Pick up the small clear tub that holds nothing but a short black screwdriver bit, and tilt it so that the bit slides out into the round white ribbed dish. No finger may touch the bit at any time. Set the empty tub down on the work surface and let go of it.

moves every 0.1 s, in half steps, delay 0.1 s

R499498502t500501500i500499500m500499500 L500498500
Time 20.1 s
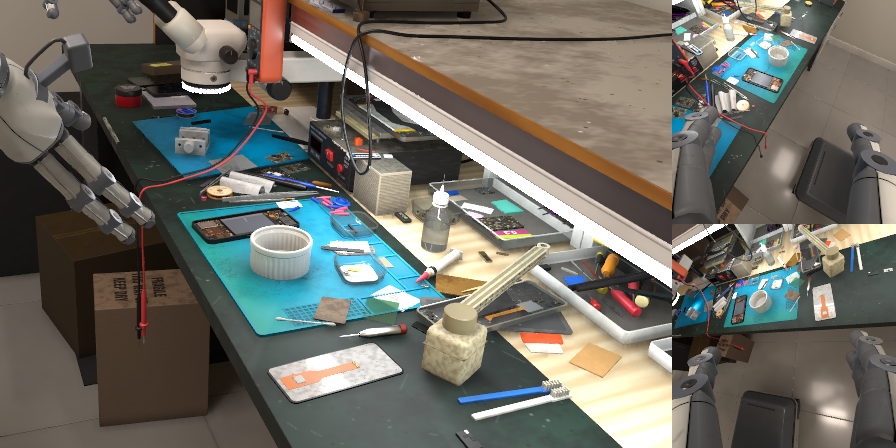C525 R451575425548565559550535421126t500425646i512574647m488574647e403537405 L410572583552566445433491426126t500575645i512426647m488426647e361535599

R507504515t500509500i500491500m500491500
R516514536498500499500t500512500i500488500m500488500
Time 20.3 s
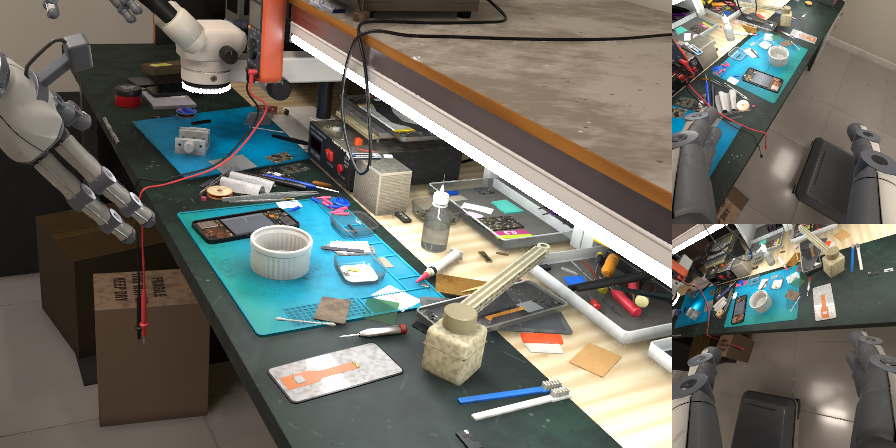C525 R451575425548565559550535421126t500425646i512573647m488573647e403537405 L410572583552566445433491426126t500575645i512426647m488426647e361535599

R528524560495500496500t500511499i500489499m500489499 L497498500
R538530577494500495500t500508499i500490499m500490499
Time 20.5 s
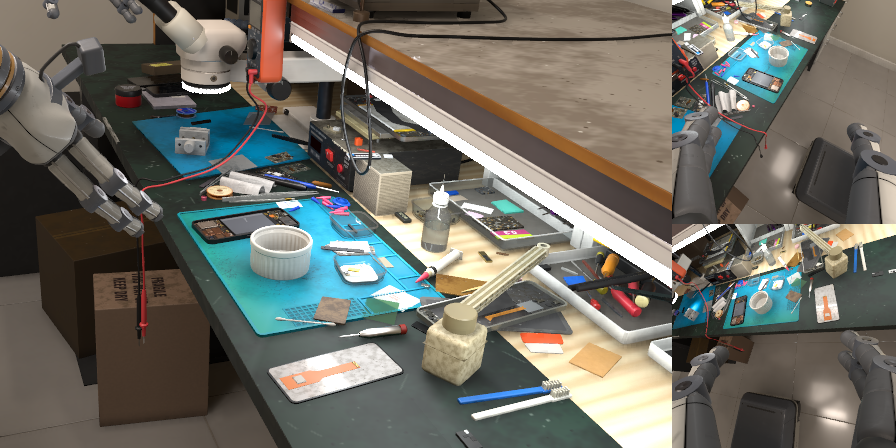C525 R454577430548565558551534421111t500435646i512563647m488563647e404539408 L410572583552566445433491426126t500575645i512426647m488426647e361535599

R546532586494502495500t500506500i500489500m500489500
R551534590495502494500t500506500i500495500m500495500
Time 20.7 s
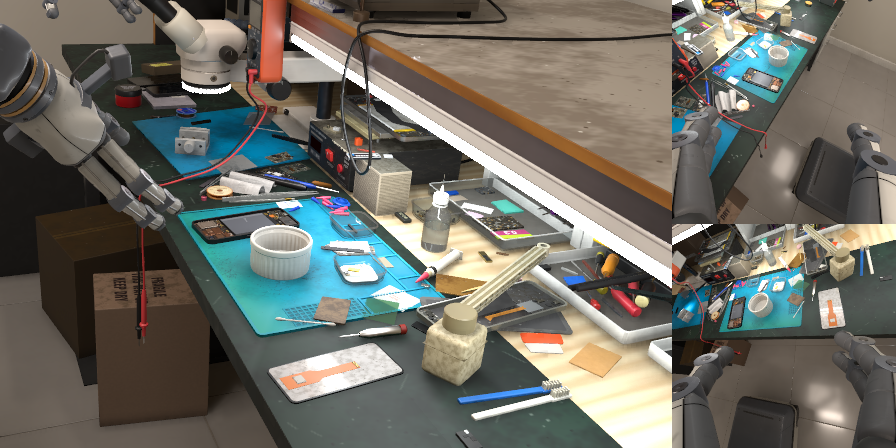C525 R457580436549566557551532420102t500439645i512559647m488559647e407541415 L410572583552566445433491426126t500575645i512426647m488426647e361535599

R551534592495502494500t500506500i500495500m500495500
R547534594492500494500t500507500i500496500m500496500
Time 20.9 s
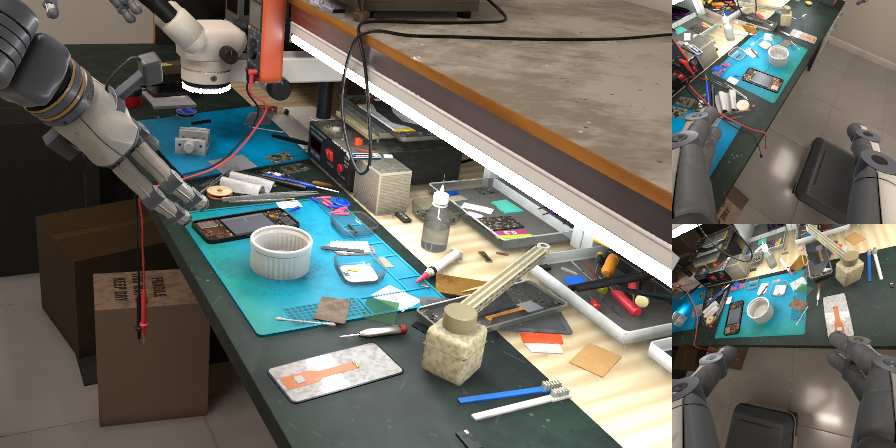C525 R464584448551566555551528419092t500444646i512553647m488553647e410544423 L410572583552566445433491426126t500575645i512426647m488426647e361535599

R543534596492502494500t500498500
R539534598493502492500t500501500i500494500m500494500
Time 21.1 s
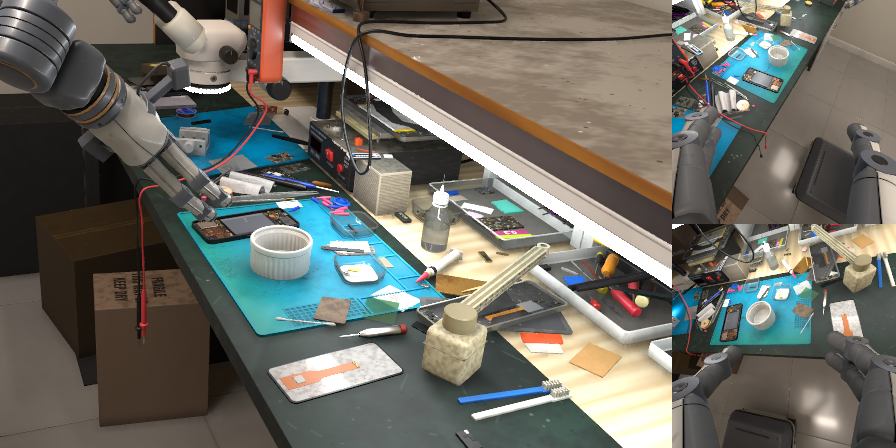C525 R469588458552567553552525418086t500447646i512551647m488551647e413547432 L410572583552566445433491426126t500575645i512426647m488426647e361535599

R533532601493502492500t500503500i500499500m500499500
R527532602492500491500t500503500i500498500m500498500
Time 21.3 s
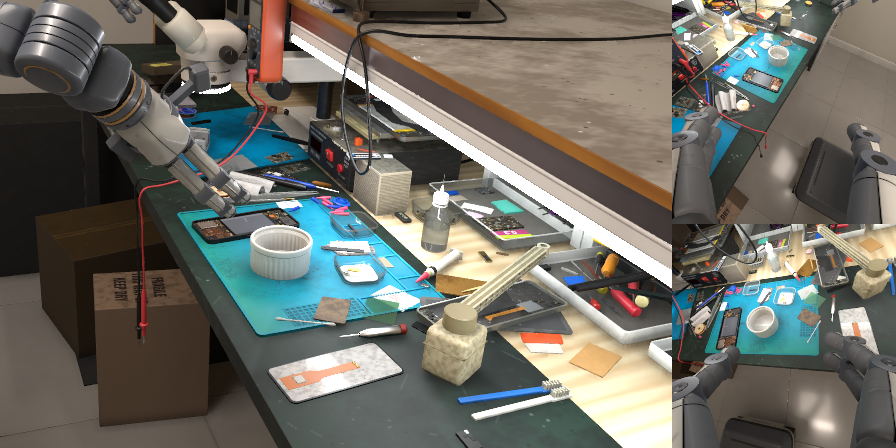C525 R474592469554567551551522417085t500446646i512548647m488548647e416549441 L410572583552566445433491426126t500575645i512426647m488426647e361535599

R523532604492500491500t500506500i500497500m500497500
R523534604490502493500t500501500i500501500m500501500
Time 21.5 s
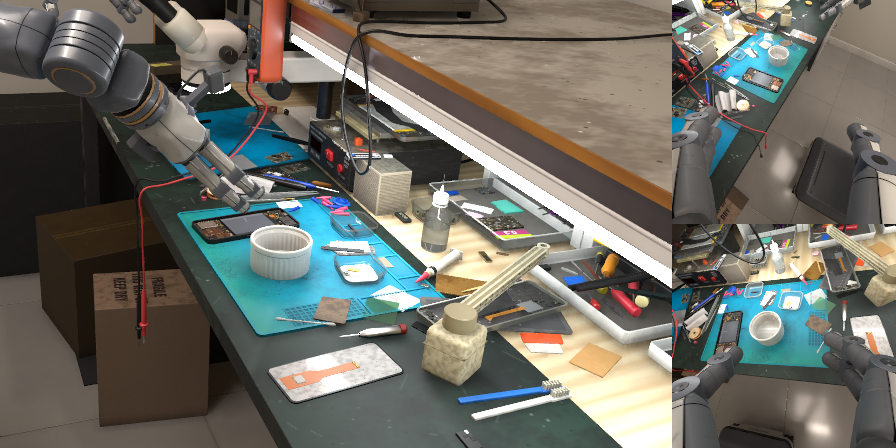C525 R477596480556567549552517416082t500449646i512548647m488548647e417552450 L410572583552566445433491426126t500575645i512426647m488426647e361535599

R526534603490502493500
R530536601492502491500t500499500
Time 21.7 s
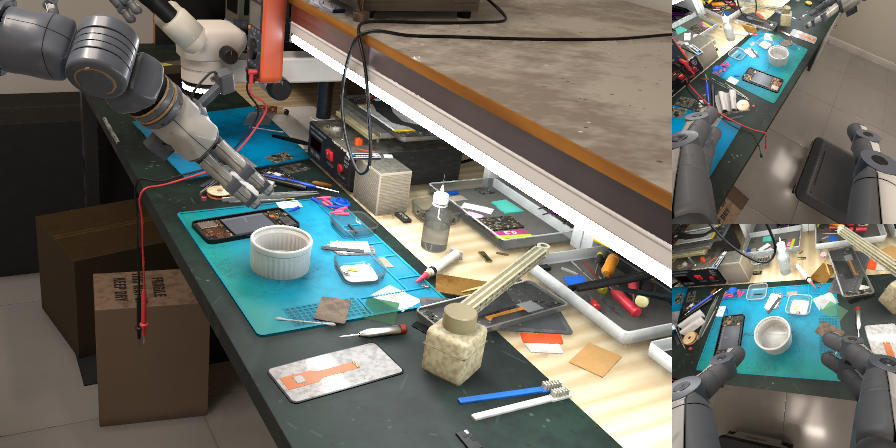C525 R479600491558567546551513415079t500451646i512547647m488547647e419555460 L410572583552566445433491426126t500575645i512426647m488426647e361535599

R535536598492502491500
R539536596492500491500
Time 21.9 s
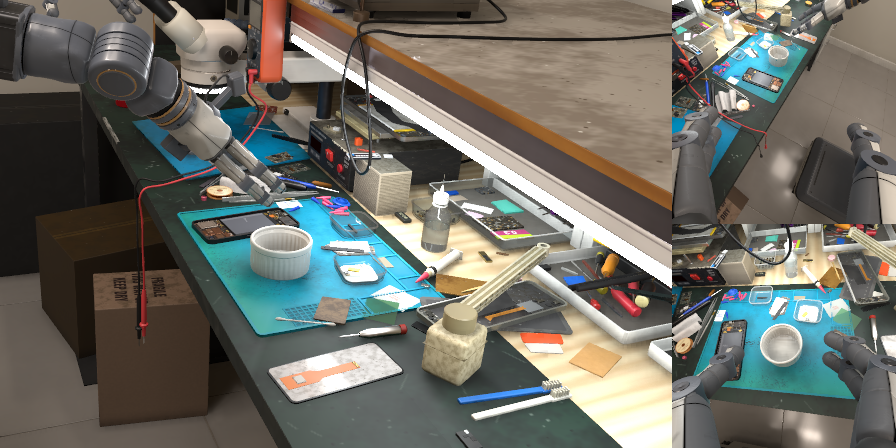C525 R483604501560567543551509415081t500450646i512548647m488548647e421558470 L410572583552566445433491426126t500575645i512426647m488426647e361535599

R542538595492500491500
R543540594490502493500
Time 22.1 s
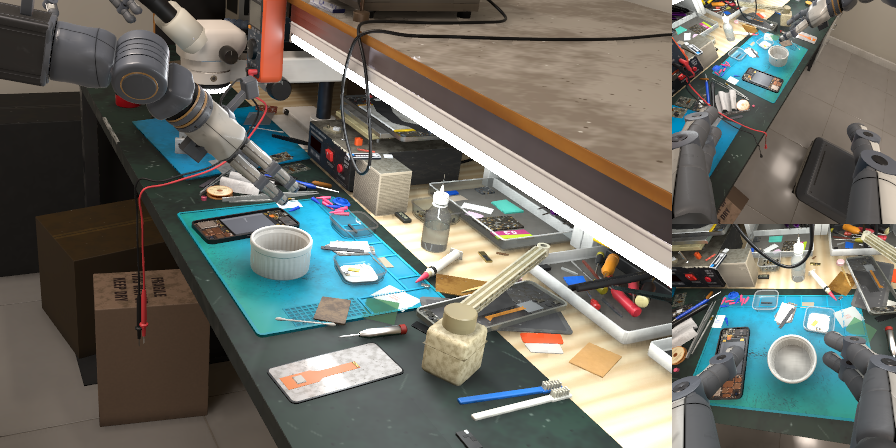C525 R488608511562567541551504414081t500450646i512548647m488548647e424562479 L410572583552566445433491426126t500575645i512426647m488426647e361535599

R545542590490502493500
R549546586492502491500
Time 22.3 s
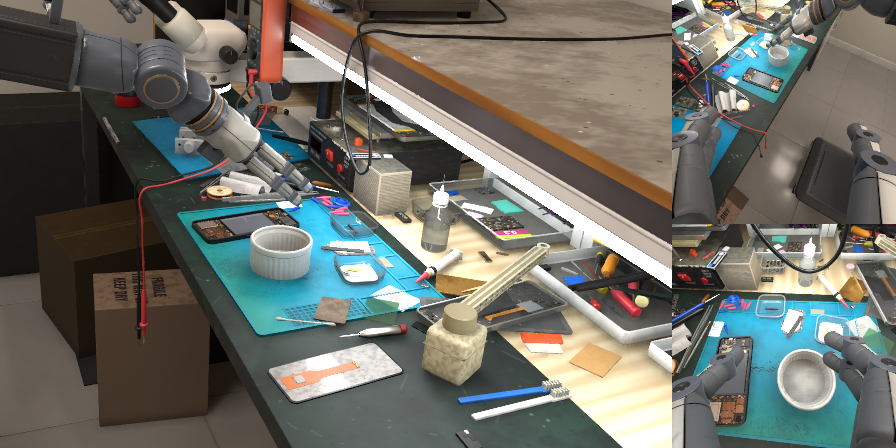C525 R491612519564567539551501414082t500450646i512548647m488548647e429566489 L410572583552566445433491426126t500575645i512426647m488426647e361535599

R550548577492500491500
R549546566492500494500
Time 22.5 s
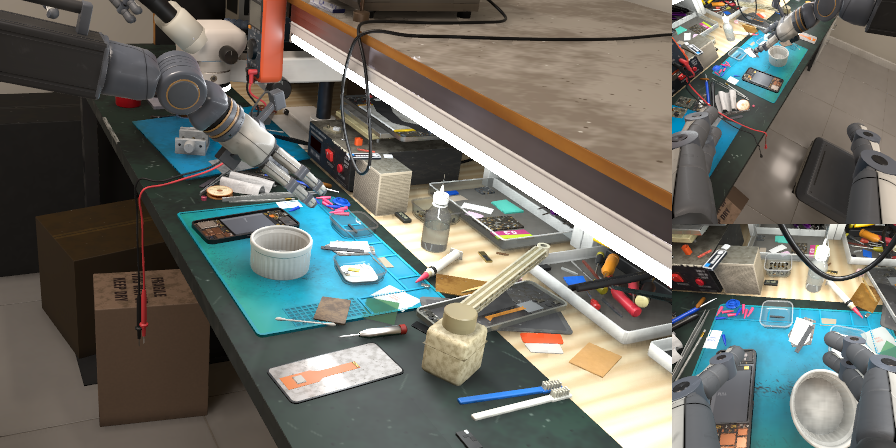C525 R498618530567566535550496414082t500450646i512548647m488548647e433571498 L410572583552566445433491426126t500575645i512426647m488426647e361535599

R543540549495500496500
R536534532
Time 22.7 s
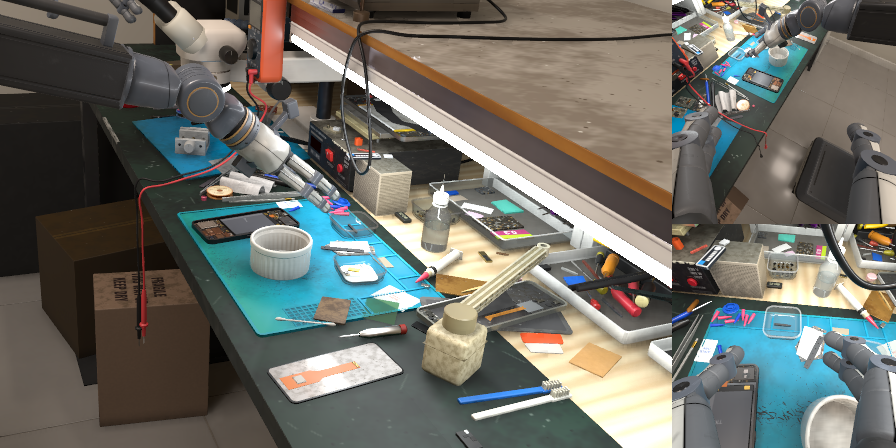C525 R503623537568566534550492414082t500450646i512548647m488548647e439576506 L410572583552566445433491426126t500575645i512426647m488426647e361535599

R524520515
R508506506
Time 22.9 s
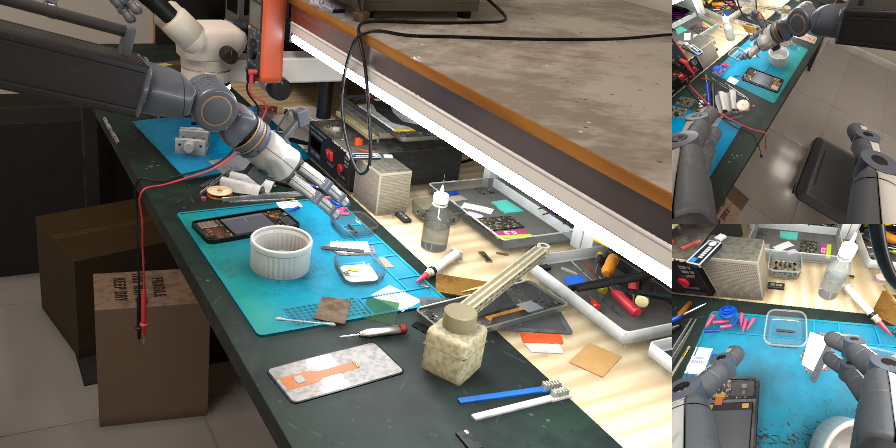C525 R507627540568565533550492414082t500450646i512548647m488548647e443579510 L410572583552566445433491426126t500575645i512426647m488426647e361535599

hold
hold
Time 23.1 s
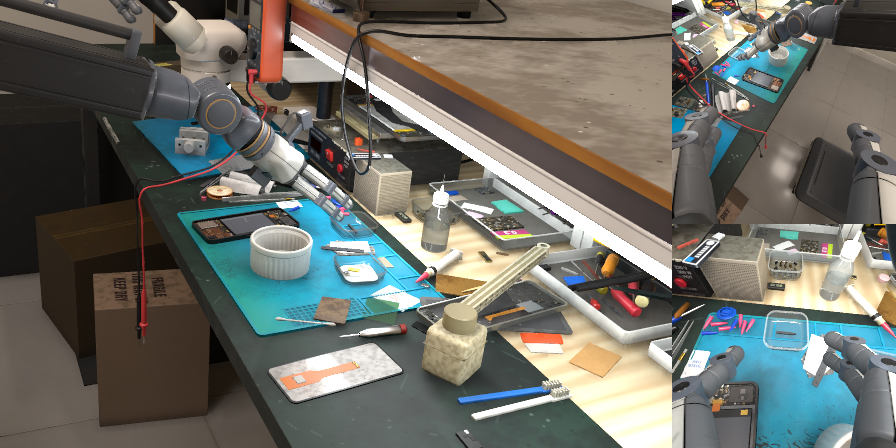C525 R508627540568565533550492414082t500450646i512548647m488548647e444580510 L410572583552566445433491426126t500575645i512426647m488426647e361535599

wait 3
R500494497
hold
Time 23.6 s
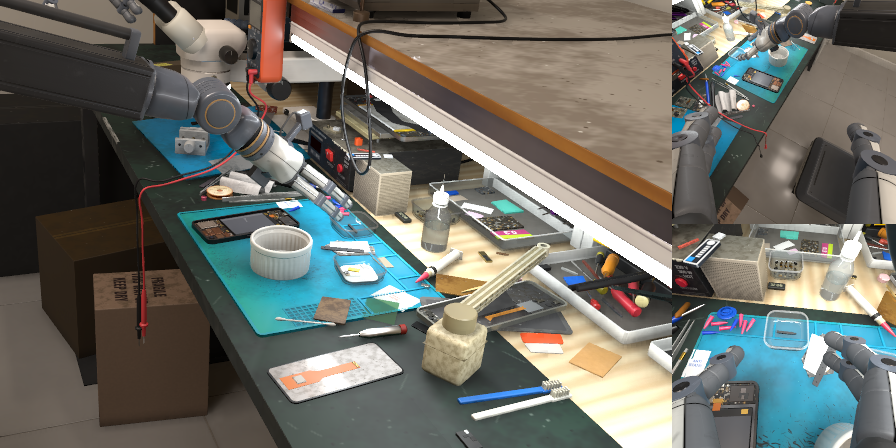C525 R508627540568565534550492414082t500450646i512548647m488548647e444580510 L410572583552566445433491426126t500575645i512426647m488426647e361535599

hold
R500498500
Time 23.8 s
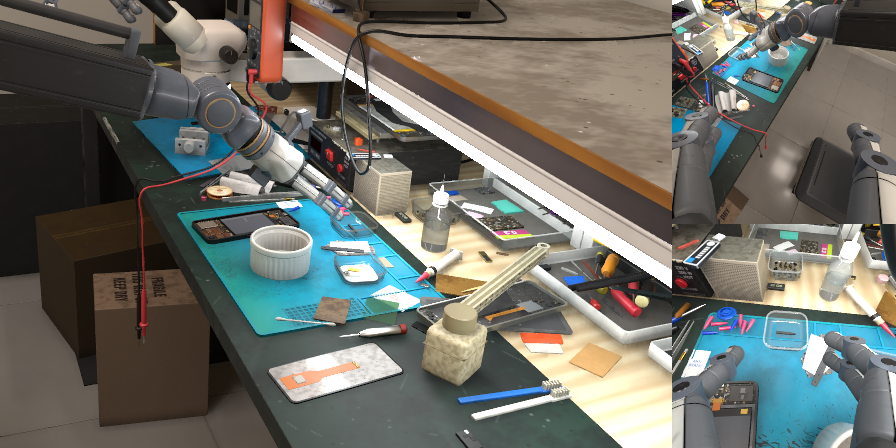C525 R508627540568565534550492414082t500450646i512548647m488548647e444580510 L410572583552566445433491426126t500575645i512426647m488426647e361535599

R511508505500502500500
R525518511498504499500
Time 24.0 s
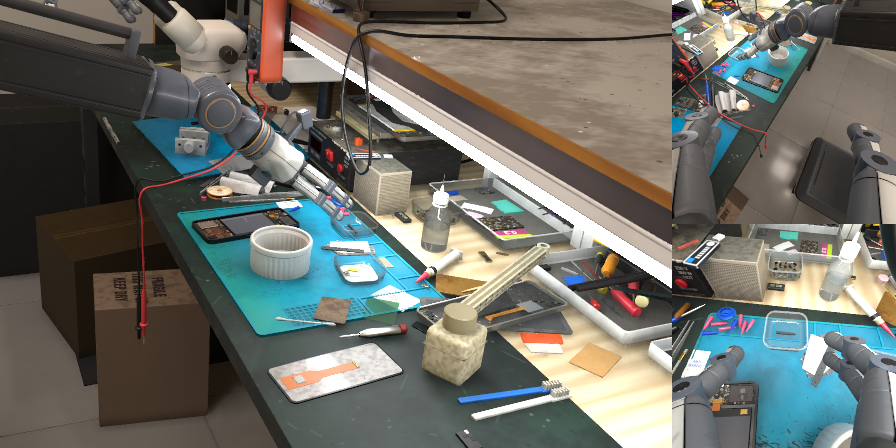C525 R508627540568565533550492414082t500450646i512548647m488548647e444580510 L410572583552566445433491426126t500575645i512426647m488426647e361535599

R534526515498504499500
R535530516501504498500
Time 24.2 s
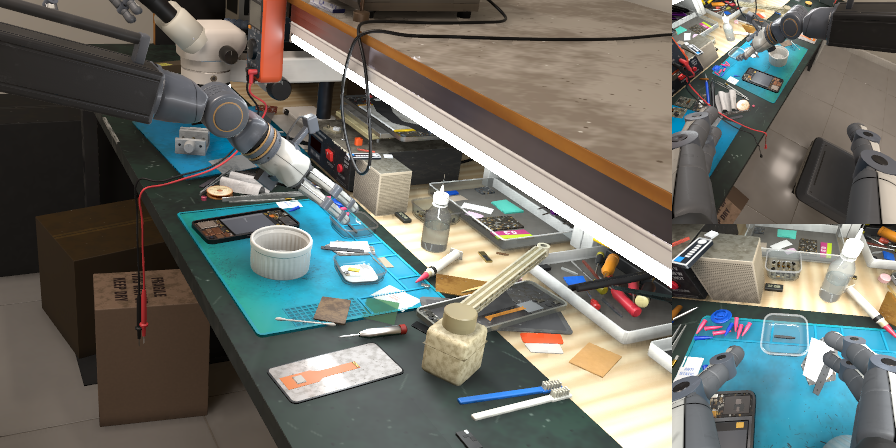C525 R511630541569565532549491413082t500450646i512548647m488548647e446582512 L410572583552566445433491426126t500575645i512426647m488426647e361535599

R532528514
R526522512
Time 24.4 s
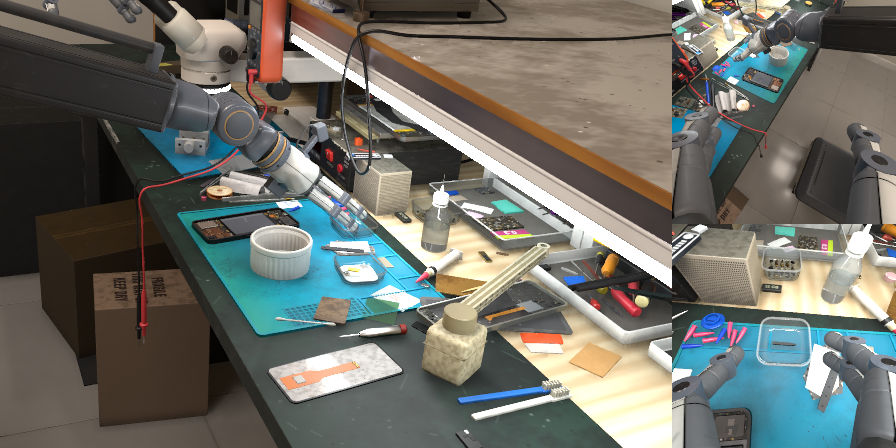C525 R514633543569565531548491413082t500450646i512548647m488548647e450585514 L410572583552566445433491426126t500575645i512426647m488426647e361535599

R518514509
R514510505
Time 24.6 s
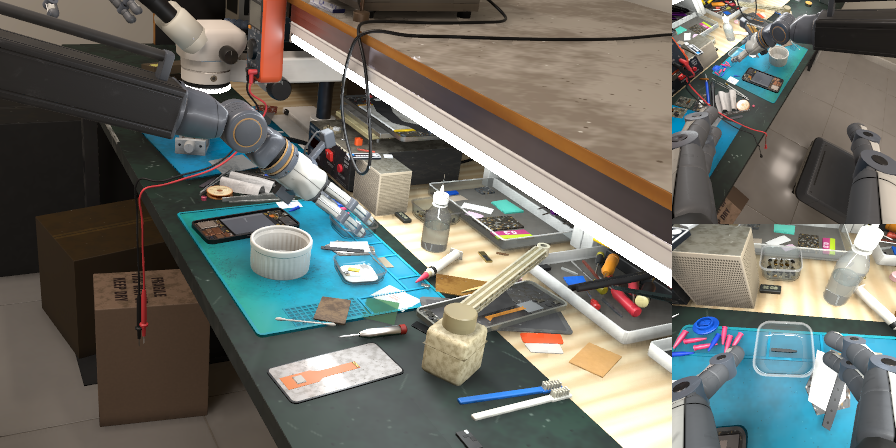C525 R518636544569565531547492412082t500450646i512548647m488548647e453588516 L410572583552566445433491426126t500575645i512426647m488426647e361535599

R508504503
hold
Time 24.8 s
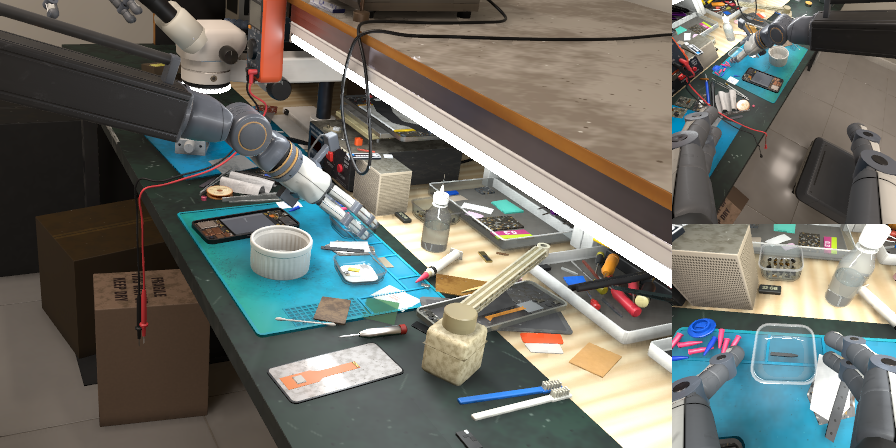C525 R519637545569565531547492412082t500450646i512548647m488548647e455589516 L410572583552566445433491426126t500575645i512426647m488426647e361535599

R498498499
hold
Rt500506500m500495500
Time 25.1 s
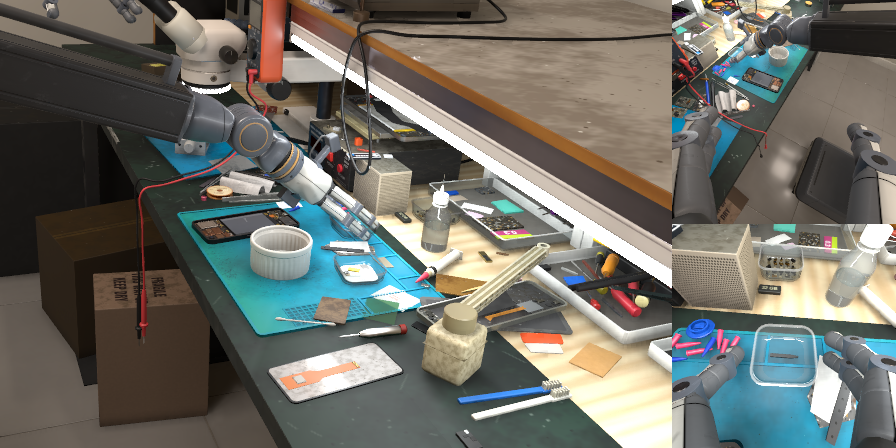C525 R520637545569565531547492412082t500450646i512548647m488548647e455590517 L410572583552566445433491426126t500575645i512426647m488426647e361535599

hold
Rt500506500
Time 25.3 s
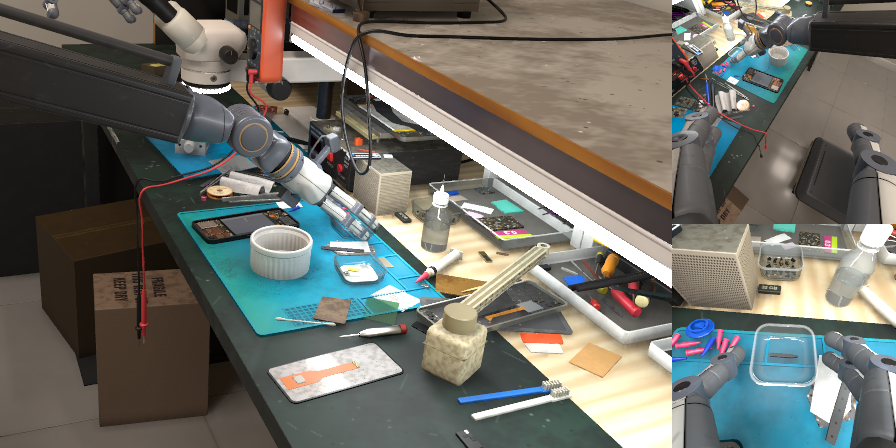C525 R520637545569565531547492412080t500451646i512548647m488548647e455590517 L410572583552566445433491426126t500575645i512426647m488426647e361535599

Rt500506500m500496500
Rt500505500
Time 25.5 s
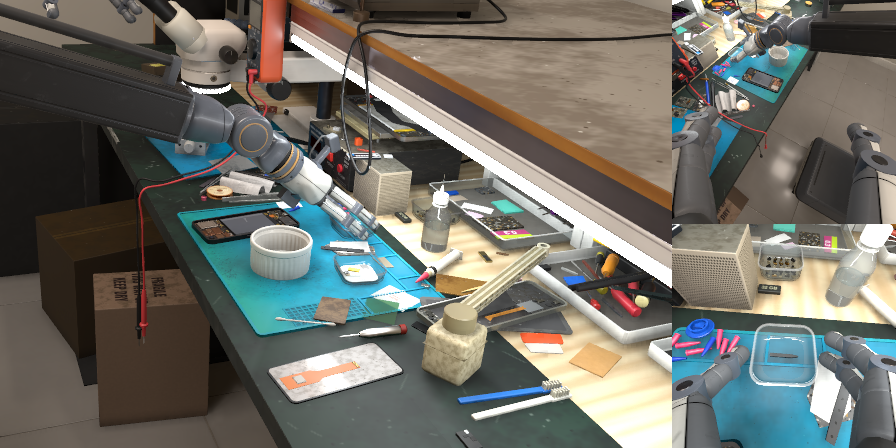C525 R520637545569565531547492412073t500456646i512548647m488544647e455590517 L410572583552566445433491426126t500575645i512426647m488426647e361535599

Rt500505500m500497500
Rt500504500m500497500
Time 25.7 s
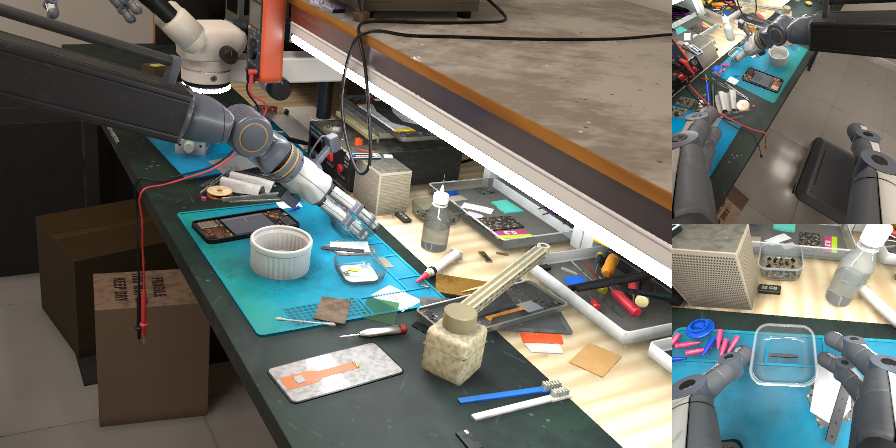C525 R520637545569565531547492412069t500459646i512548647m488542647e455590517 L410572583552566445433491426126t500575645i512426647m488426647e361535599

Rt500504501m500497501
Rt500504501
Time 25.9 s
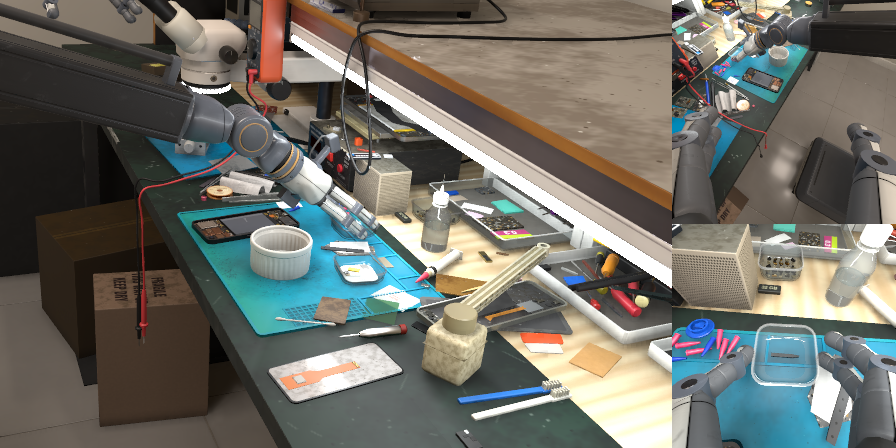C525 R520637545569565531547492412066t500462646i512548647m488541647e455590517 L410572583552566445433491426126t500575645i512426647m488426647e361535599

Rt500504500m500497500
Rt500505500m500496500
hold
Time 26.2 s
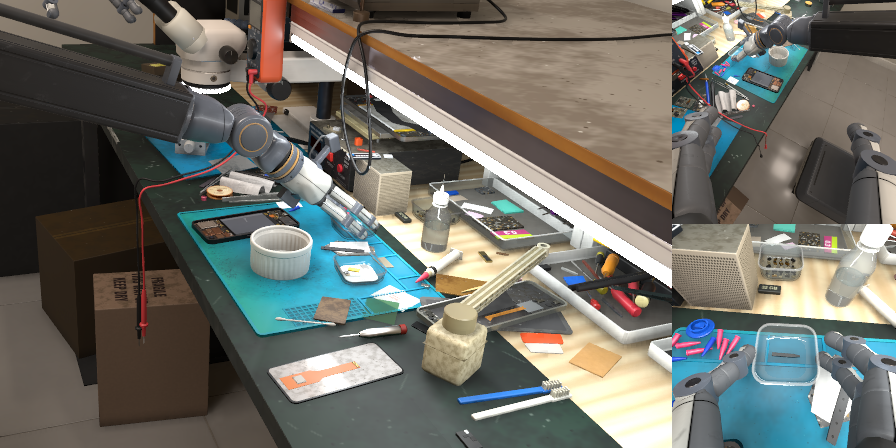C525 R520637545569565531547492412064t500463646i512548647m488540647e455590517 L410572583552566445433491426126t500575645i512426647m488426647e361535599

hold
R491484496
R483470490
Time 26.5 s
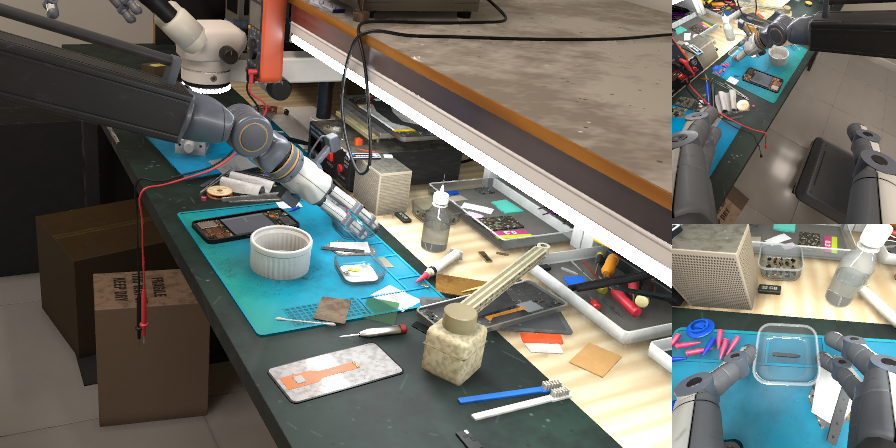C525 R520637545569565531547492412063t500464647i512548647m488541647e455590517 L410572583552566445433491426126t500575645i512426647m488426647e361535599

R468462479499500502500m500495500
R458460466497498500500
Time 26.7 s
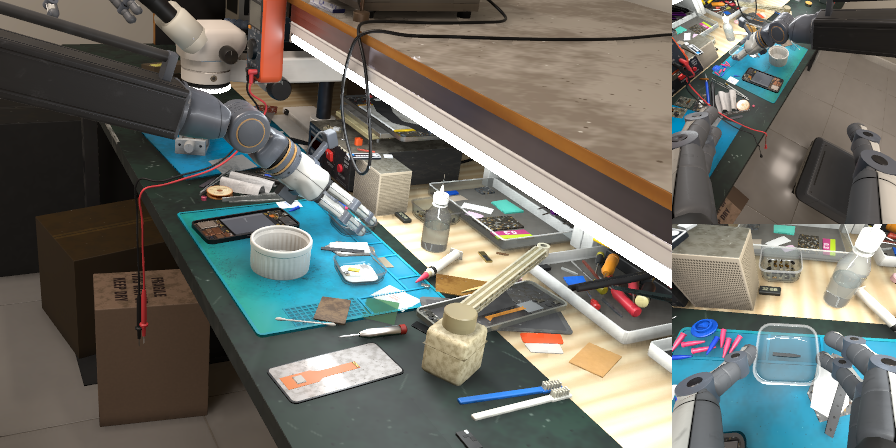C525 R518635544569565531547492412063t500464647i512548647m488541647e454587516 L410572583552566445433491426126t500575645i512426647m488426647e361535599

R450458450493496502500
R447460436491494506500
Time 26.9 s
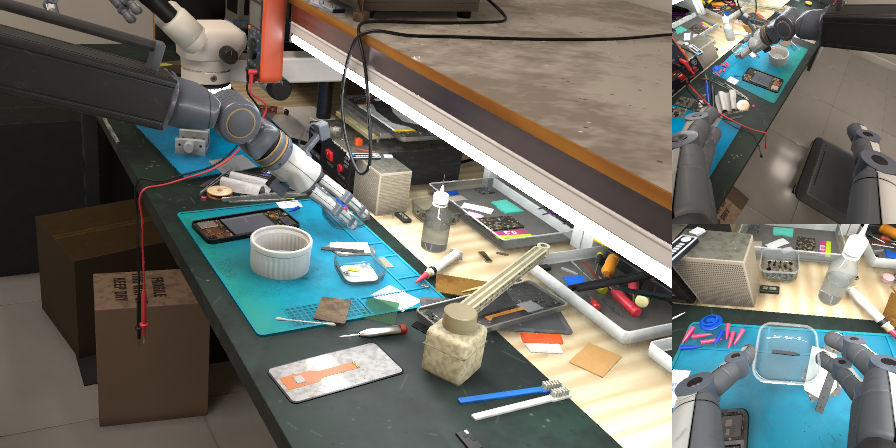C525 R514631541569565531548491413063t500465647i512548647m488541647e449584513 L410572583552566445433491426126t500575645i512426647m488426647e361535599

R450462423490492507500
R453464416488490506500
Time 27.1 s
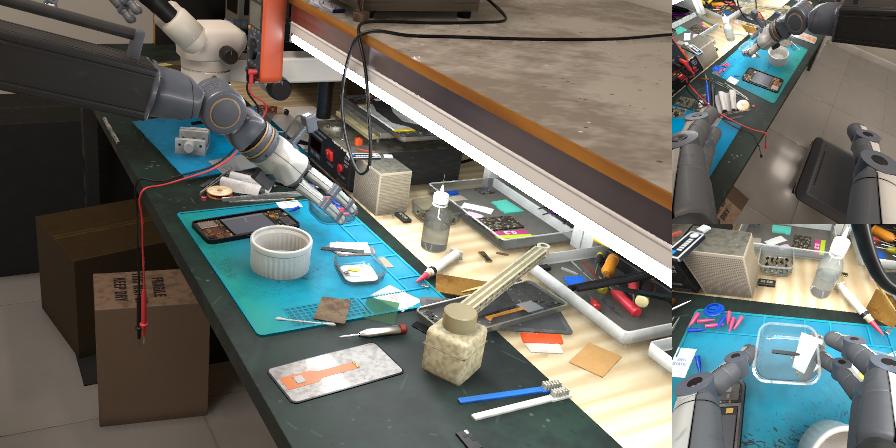C525 R509628536568567530549489414063t500465647i512548647m488541648e445579507 L410572583552566445433491426126t500575645i512426647m488426647e361535599

R458468409485490507500
R460474409485490507500
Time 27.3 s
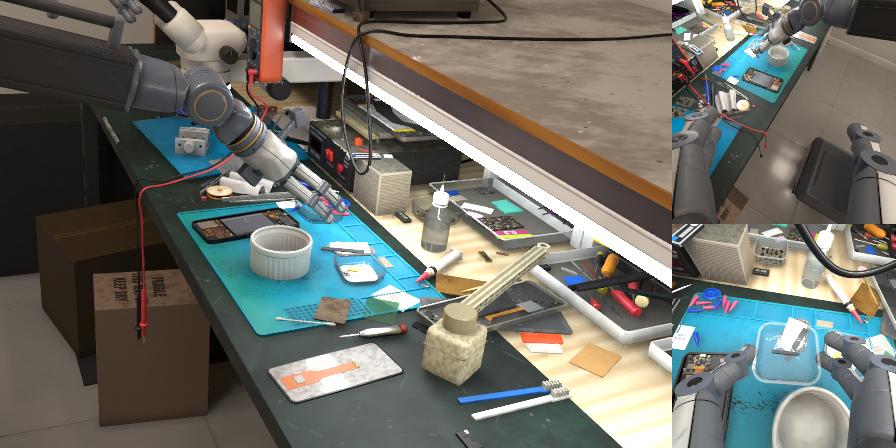C525 R503623526564571530553487416063t500465647i512548647m488541648e441574500 L410572583552566445433491426126t500575645i512426647m488426647e361535599

R462480413485488507500
R463486418485490507500
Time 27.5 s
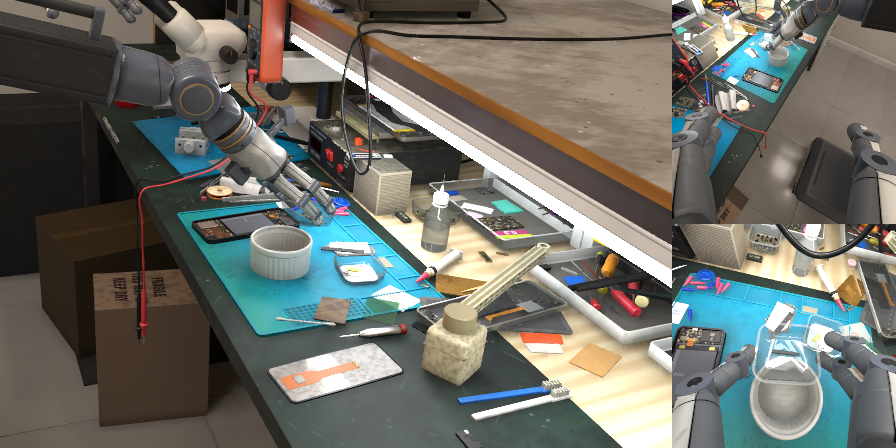C525 R499621516562573528557483419063t500465647i512548647m488541648e438570492 L410572583552566445433491426126t500575645i512426647m488426647e361535599

R467490431488492506500
R472494447491494506500
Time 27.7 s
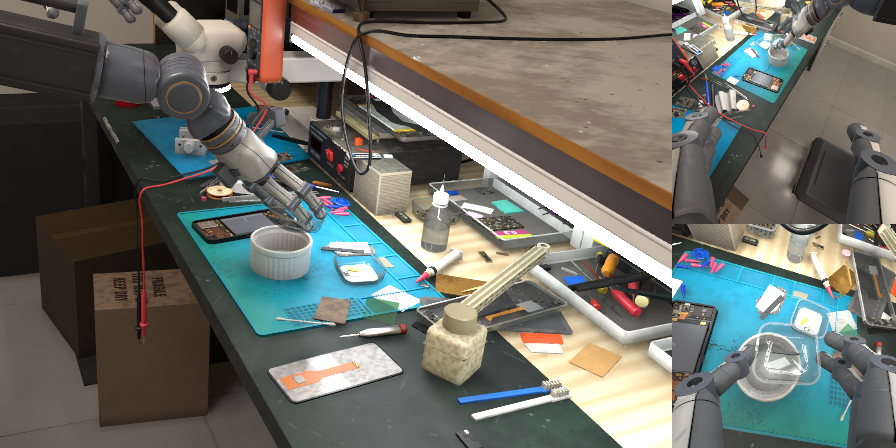C525 R495619507559576527560480423063t500465647i512548647m488541648e435568486 L410572583552566445433491426126t500575645i512426647m488426647e361535599

R483496470493496502500
hold
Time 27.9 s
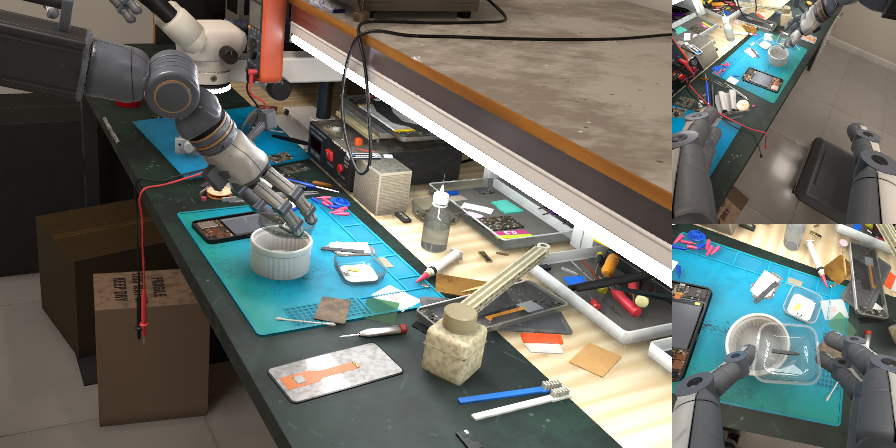C525 R491619501557578526563479425063t500465647i512549647m488541648e433566481 L410572583552566445433491426126t500575645i512426647m488426647e361535599

hold
hold
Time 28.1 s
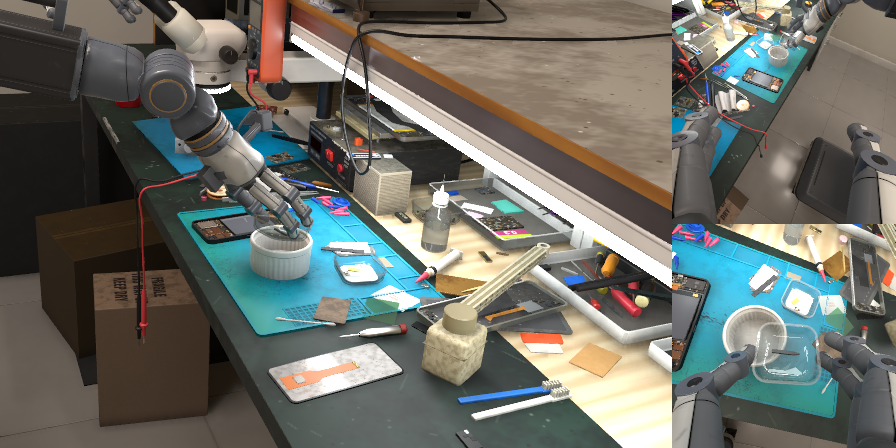C525 R491619500556579525563478426063t500465647i512549647m488541648e432566481 L410572583552566445433491426126t500575645i512426647m488426647e361535599

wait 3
R500498500
hold
hold
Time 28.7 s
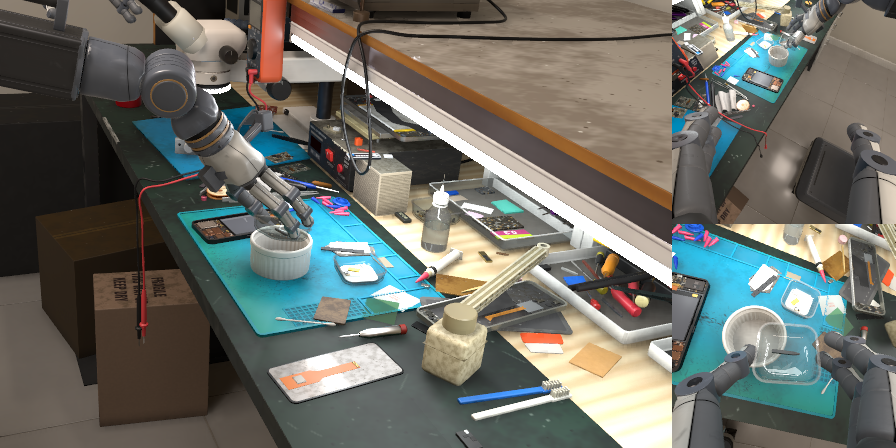C525 R491619500556579525563478426063t500465647i512549647m488541648e432566481 L410572583552566445433491426126t500575645i512426647m488426647e361535599

R497498500
R497498500499498502500
R502494501492494504500
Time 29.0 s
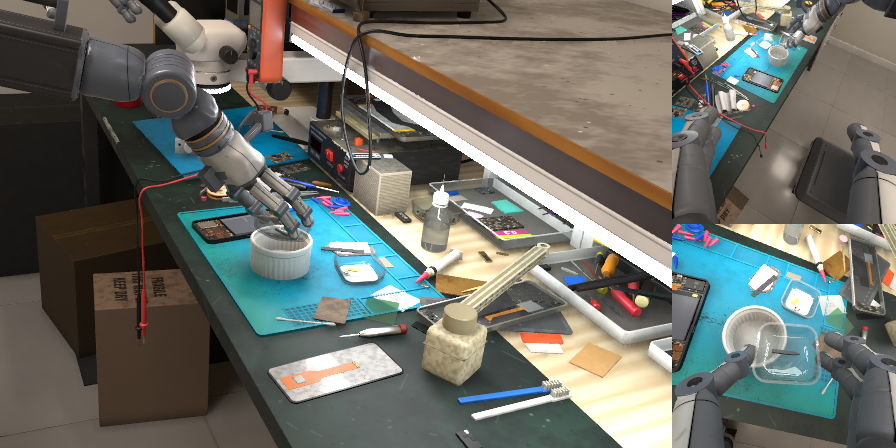C525 R491619500556579525563478426063t500465647i512549647m488541648e432566481 L410572583552566445433491426126t500575645i512426647m488426647e361535599

R504490501484488505500
R508488503475482507500
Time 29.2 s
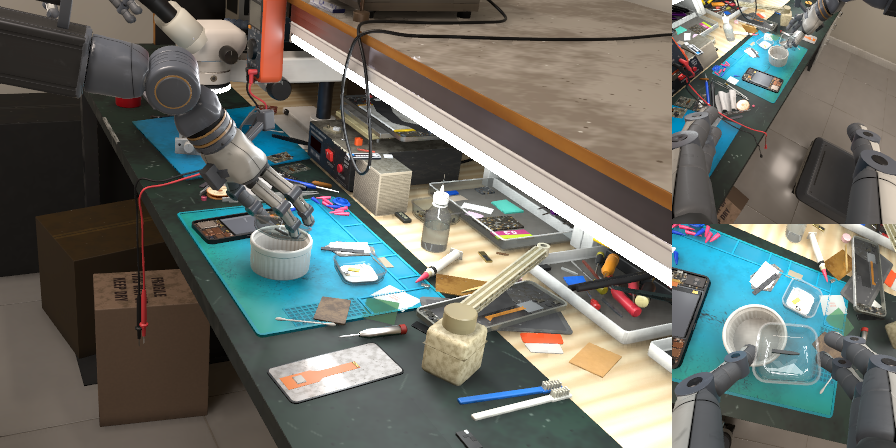C525 R491619500554581523566477428063t500465647i512549647m488541648e433565481 L410572583552566445433491426126t500575645i512426647m488426647e361535599

R508486506470480507500
R507488508468478506500
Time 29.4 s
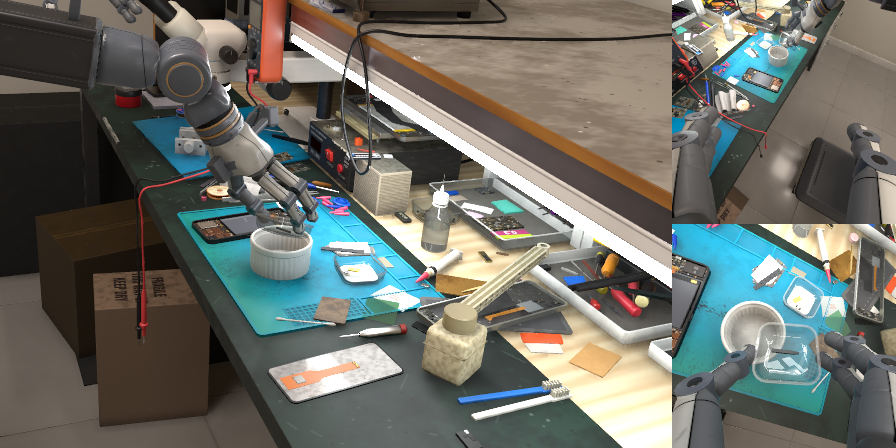C525 R492618501550584519571472436063t500465647i512549647m488541648e436563483 L410572583552566445433491426126t500575645i512426647m488426647e361535599

R505490506468478506500
R507490508466478505500
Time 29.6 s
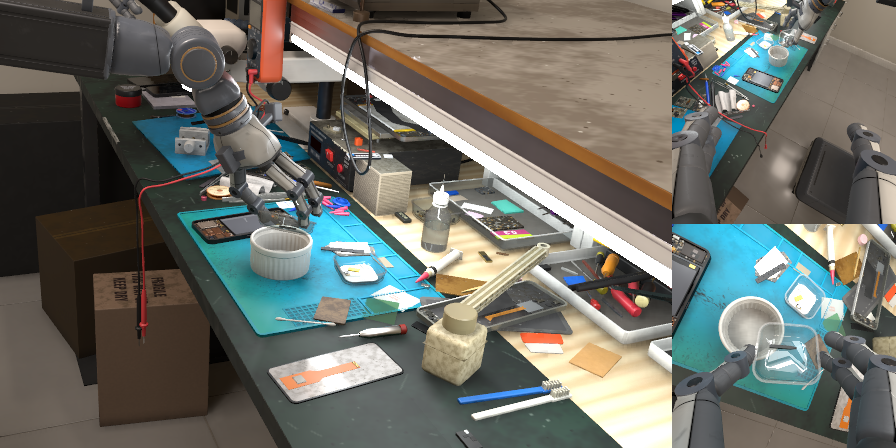C525 R493617502547587513577466446063t500465647i512549647m488541648e439561487 L410572583552566445433491426126t500575645i512426647m488426647e361535599

R507492508468478504500
R506494509467478501500
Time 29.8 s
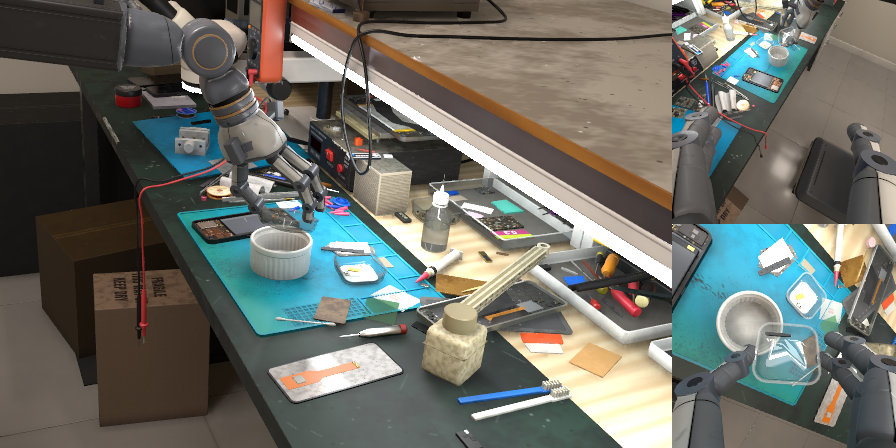C525 R493616502545589506582462457063t500465647i512549647m488541648e442559491 L410572583552566445433491426126t500575645i512426647m488426647e361535599

R504494508467478501500
R502496511467478501500
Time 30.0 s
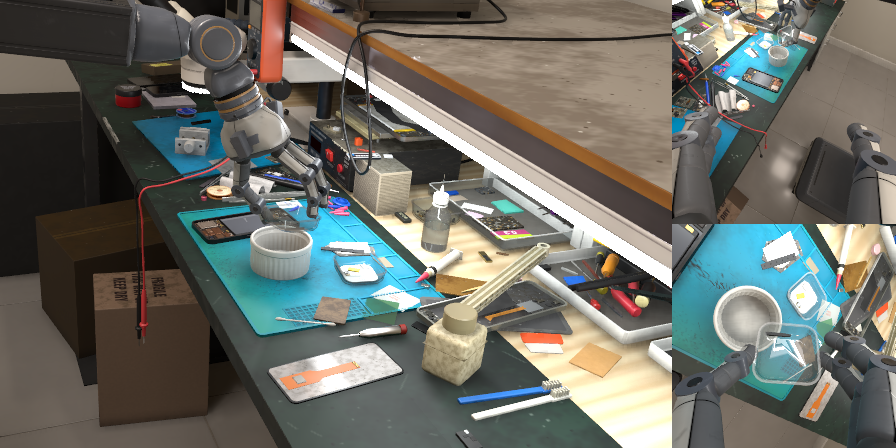C525 R494616503544590498585458468063t500465647i512549647m488541648e443559496 L410572583552566445433491426126t500575645i512426647m488426647e361535599

R502498511467478498500
R502498511468478496500
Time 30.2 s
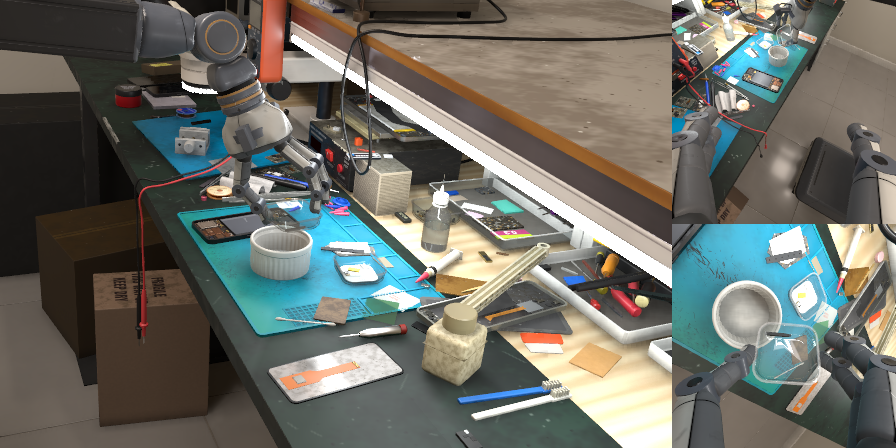C525 R494616504544589491587455481063t500465647i512549647m488541648e444559500 L410572583552566445433491426126t500575645i512426647m488426647e361535599

R500498510469480495500
R499500512468480494500
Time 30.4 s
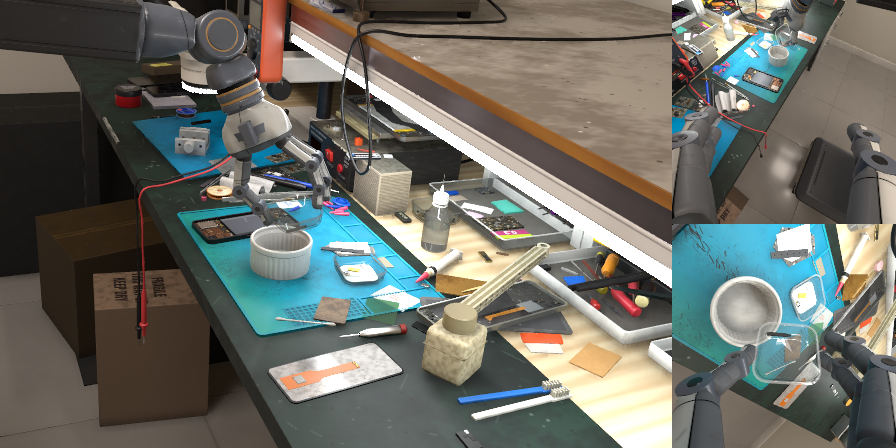C525 R495616505546588486587453490063t500465647i512549647m488541648e443560505 L410572583552566445433491426126t500575645i512426647m488426647e361535599

R498502513469478492500
R496502512469478492500
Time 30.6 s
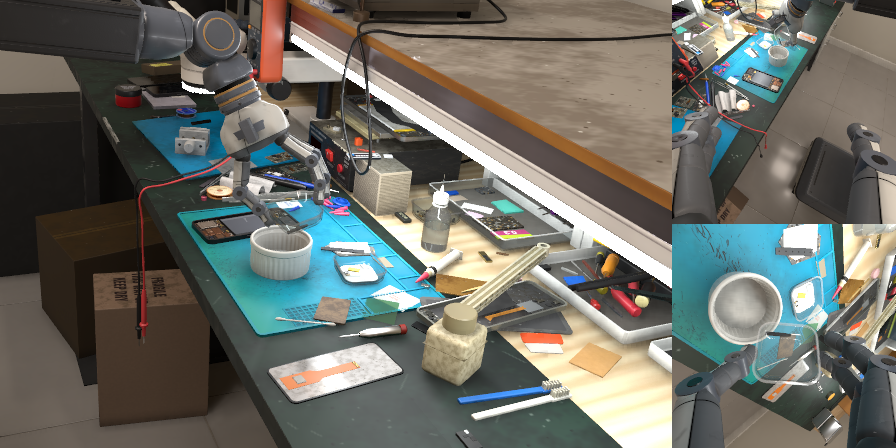C525 R495616506550584478586450506063t500465647i512549647m488541648e442561509 L410572583552566445433491426126t500575645i512426647m488426647e361535599

R495502511468478489500
R495502511469478487500
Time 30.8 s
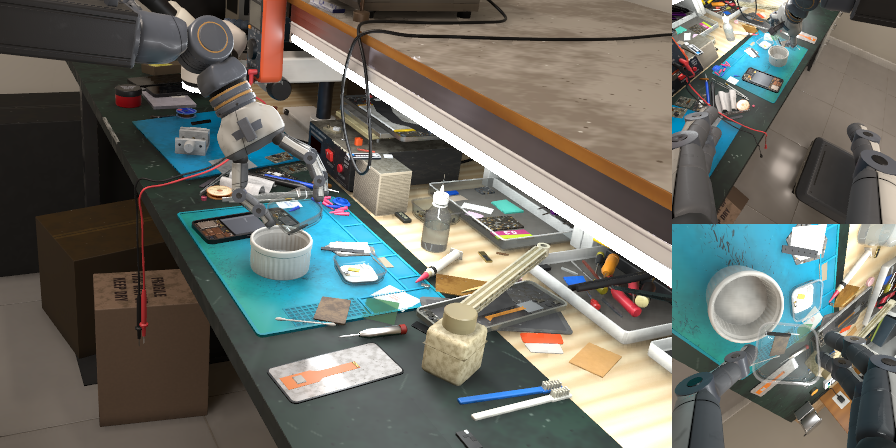C525 R495617507555579473584449518063t500465647i512549647m488541648e440564512 L410572583552566445433491426126t500575645i512426647m488426647e361535599

R495502511469478487500
R495502511471478486500
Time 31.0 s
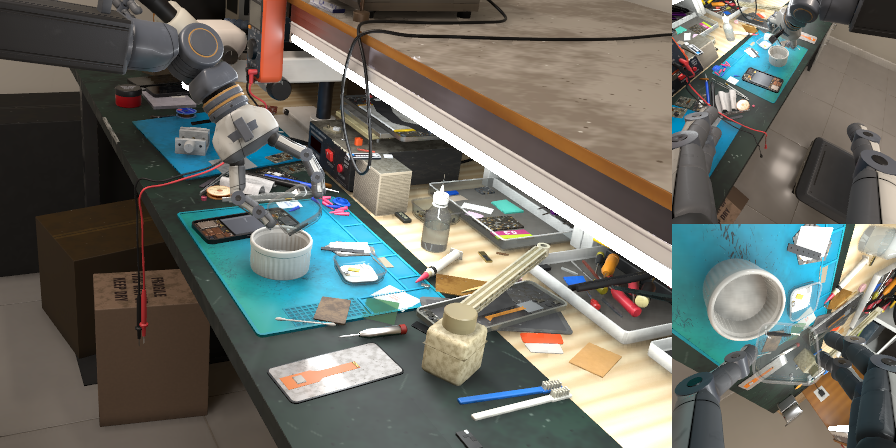C525 R494617508561573469579448531063t500465647i512549647m488541648e436567515 L410572583552566445433491426126t500575645i512426647m488426647e361535599

R493502510471478486500
R491502508472478484500
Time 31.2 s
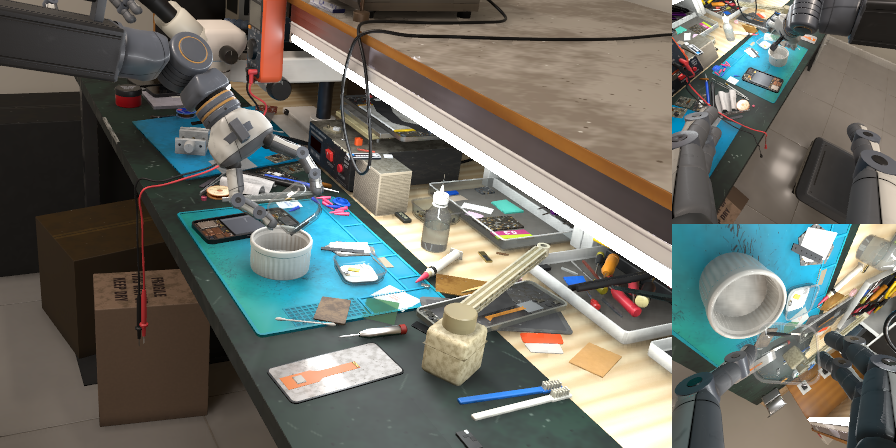C525 R494618510567567467574448543063t500465647i512549647m488541648e433571518 L410572583552566445433491426126t500575645i512426647m488426647e361535599

R490502507473478483500
R490502507473478480500
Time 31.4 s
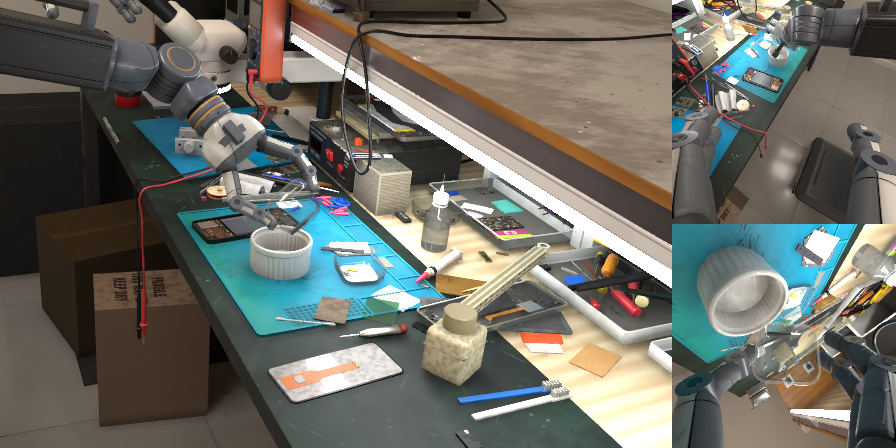C525 R494618510573559466567449554063t500465647i512549647m488541648e429574519 L410572583552566445433491426126t500575645i512426647m488426647e361535599

R490502507473478480500
R488502506475478479500
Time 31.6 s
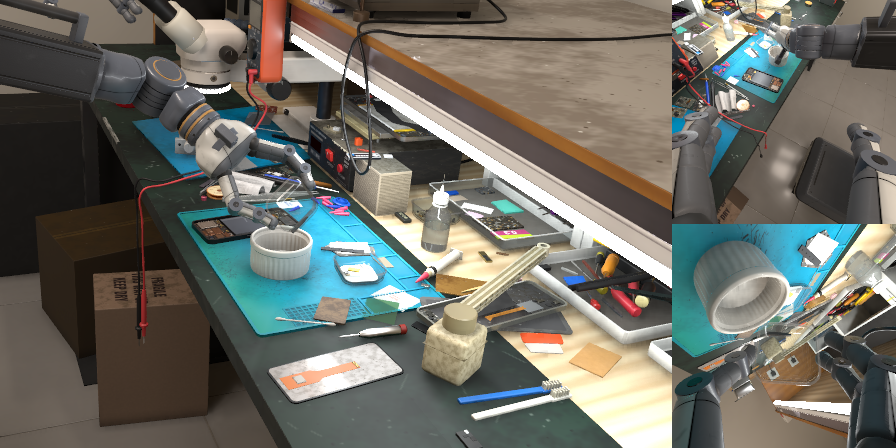C525 R493618511580550466558450564063t500465647i512549647m488541648e425579519 L410572583552566445433491426126t500575645i512426647m488426647e361535599

R488504506475478479500
R488504503477478478500
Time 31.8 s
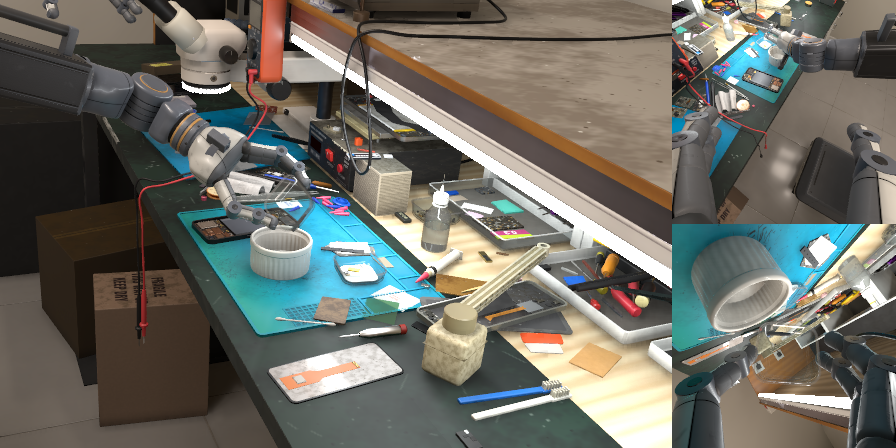C525 R492618512586541469549453573063t500465647i512549647m488541648e421583519 L410572583552566445433491426126t500575645i512426647m488426647e361535599

R490504500479480477500
R490504500483482480500
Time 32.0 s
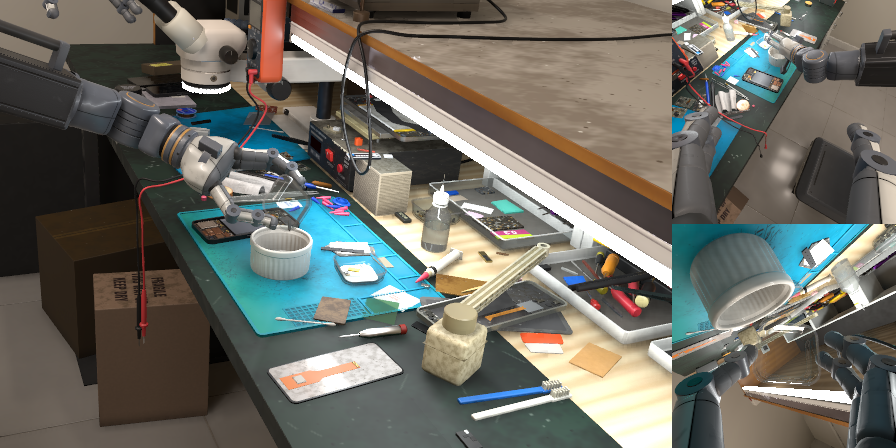C525 R491619513590534472542455579063t500465647i512549647m488541648e417588517 L410572583552566445433491426126t500575645i512426647m488426647e361535599

R492502501486486485500
R494500501492492491500
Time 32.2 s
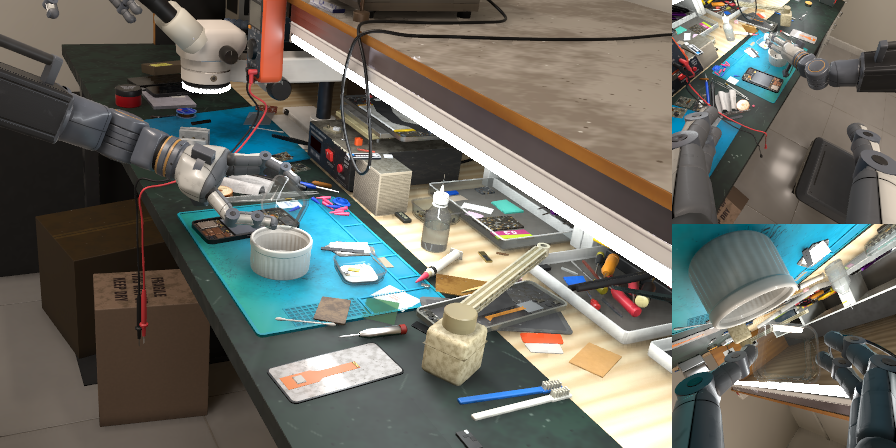C525 R490619513594523477531459585063t500465647i512549647m488541648e414593515 L410572583552566445433491426126t500575645i512426647m488426647e361535599

hold
hold
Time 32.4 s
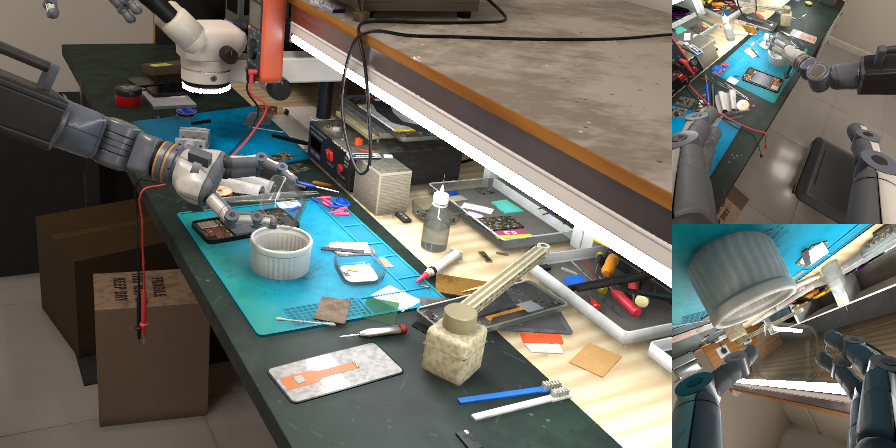C525 R490619513595521478528460587063t500465647i512549647m488541648e413595514 L410572583552566445433491426126t500575645i512426647m488426647e361535599

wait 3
R500498497
hold
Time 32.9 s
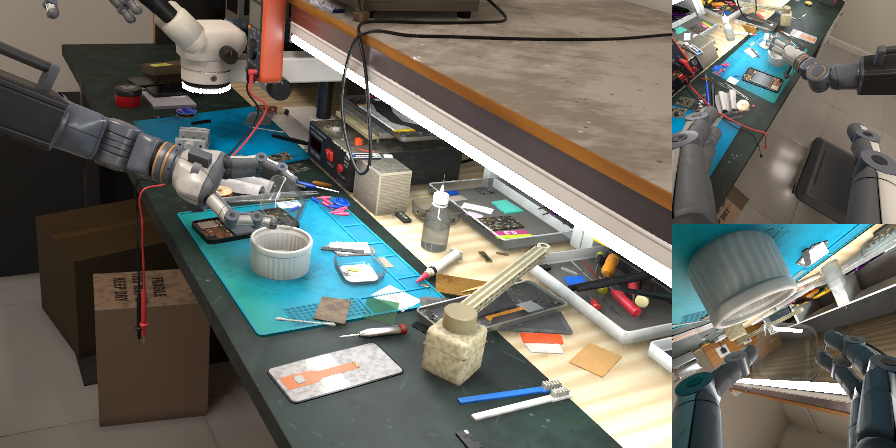C525 R490619513595521478528460587063t500465647i512549647m488541648e413595514 L410572583552566445433491426126t500575645i512426647m488426647e361535599

R500496497
hold
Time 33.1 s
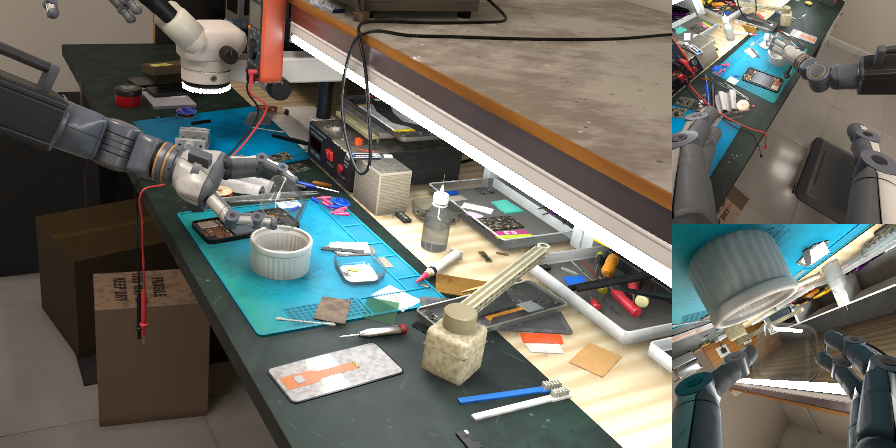C525 R490620513595521478529460587063t500465647i512549647m488541648e413595514 L410572583552566445433491426126t500575645i512426647m488426647e361535599

hold
R500496500513504502500
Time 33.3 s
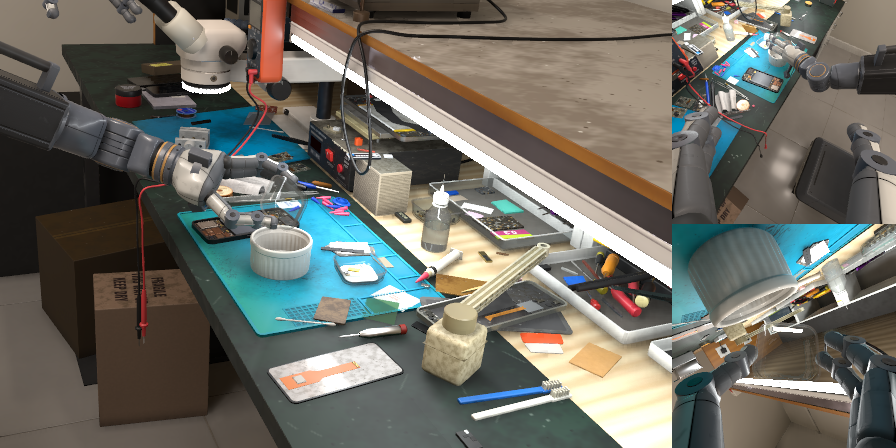C525 R490619513595521478528460587063t500465647i512549647m488541648e413595514 L410572583552566445433491426126t500575645i512426647m488426647e361535599

R500492500525508503500
R500488500532512506500
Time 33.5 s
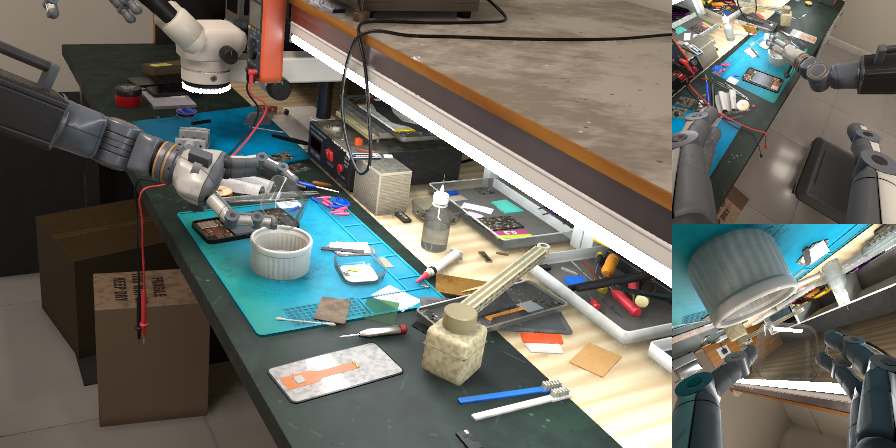C525 R490619513595522478530457585063t500465647i512549647m488541648e413595514 L410572583552566445433491426126t500575645i512426647m488426647e361535599

R500488500535514506500
R500488503537514507500
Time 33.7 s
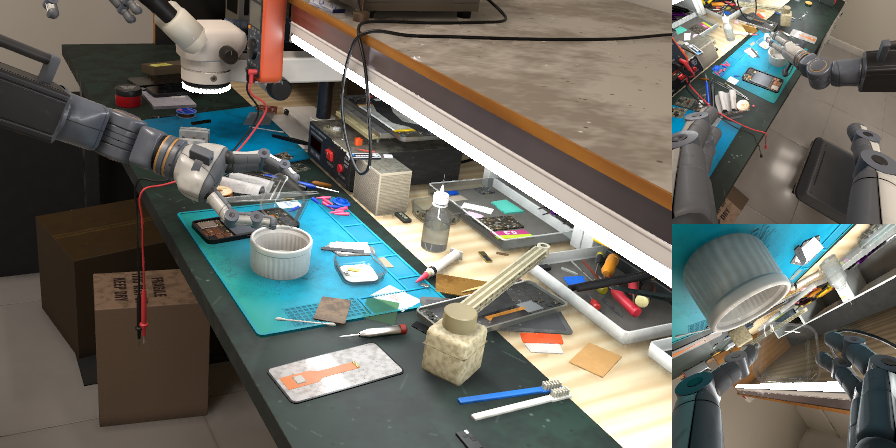C525 R490618513594526477534449579063t500465647i512549647m488541648e414592515 L410572583552566445433491426126t500575645i512426647m488426647e361535599

R502488504537514507500
R503488502537514507500
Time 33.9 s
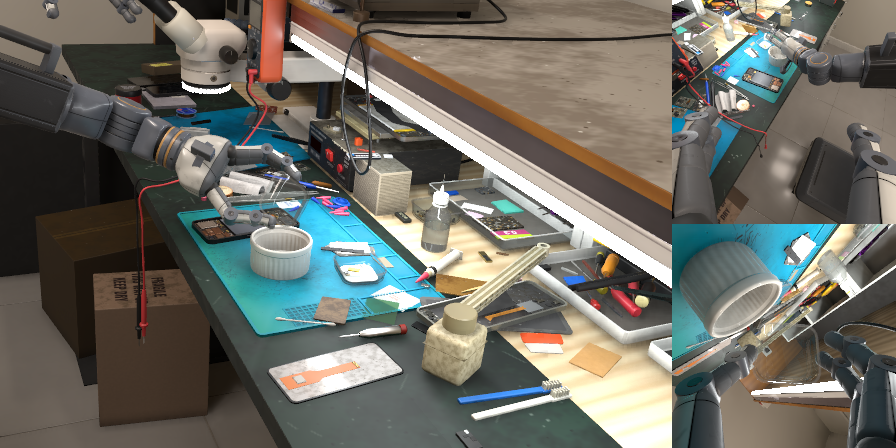C525 R490618513592532476539439569063t500465647i512549647m488541648e415588515 L410572583552566445433491426126t500575645i512426647m488426647e361535599

R503488502537514507500
R504490505537514507500
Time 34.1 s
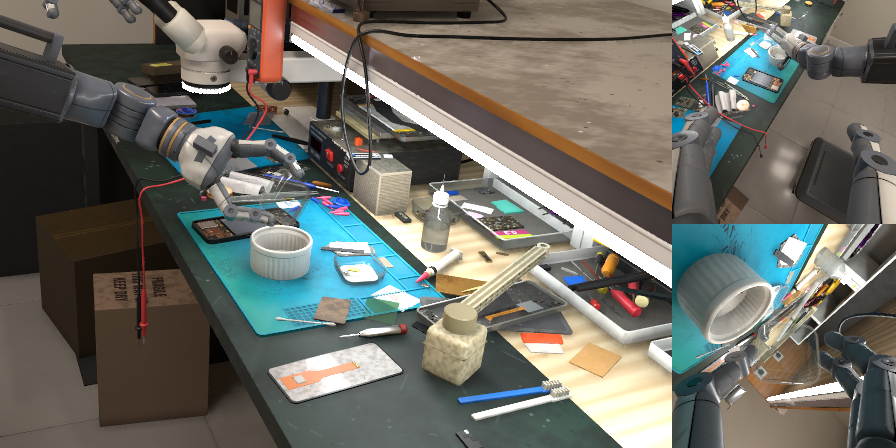C525 R490617514590536476543434561063t500465647i512549647m488541648e416585516 L410572583552566445433491426126t500575645i512426647m488426647e361535599

R504490508538514506500
R504492508538514506500
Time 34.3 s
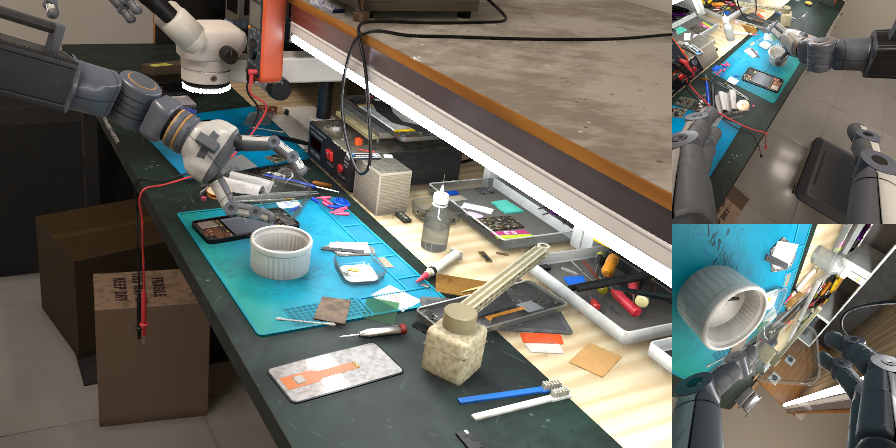C525 R491616514587543477549426546063t500465647i512549647m488541648e418581516 L410572583552566445433491426126t500575645i512426647m488426647e361535599

R506492509535514506500
R506492512535514506500
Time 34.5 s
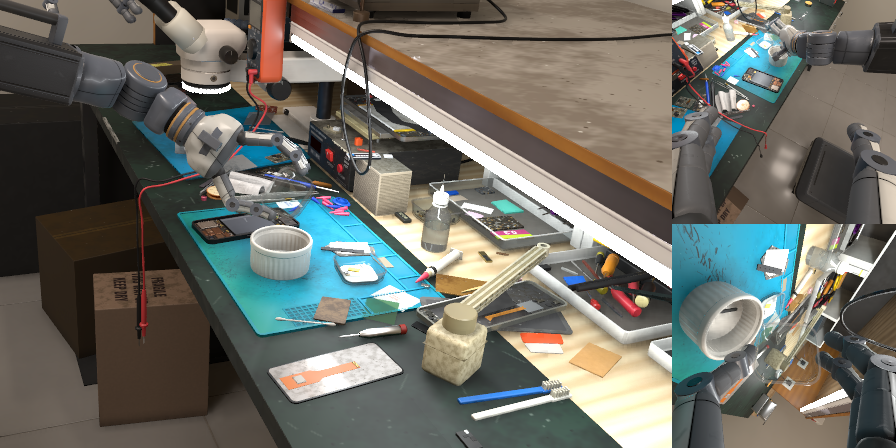C525 R491616515586547478552422536063t500465647i512549647m488541648e419578516 L410572583552566445433491426126t500575645i512426647m488426647e361535599

R506494512537514507500
R506496512537514507500
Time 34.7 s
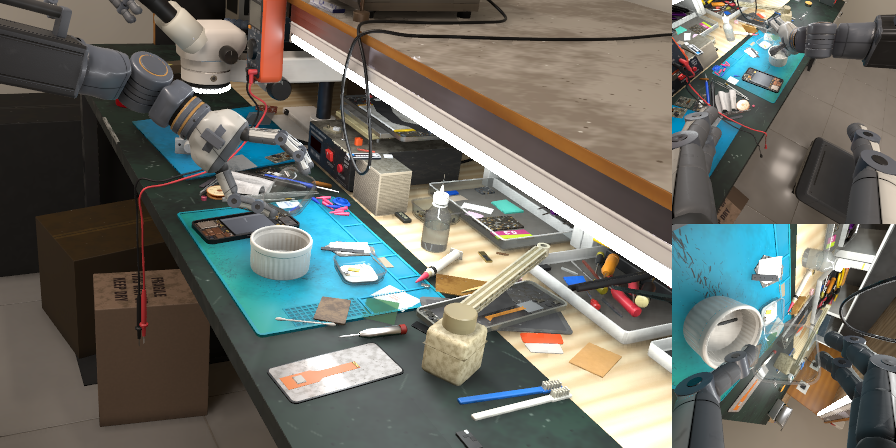C525 R492615517583552481556419519063t500465647i512549647m488541648e421576516 L410572583552566445433491426126t500575645i512426647m488426647e361535599

R508498513538514506500
R510500517538512506500
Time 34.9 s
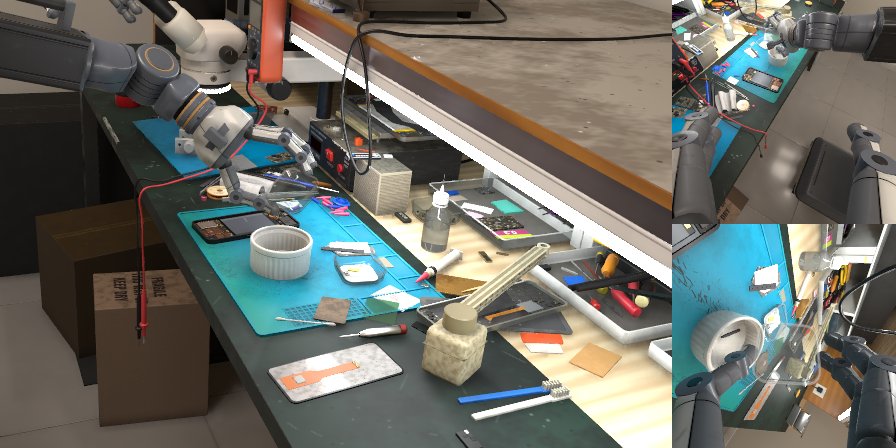C525 R493615518580557484559419505063t500465647i512549647m488541648e423574516 L410572583552566445433491426126t500575645i512426647m488426647e361535599

R509502519537512507500
R509504519537514507500
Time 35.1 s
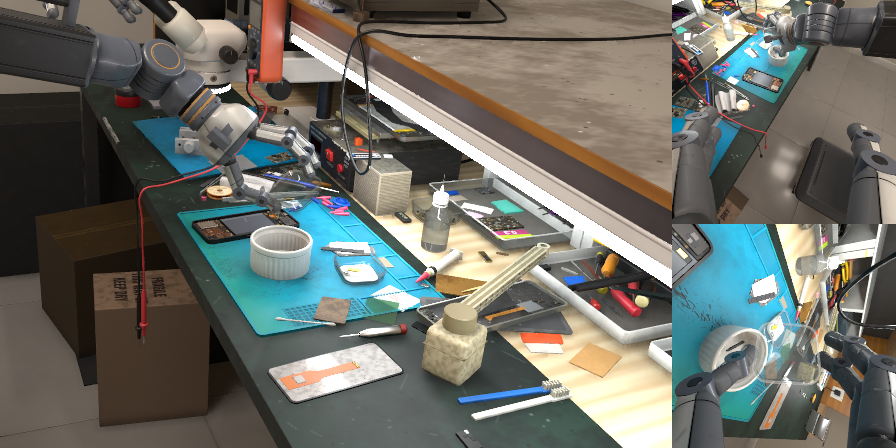C525 R494615520579561488560421491063t500465647i512549647m488541648e425572515 L410572583552566445433491426126t500575645i512426647m488426647e361535599

R510506520537514507500
R512508521537514507500
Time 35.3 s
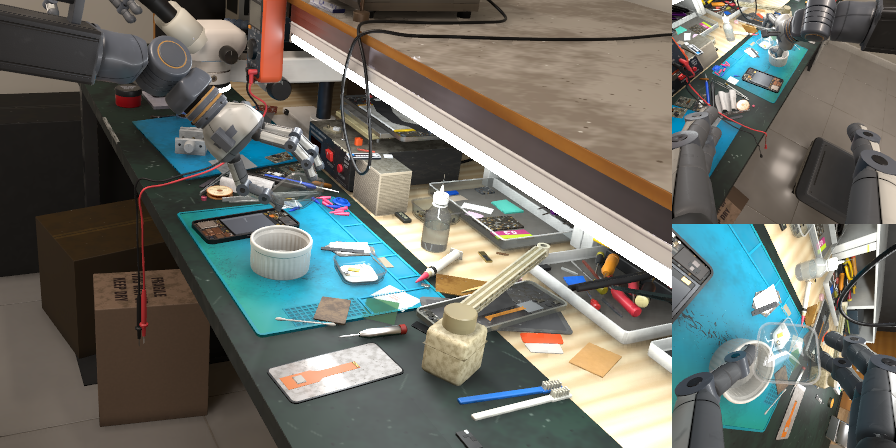C525 R495616522576564493561424477063t500465647i512549647m488541648e427571515 L410572583552566445433491426126t500575645i512426647m488426647e361535599

R511510523537514507500
R512514524538514506500
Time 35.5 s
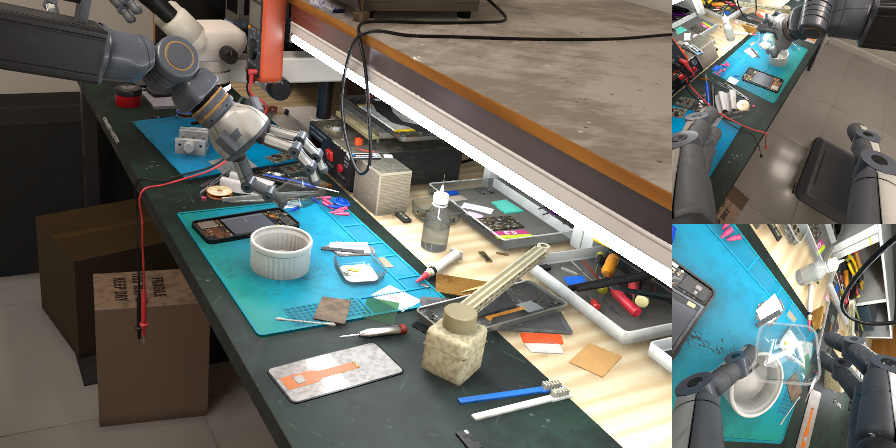C525 R496617525574567498562430464063t500465647i512549647m488541648e429571515 L410572583552566445433491426126t500575645i512426647m488426647e361535599

R514516525536514504500
R518520526537514507500
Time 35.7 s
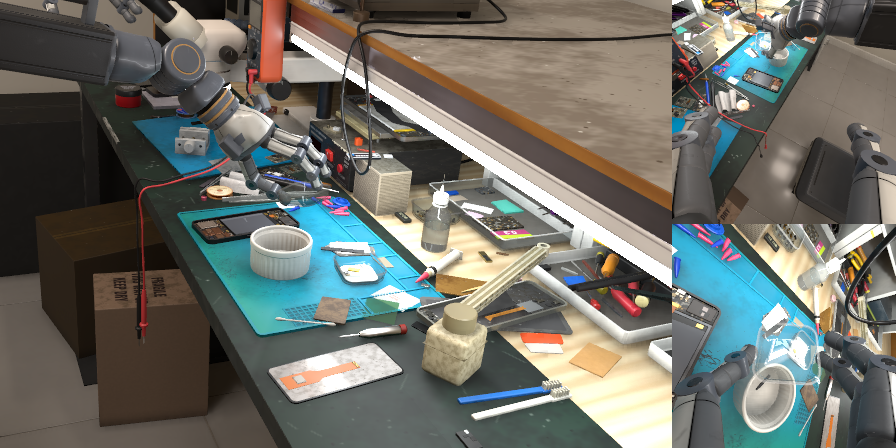C525 R497618527573568502561435455063t500465647i512549647m488541648e431571514 L410572583552566445433491426126t500575645i512426647m488426647e361535599

R520520527537512507500
R524522528538512506500
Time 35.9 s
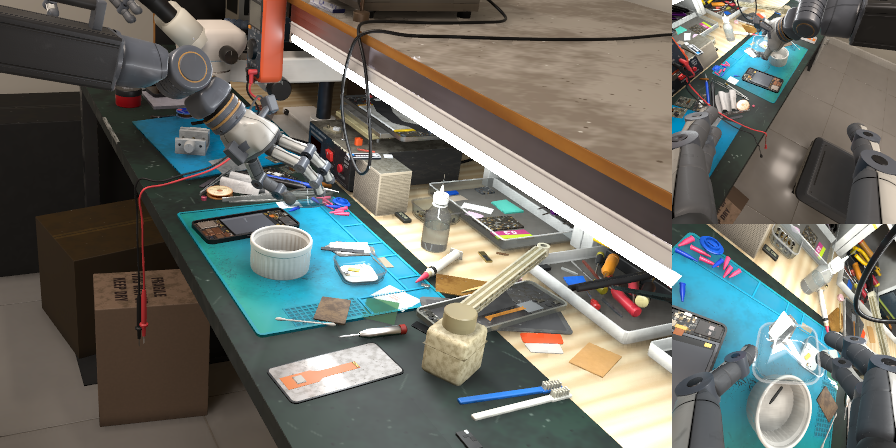C525 R499621531572569508559446441063t500465647i512549647m488541648e434573514 L410572583552566445433491426126t500575645i512426647m488426647e361535599

R526524529538514506500
R533528529537514507500
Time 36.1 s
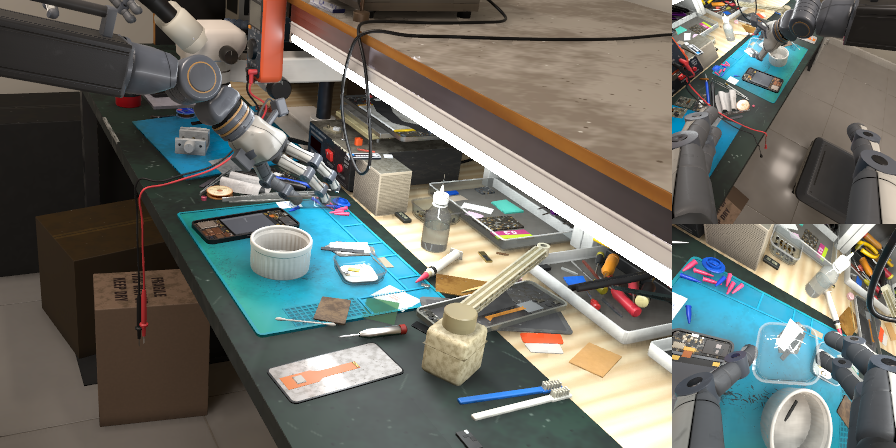C525 R502624534571569515558456431063t500465647i512549647m488541648e437575514 L410572583552566445433491426126t500575645i512426647m488426647e361535599

R539528531535514506500
R545528530535512506500
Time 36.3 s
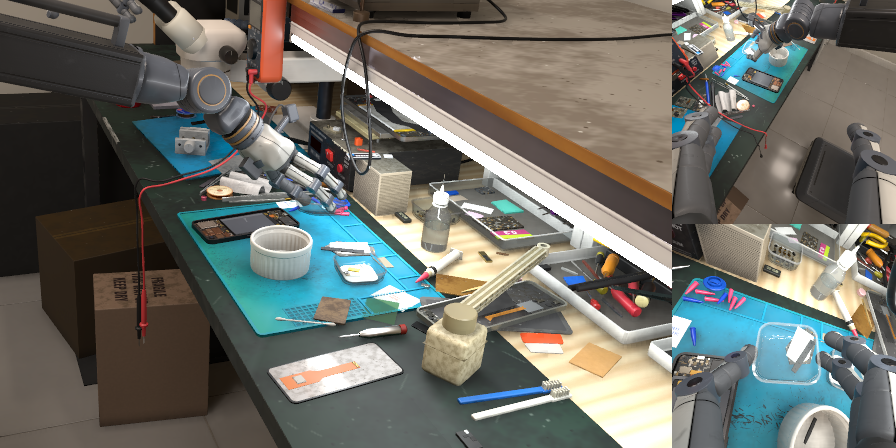C525 R506627537570569520555467423063t500465647i512549647m488541648e441578514 L410572583552566445433491426126t500575645i512426647m488426647e361535599

R547526527531510505500
R545524523525508503500
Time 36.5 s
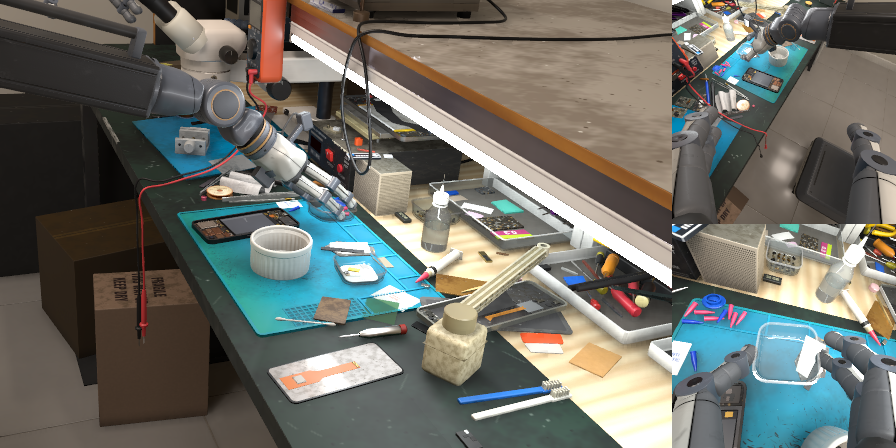C525 R509629540570568524552476418063t500465647i512549647m488541648e446582515 L410572583552566445433491426126t500575645i512426647m488426647e361535599

R539524518516506502500
R525522511509504502500
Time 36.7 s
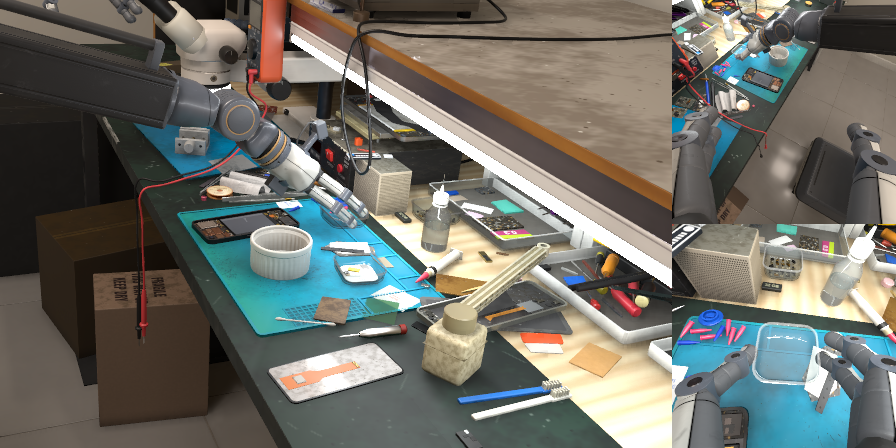C525 R514632543569566529549486414063t500465647i512549647m488541648e451585516 L410572583552566445433491426126t500575645i512426647m488426647e361535599

R514518505
hold
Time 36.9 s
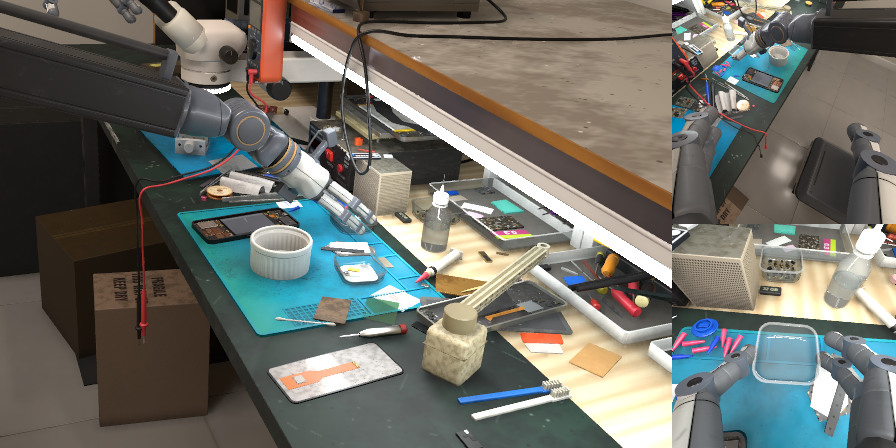C525 R519636545569565531547491412063t500465647i512549647m488541648e455588517 L410572583552566445433491426126t500575645i512426647m488426647e361535599

R498502499
hold
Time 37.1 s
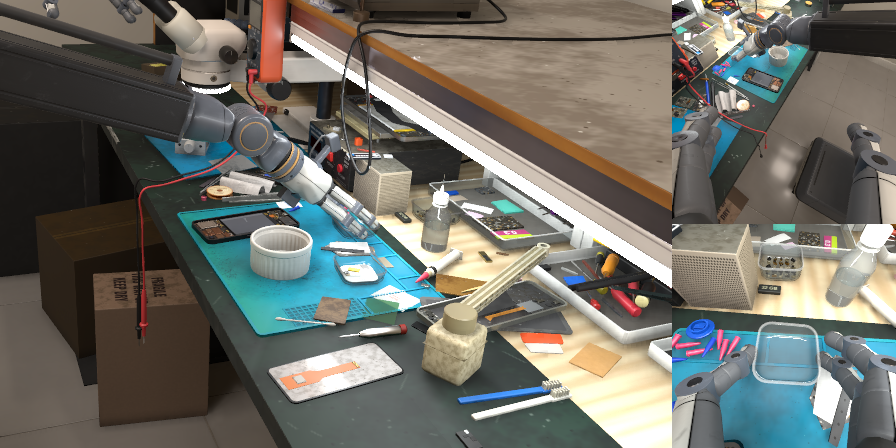C525 R520637545569565531547492412063t500465647i512549647m488541648e455590517 L410572583552566445433491426126t500575645i512426647m488426647e361535599

hold
hold
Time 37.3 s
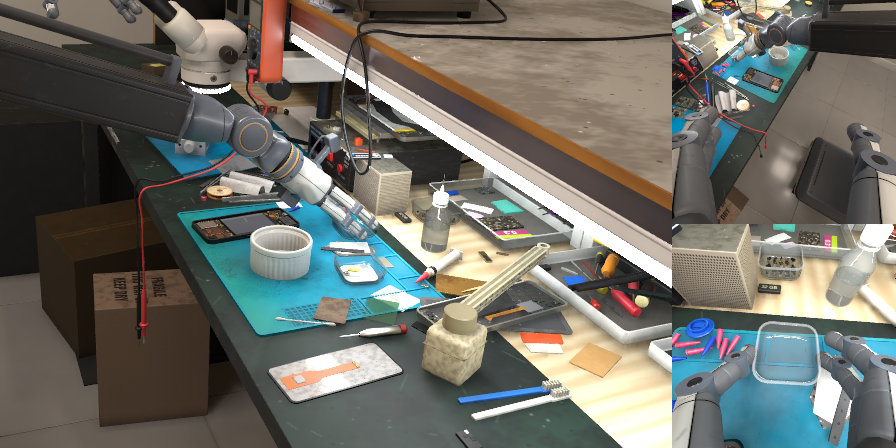C525 R519637545569565531547491412063t500465647i512549647m488541648e455590517 L410572583552566445433491426126t500575645i512426647m488426647e361535599

hold
Rt500502500m500498500
Rt500499500m500499500
Rt500498500i500502500m500502500
Rt500497500i500503500m500503500
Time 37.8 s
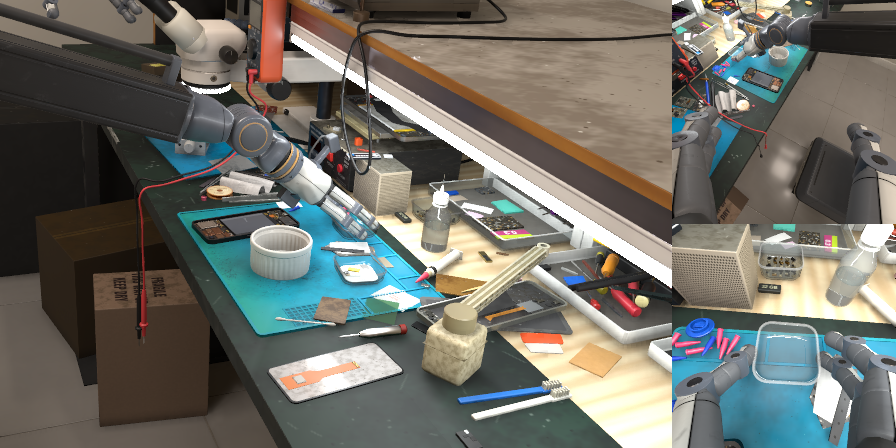C525 R519637545569565531547491412064t500464647i512549647m488541648e455590517 L410572583552566445433491426126t500575645i512426647m488426647e361535599

Rt500496500i500505500m500504500
Rt500490499i500507500m500507500
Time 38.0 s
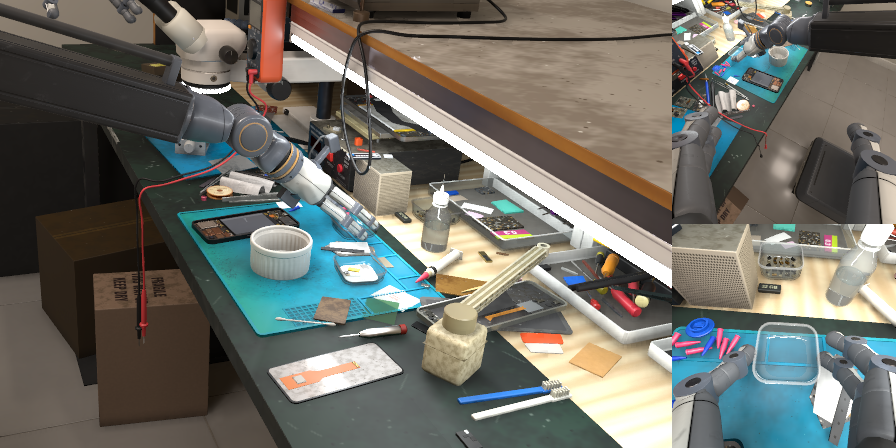C525 R519637545569565531547491412067t500462647i512551647m488543648e455590517 L410572583552566445433491426126t500575645i512426647m488426647e361535599

Rt500490499i500503500m500504499
Ri500499500
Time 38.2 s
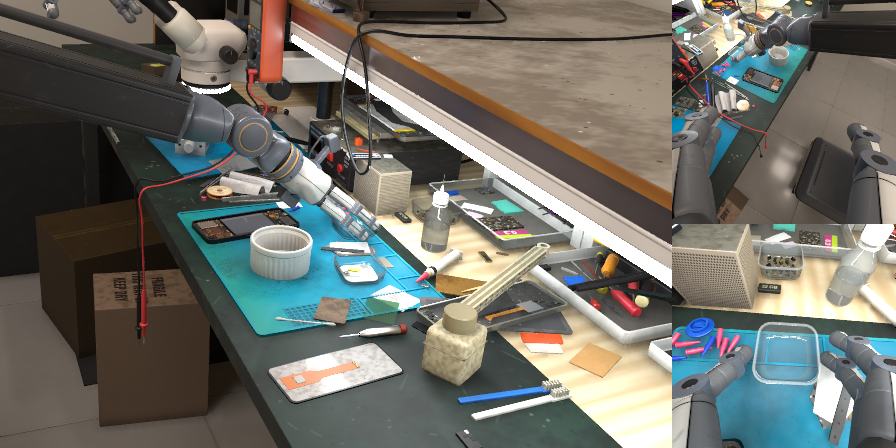C525 R519637545569565531547491412077t500456646i512555647m488546648e455590517 L410572583552566445433491426126t500575645i512426647m488426647e361535599

R494492498i500495500
R484482491i500494500
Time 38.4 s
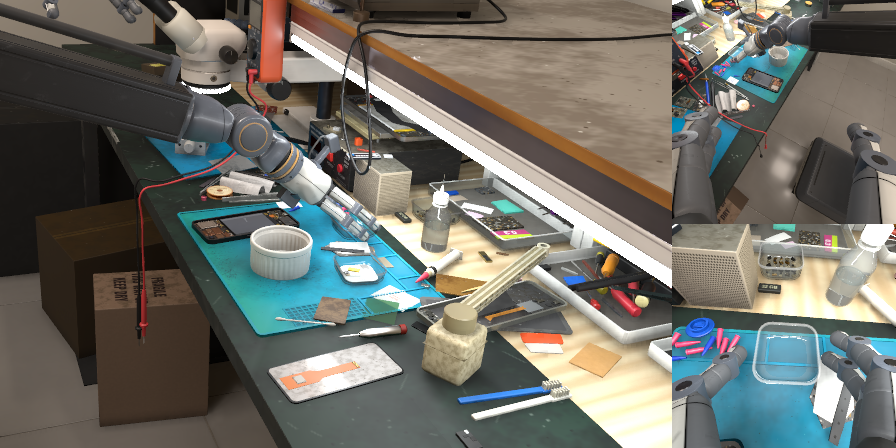C525 R519637545569565531547491412081t500452646i512554647m488547647e455590517 L410572583552566445433491426126t500575645i512426647m488426647e361535599

R473470485i500494500
R463462480
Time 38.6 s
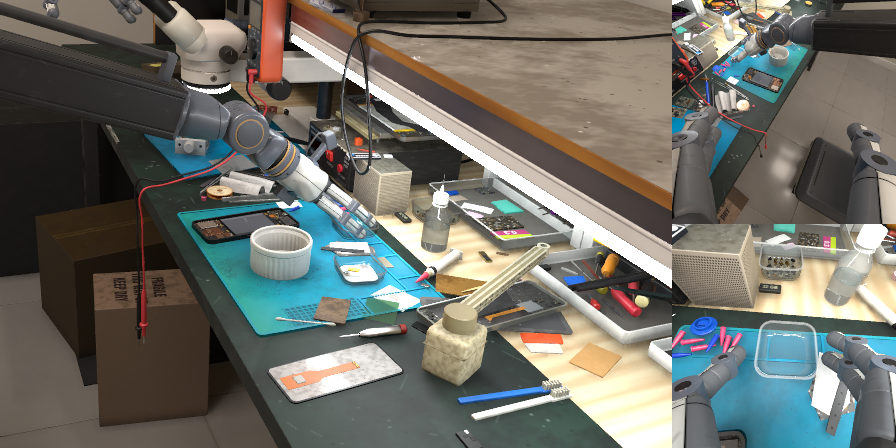C525 R517635544569565531547491412080t500452646i512550647m488547647e454589516 L410572583552566445433491426126t500575645i512426647m488426647e361535599

R452454477
R443448473
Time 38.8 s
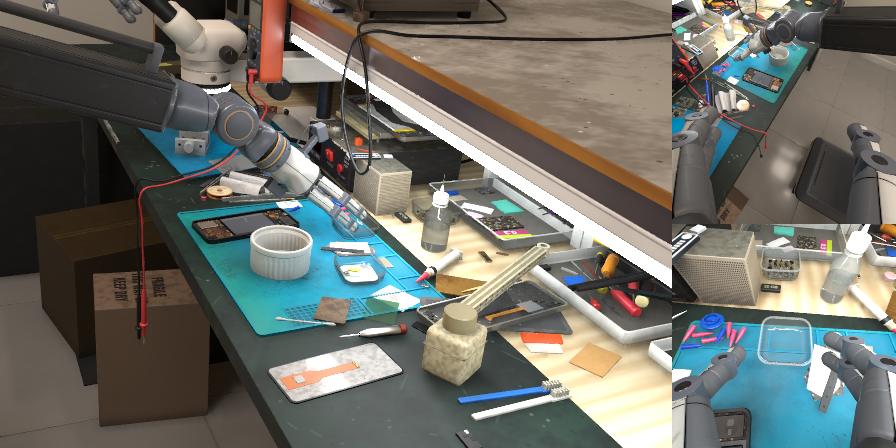C525 R513631542569565531547492412079t500452646i512548647m488547647e450585514 L410572583552566445433491426126t500575645i512426647m488426647e361535599

R439446472
R437446471
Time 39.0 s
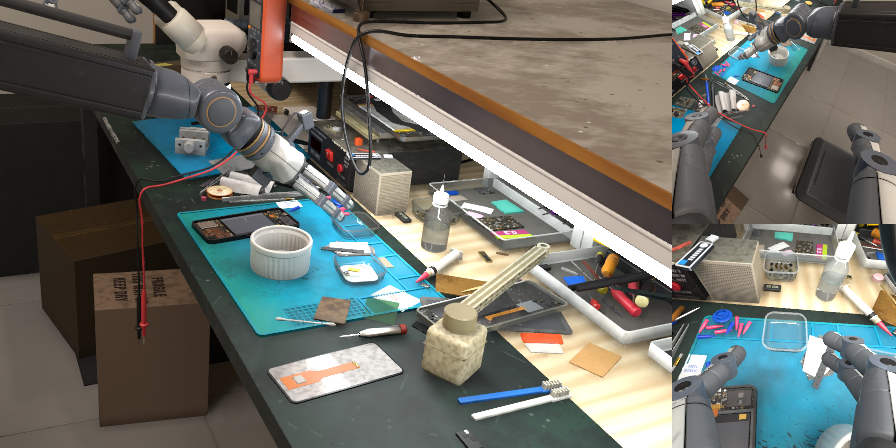C525 R509627540569565531547491412078t500452646i512547647m488547647e444581511 L410572583552566445433491426126t500575645i512426647m488426647e361535599

R440450473
R448458476
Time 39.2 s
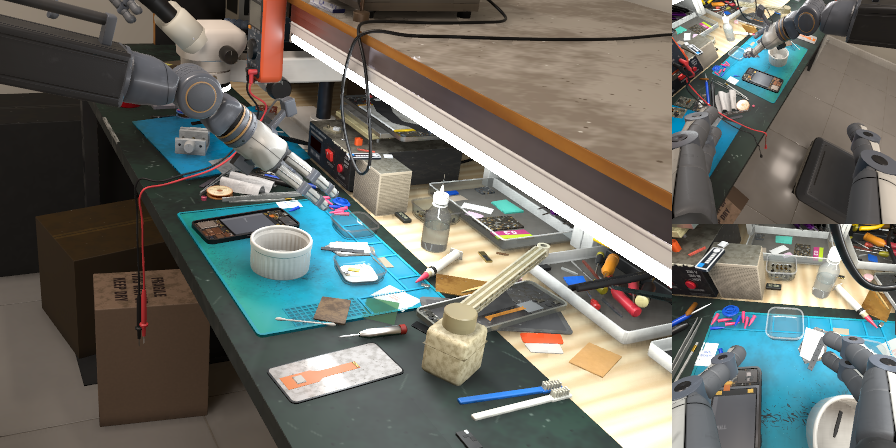C525 R500620536569565531547491412078t500452646i512547647m488547647e437576508 L410572583552566445433491426126t500575645i512426647m488426647e361535599

R465470484
R484484491
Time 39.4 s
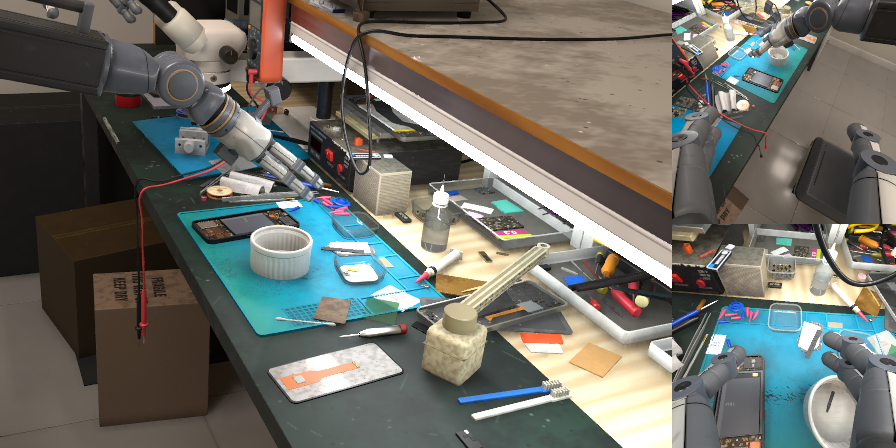C525 R495617534569565531547491412078t500452646i512547647m488547647e432572506 L410572583552566445433491426126t500575645i512426647m488426647e361535599

hold
hold
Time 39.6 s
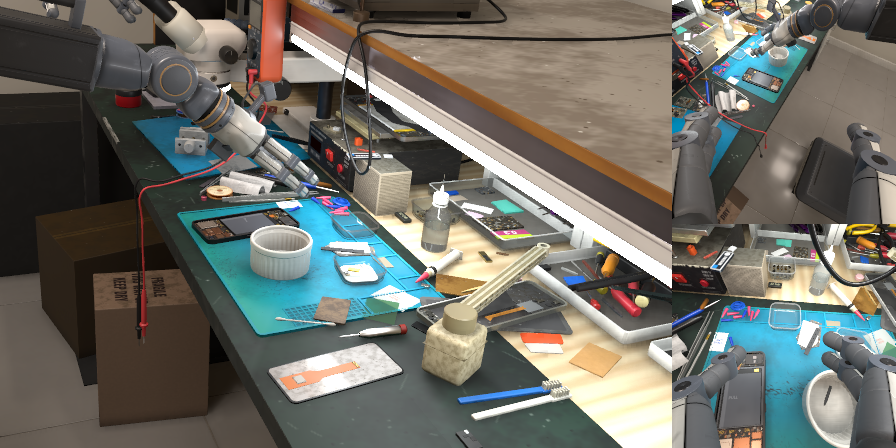C525 R494616533569565531547491412078t500452646i512547647m488547647e430570505 L410572583552566445433491426126t500575645i512426647m488426647e361535599

hold
hold
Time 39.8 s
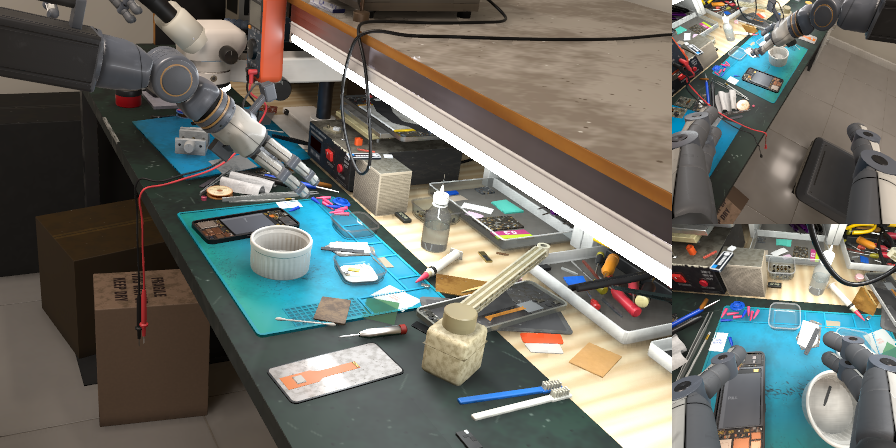C525 R494616533569565531547491412078t500452646i512547647m488547647e430571505 L410572583552566445433491426126t500575645i512426647m488426647e361535599

hold
hold
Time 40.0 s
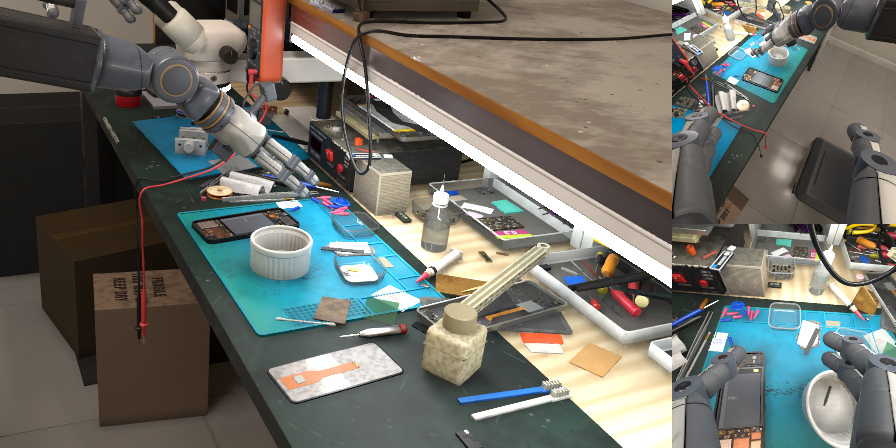C525 R494616533569565531547491412078t500452646i512547647m488547647e430571505 L410572583552566445433491426126t500575645i512426647m488426647e361535599

hold
hold
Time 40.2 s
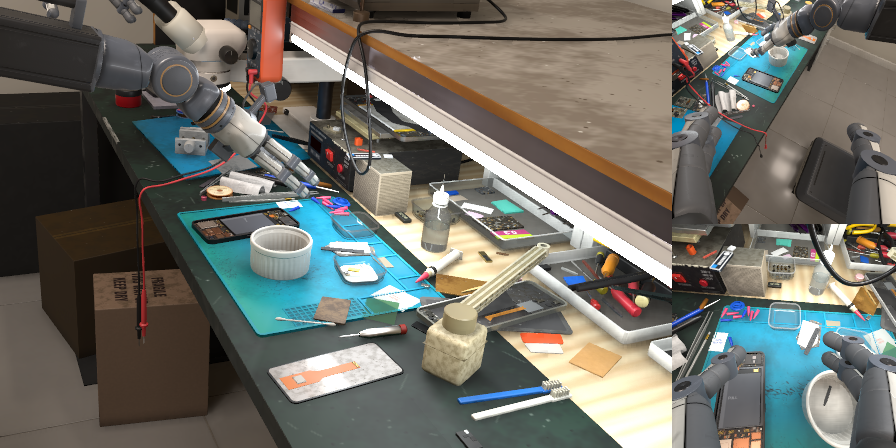C525 R494616533569565531547491412078t500452646i512547647m488547647e430571505 L410572583552566445433491426126t500575645i512426647m488426647e361535599

done
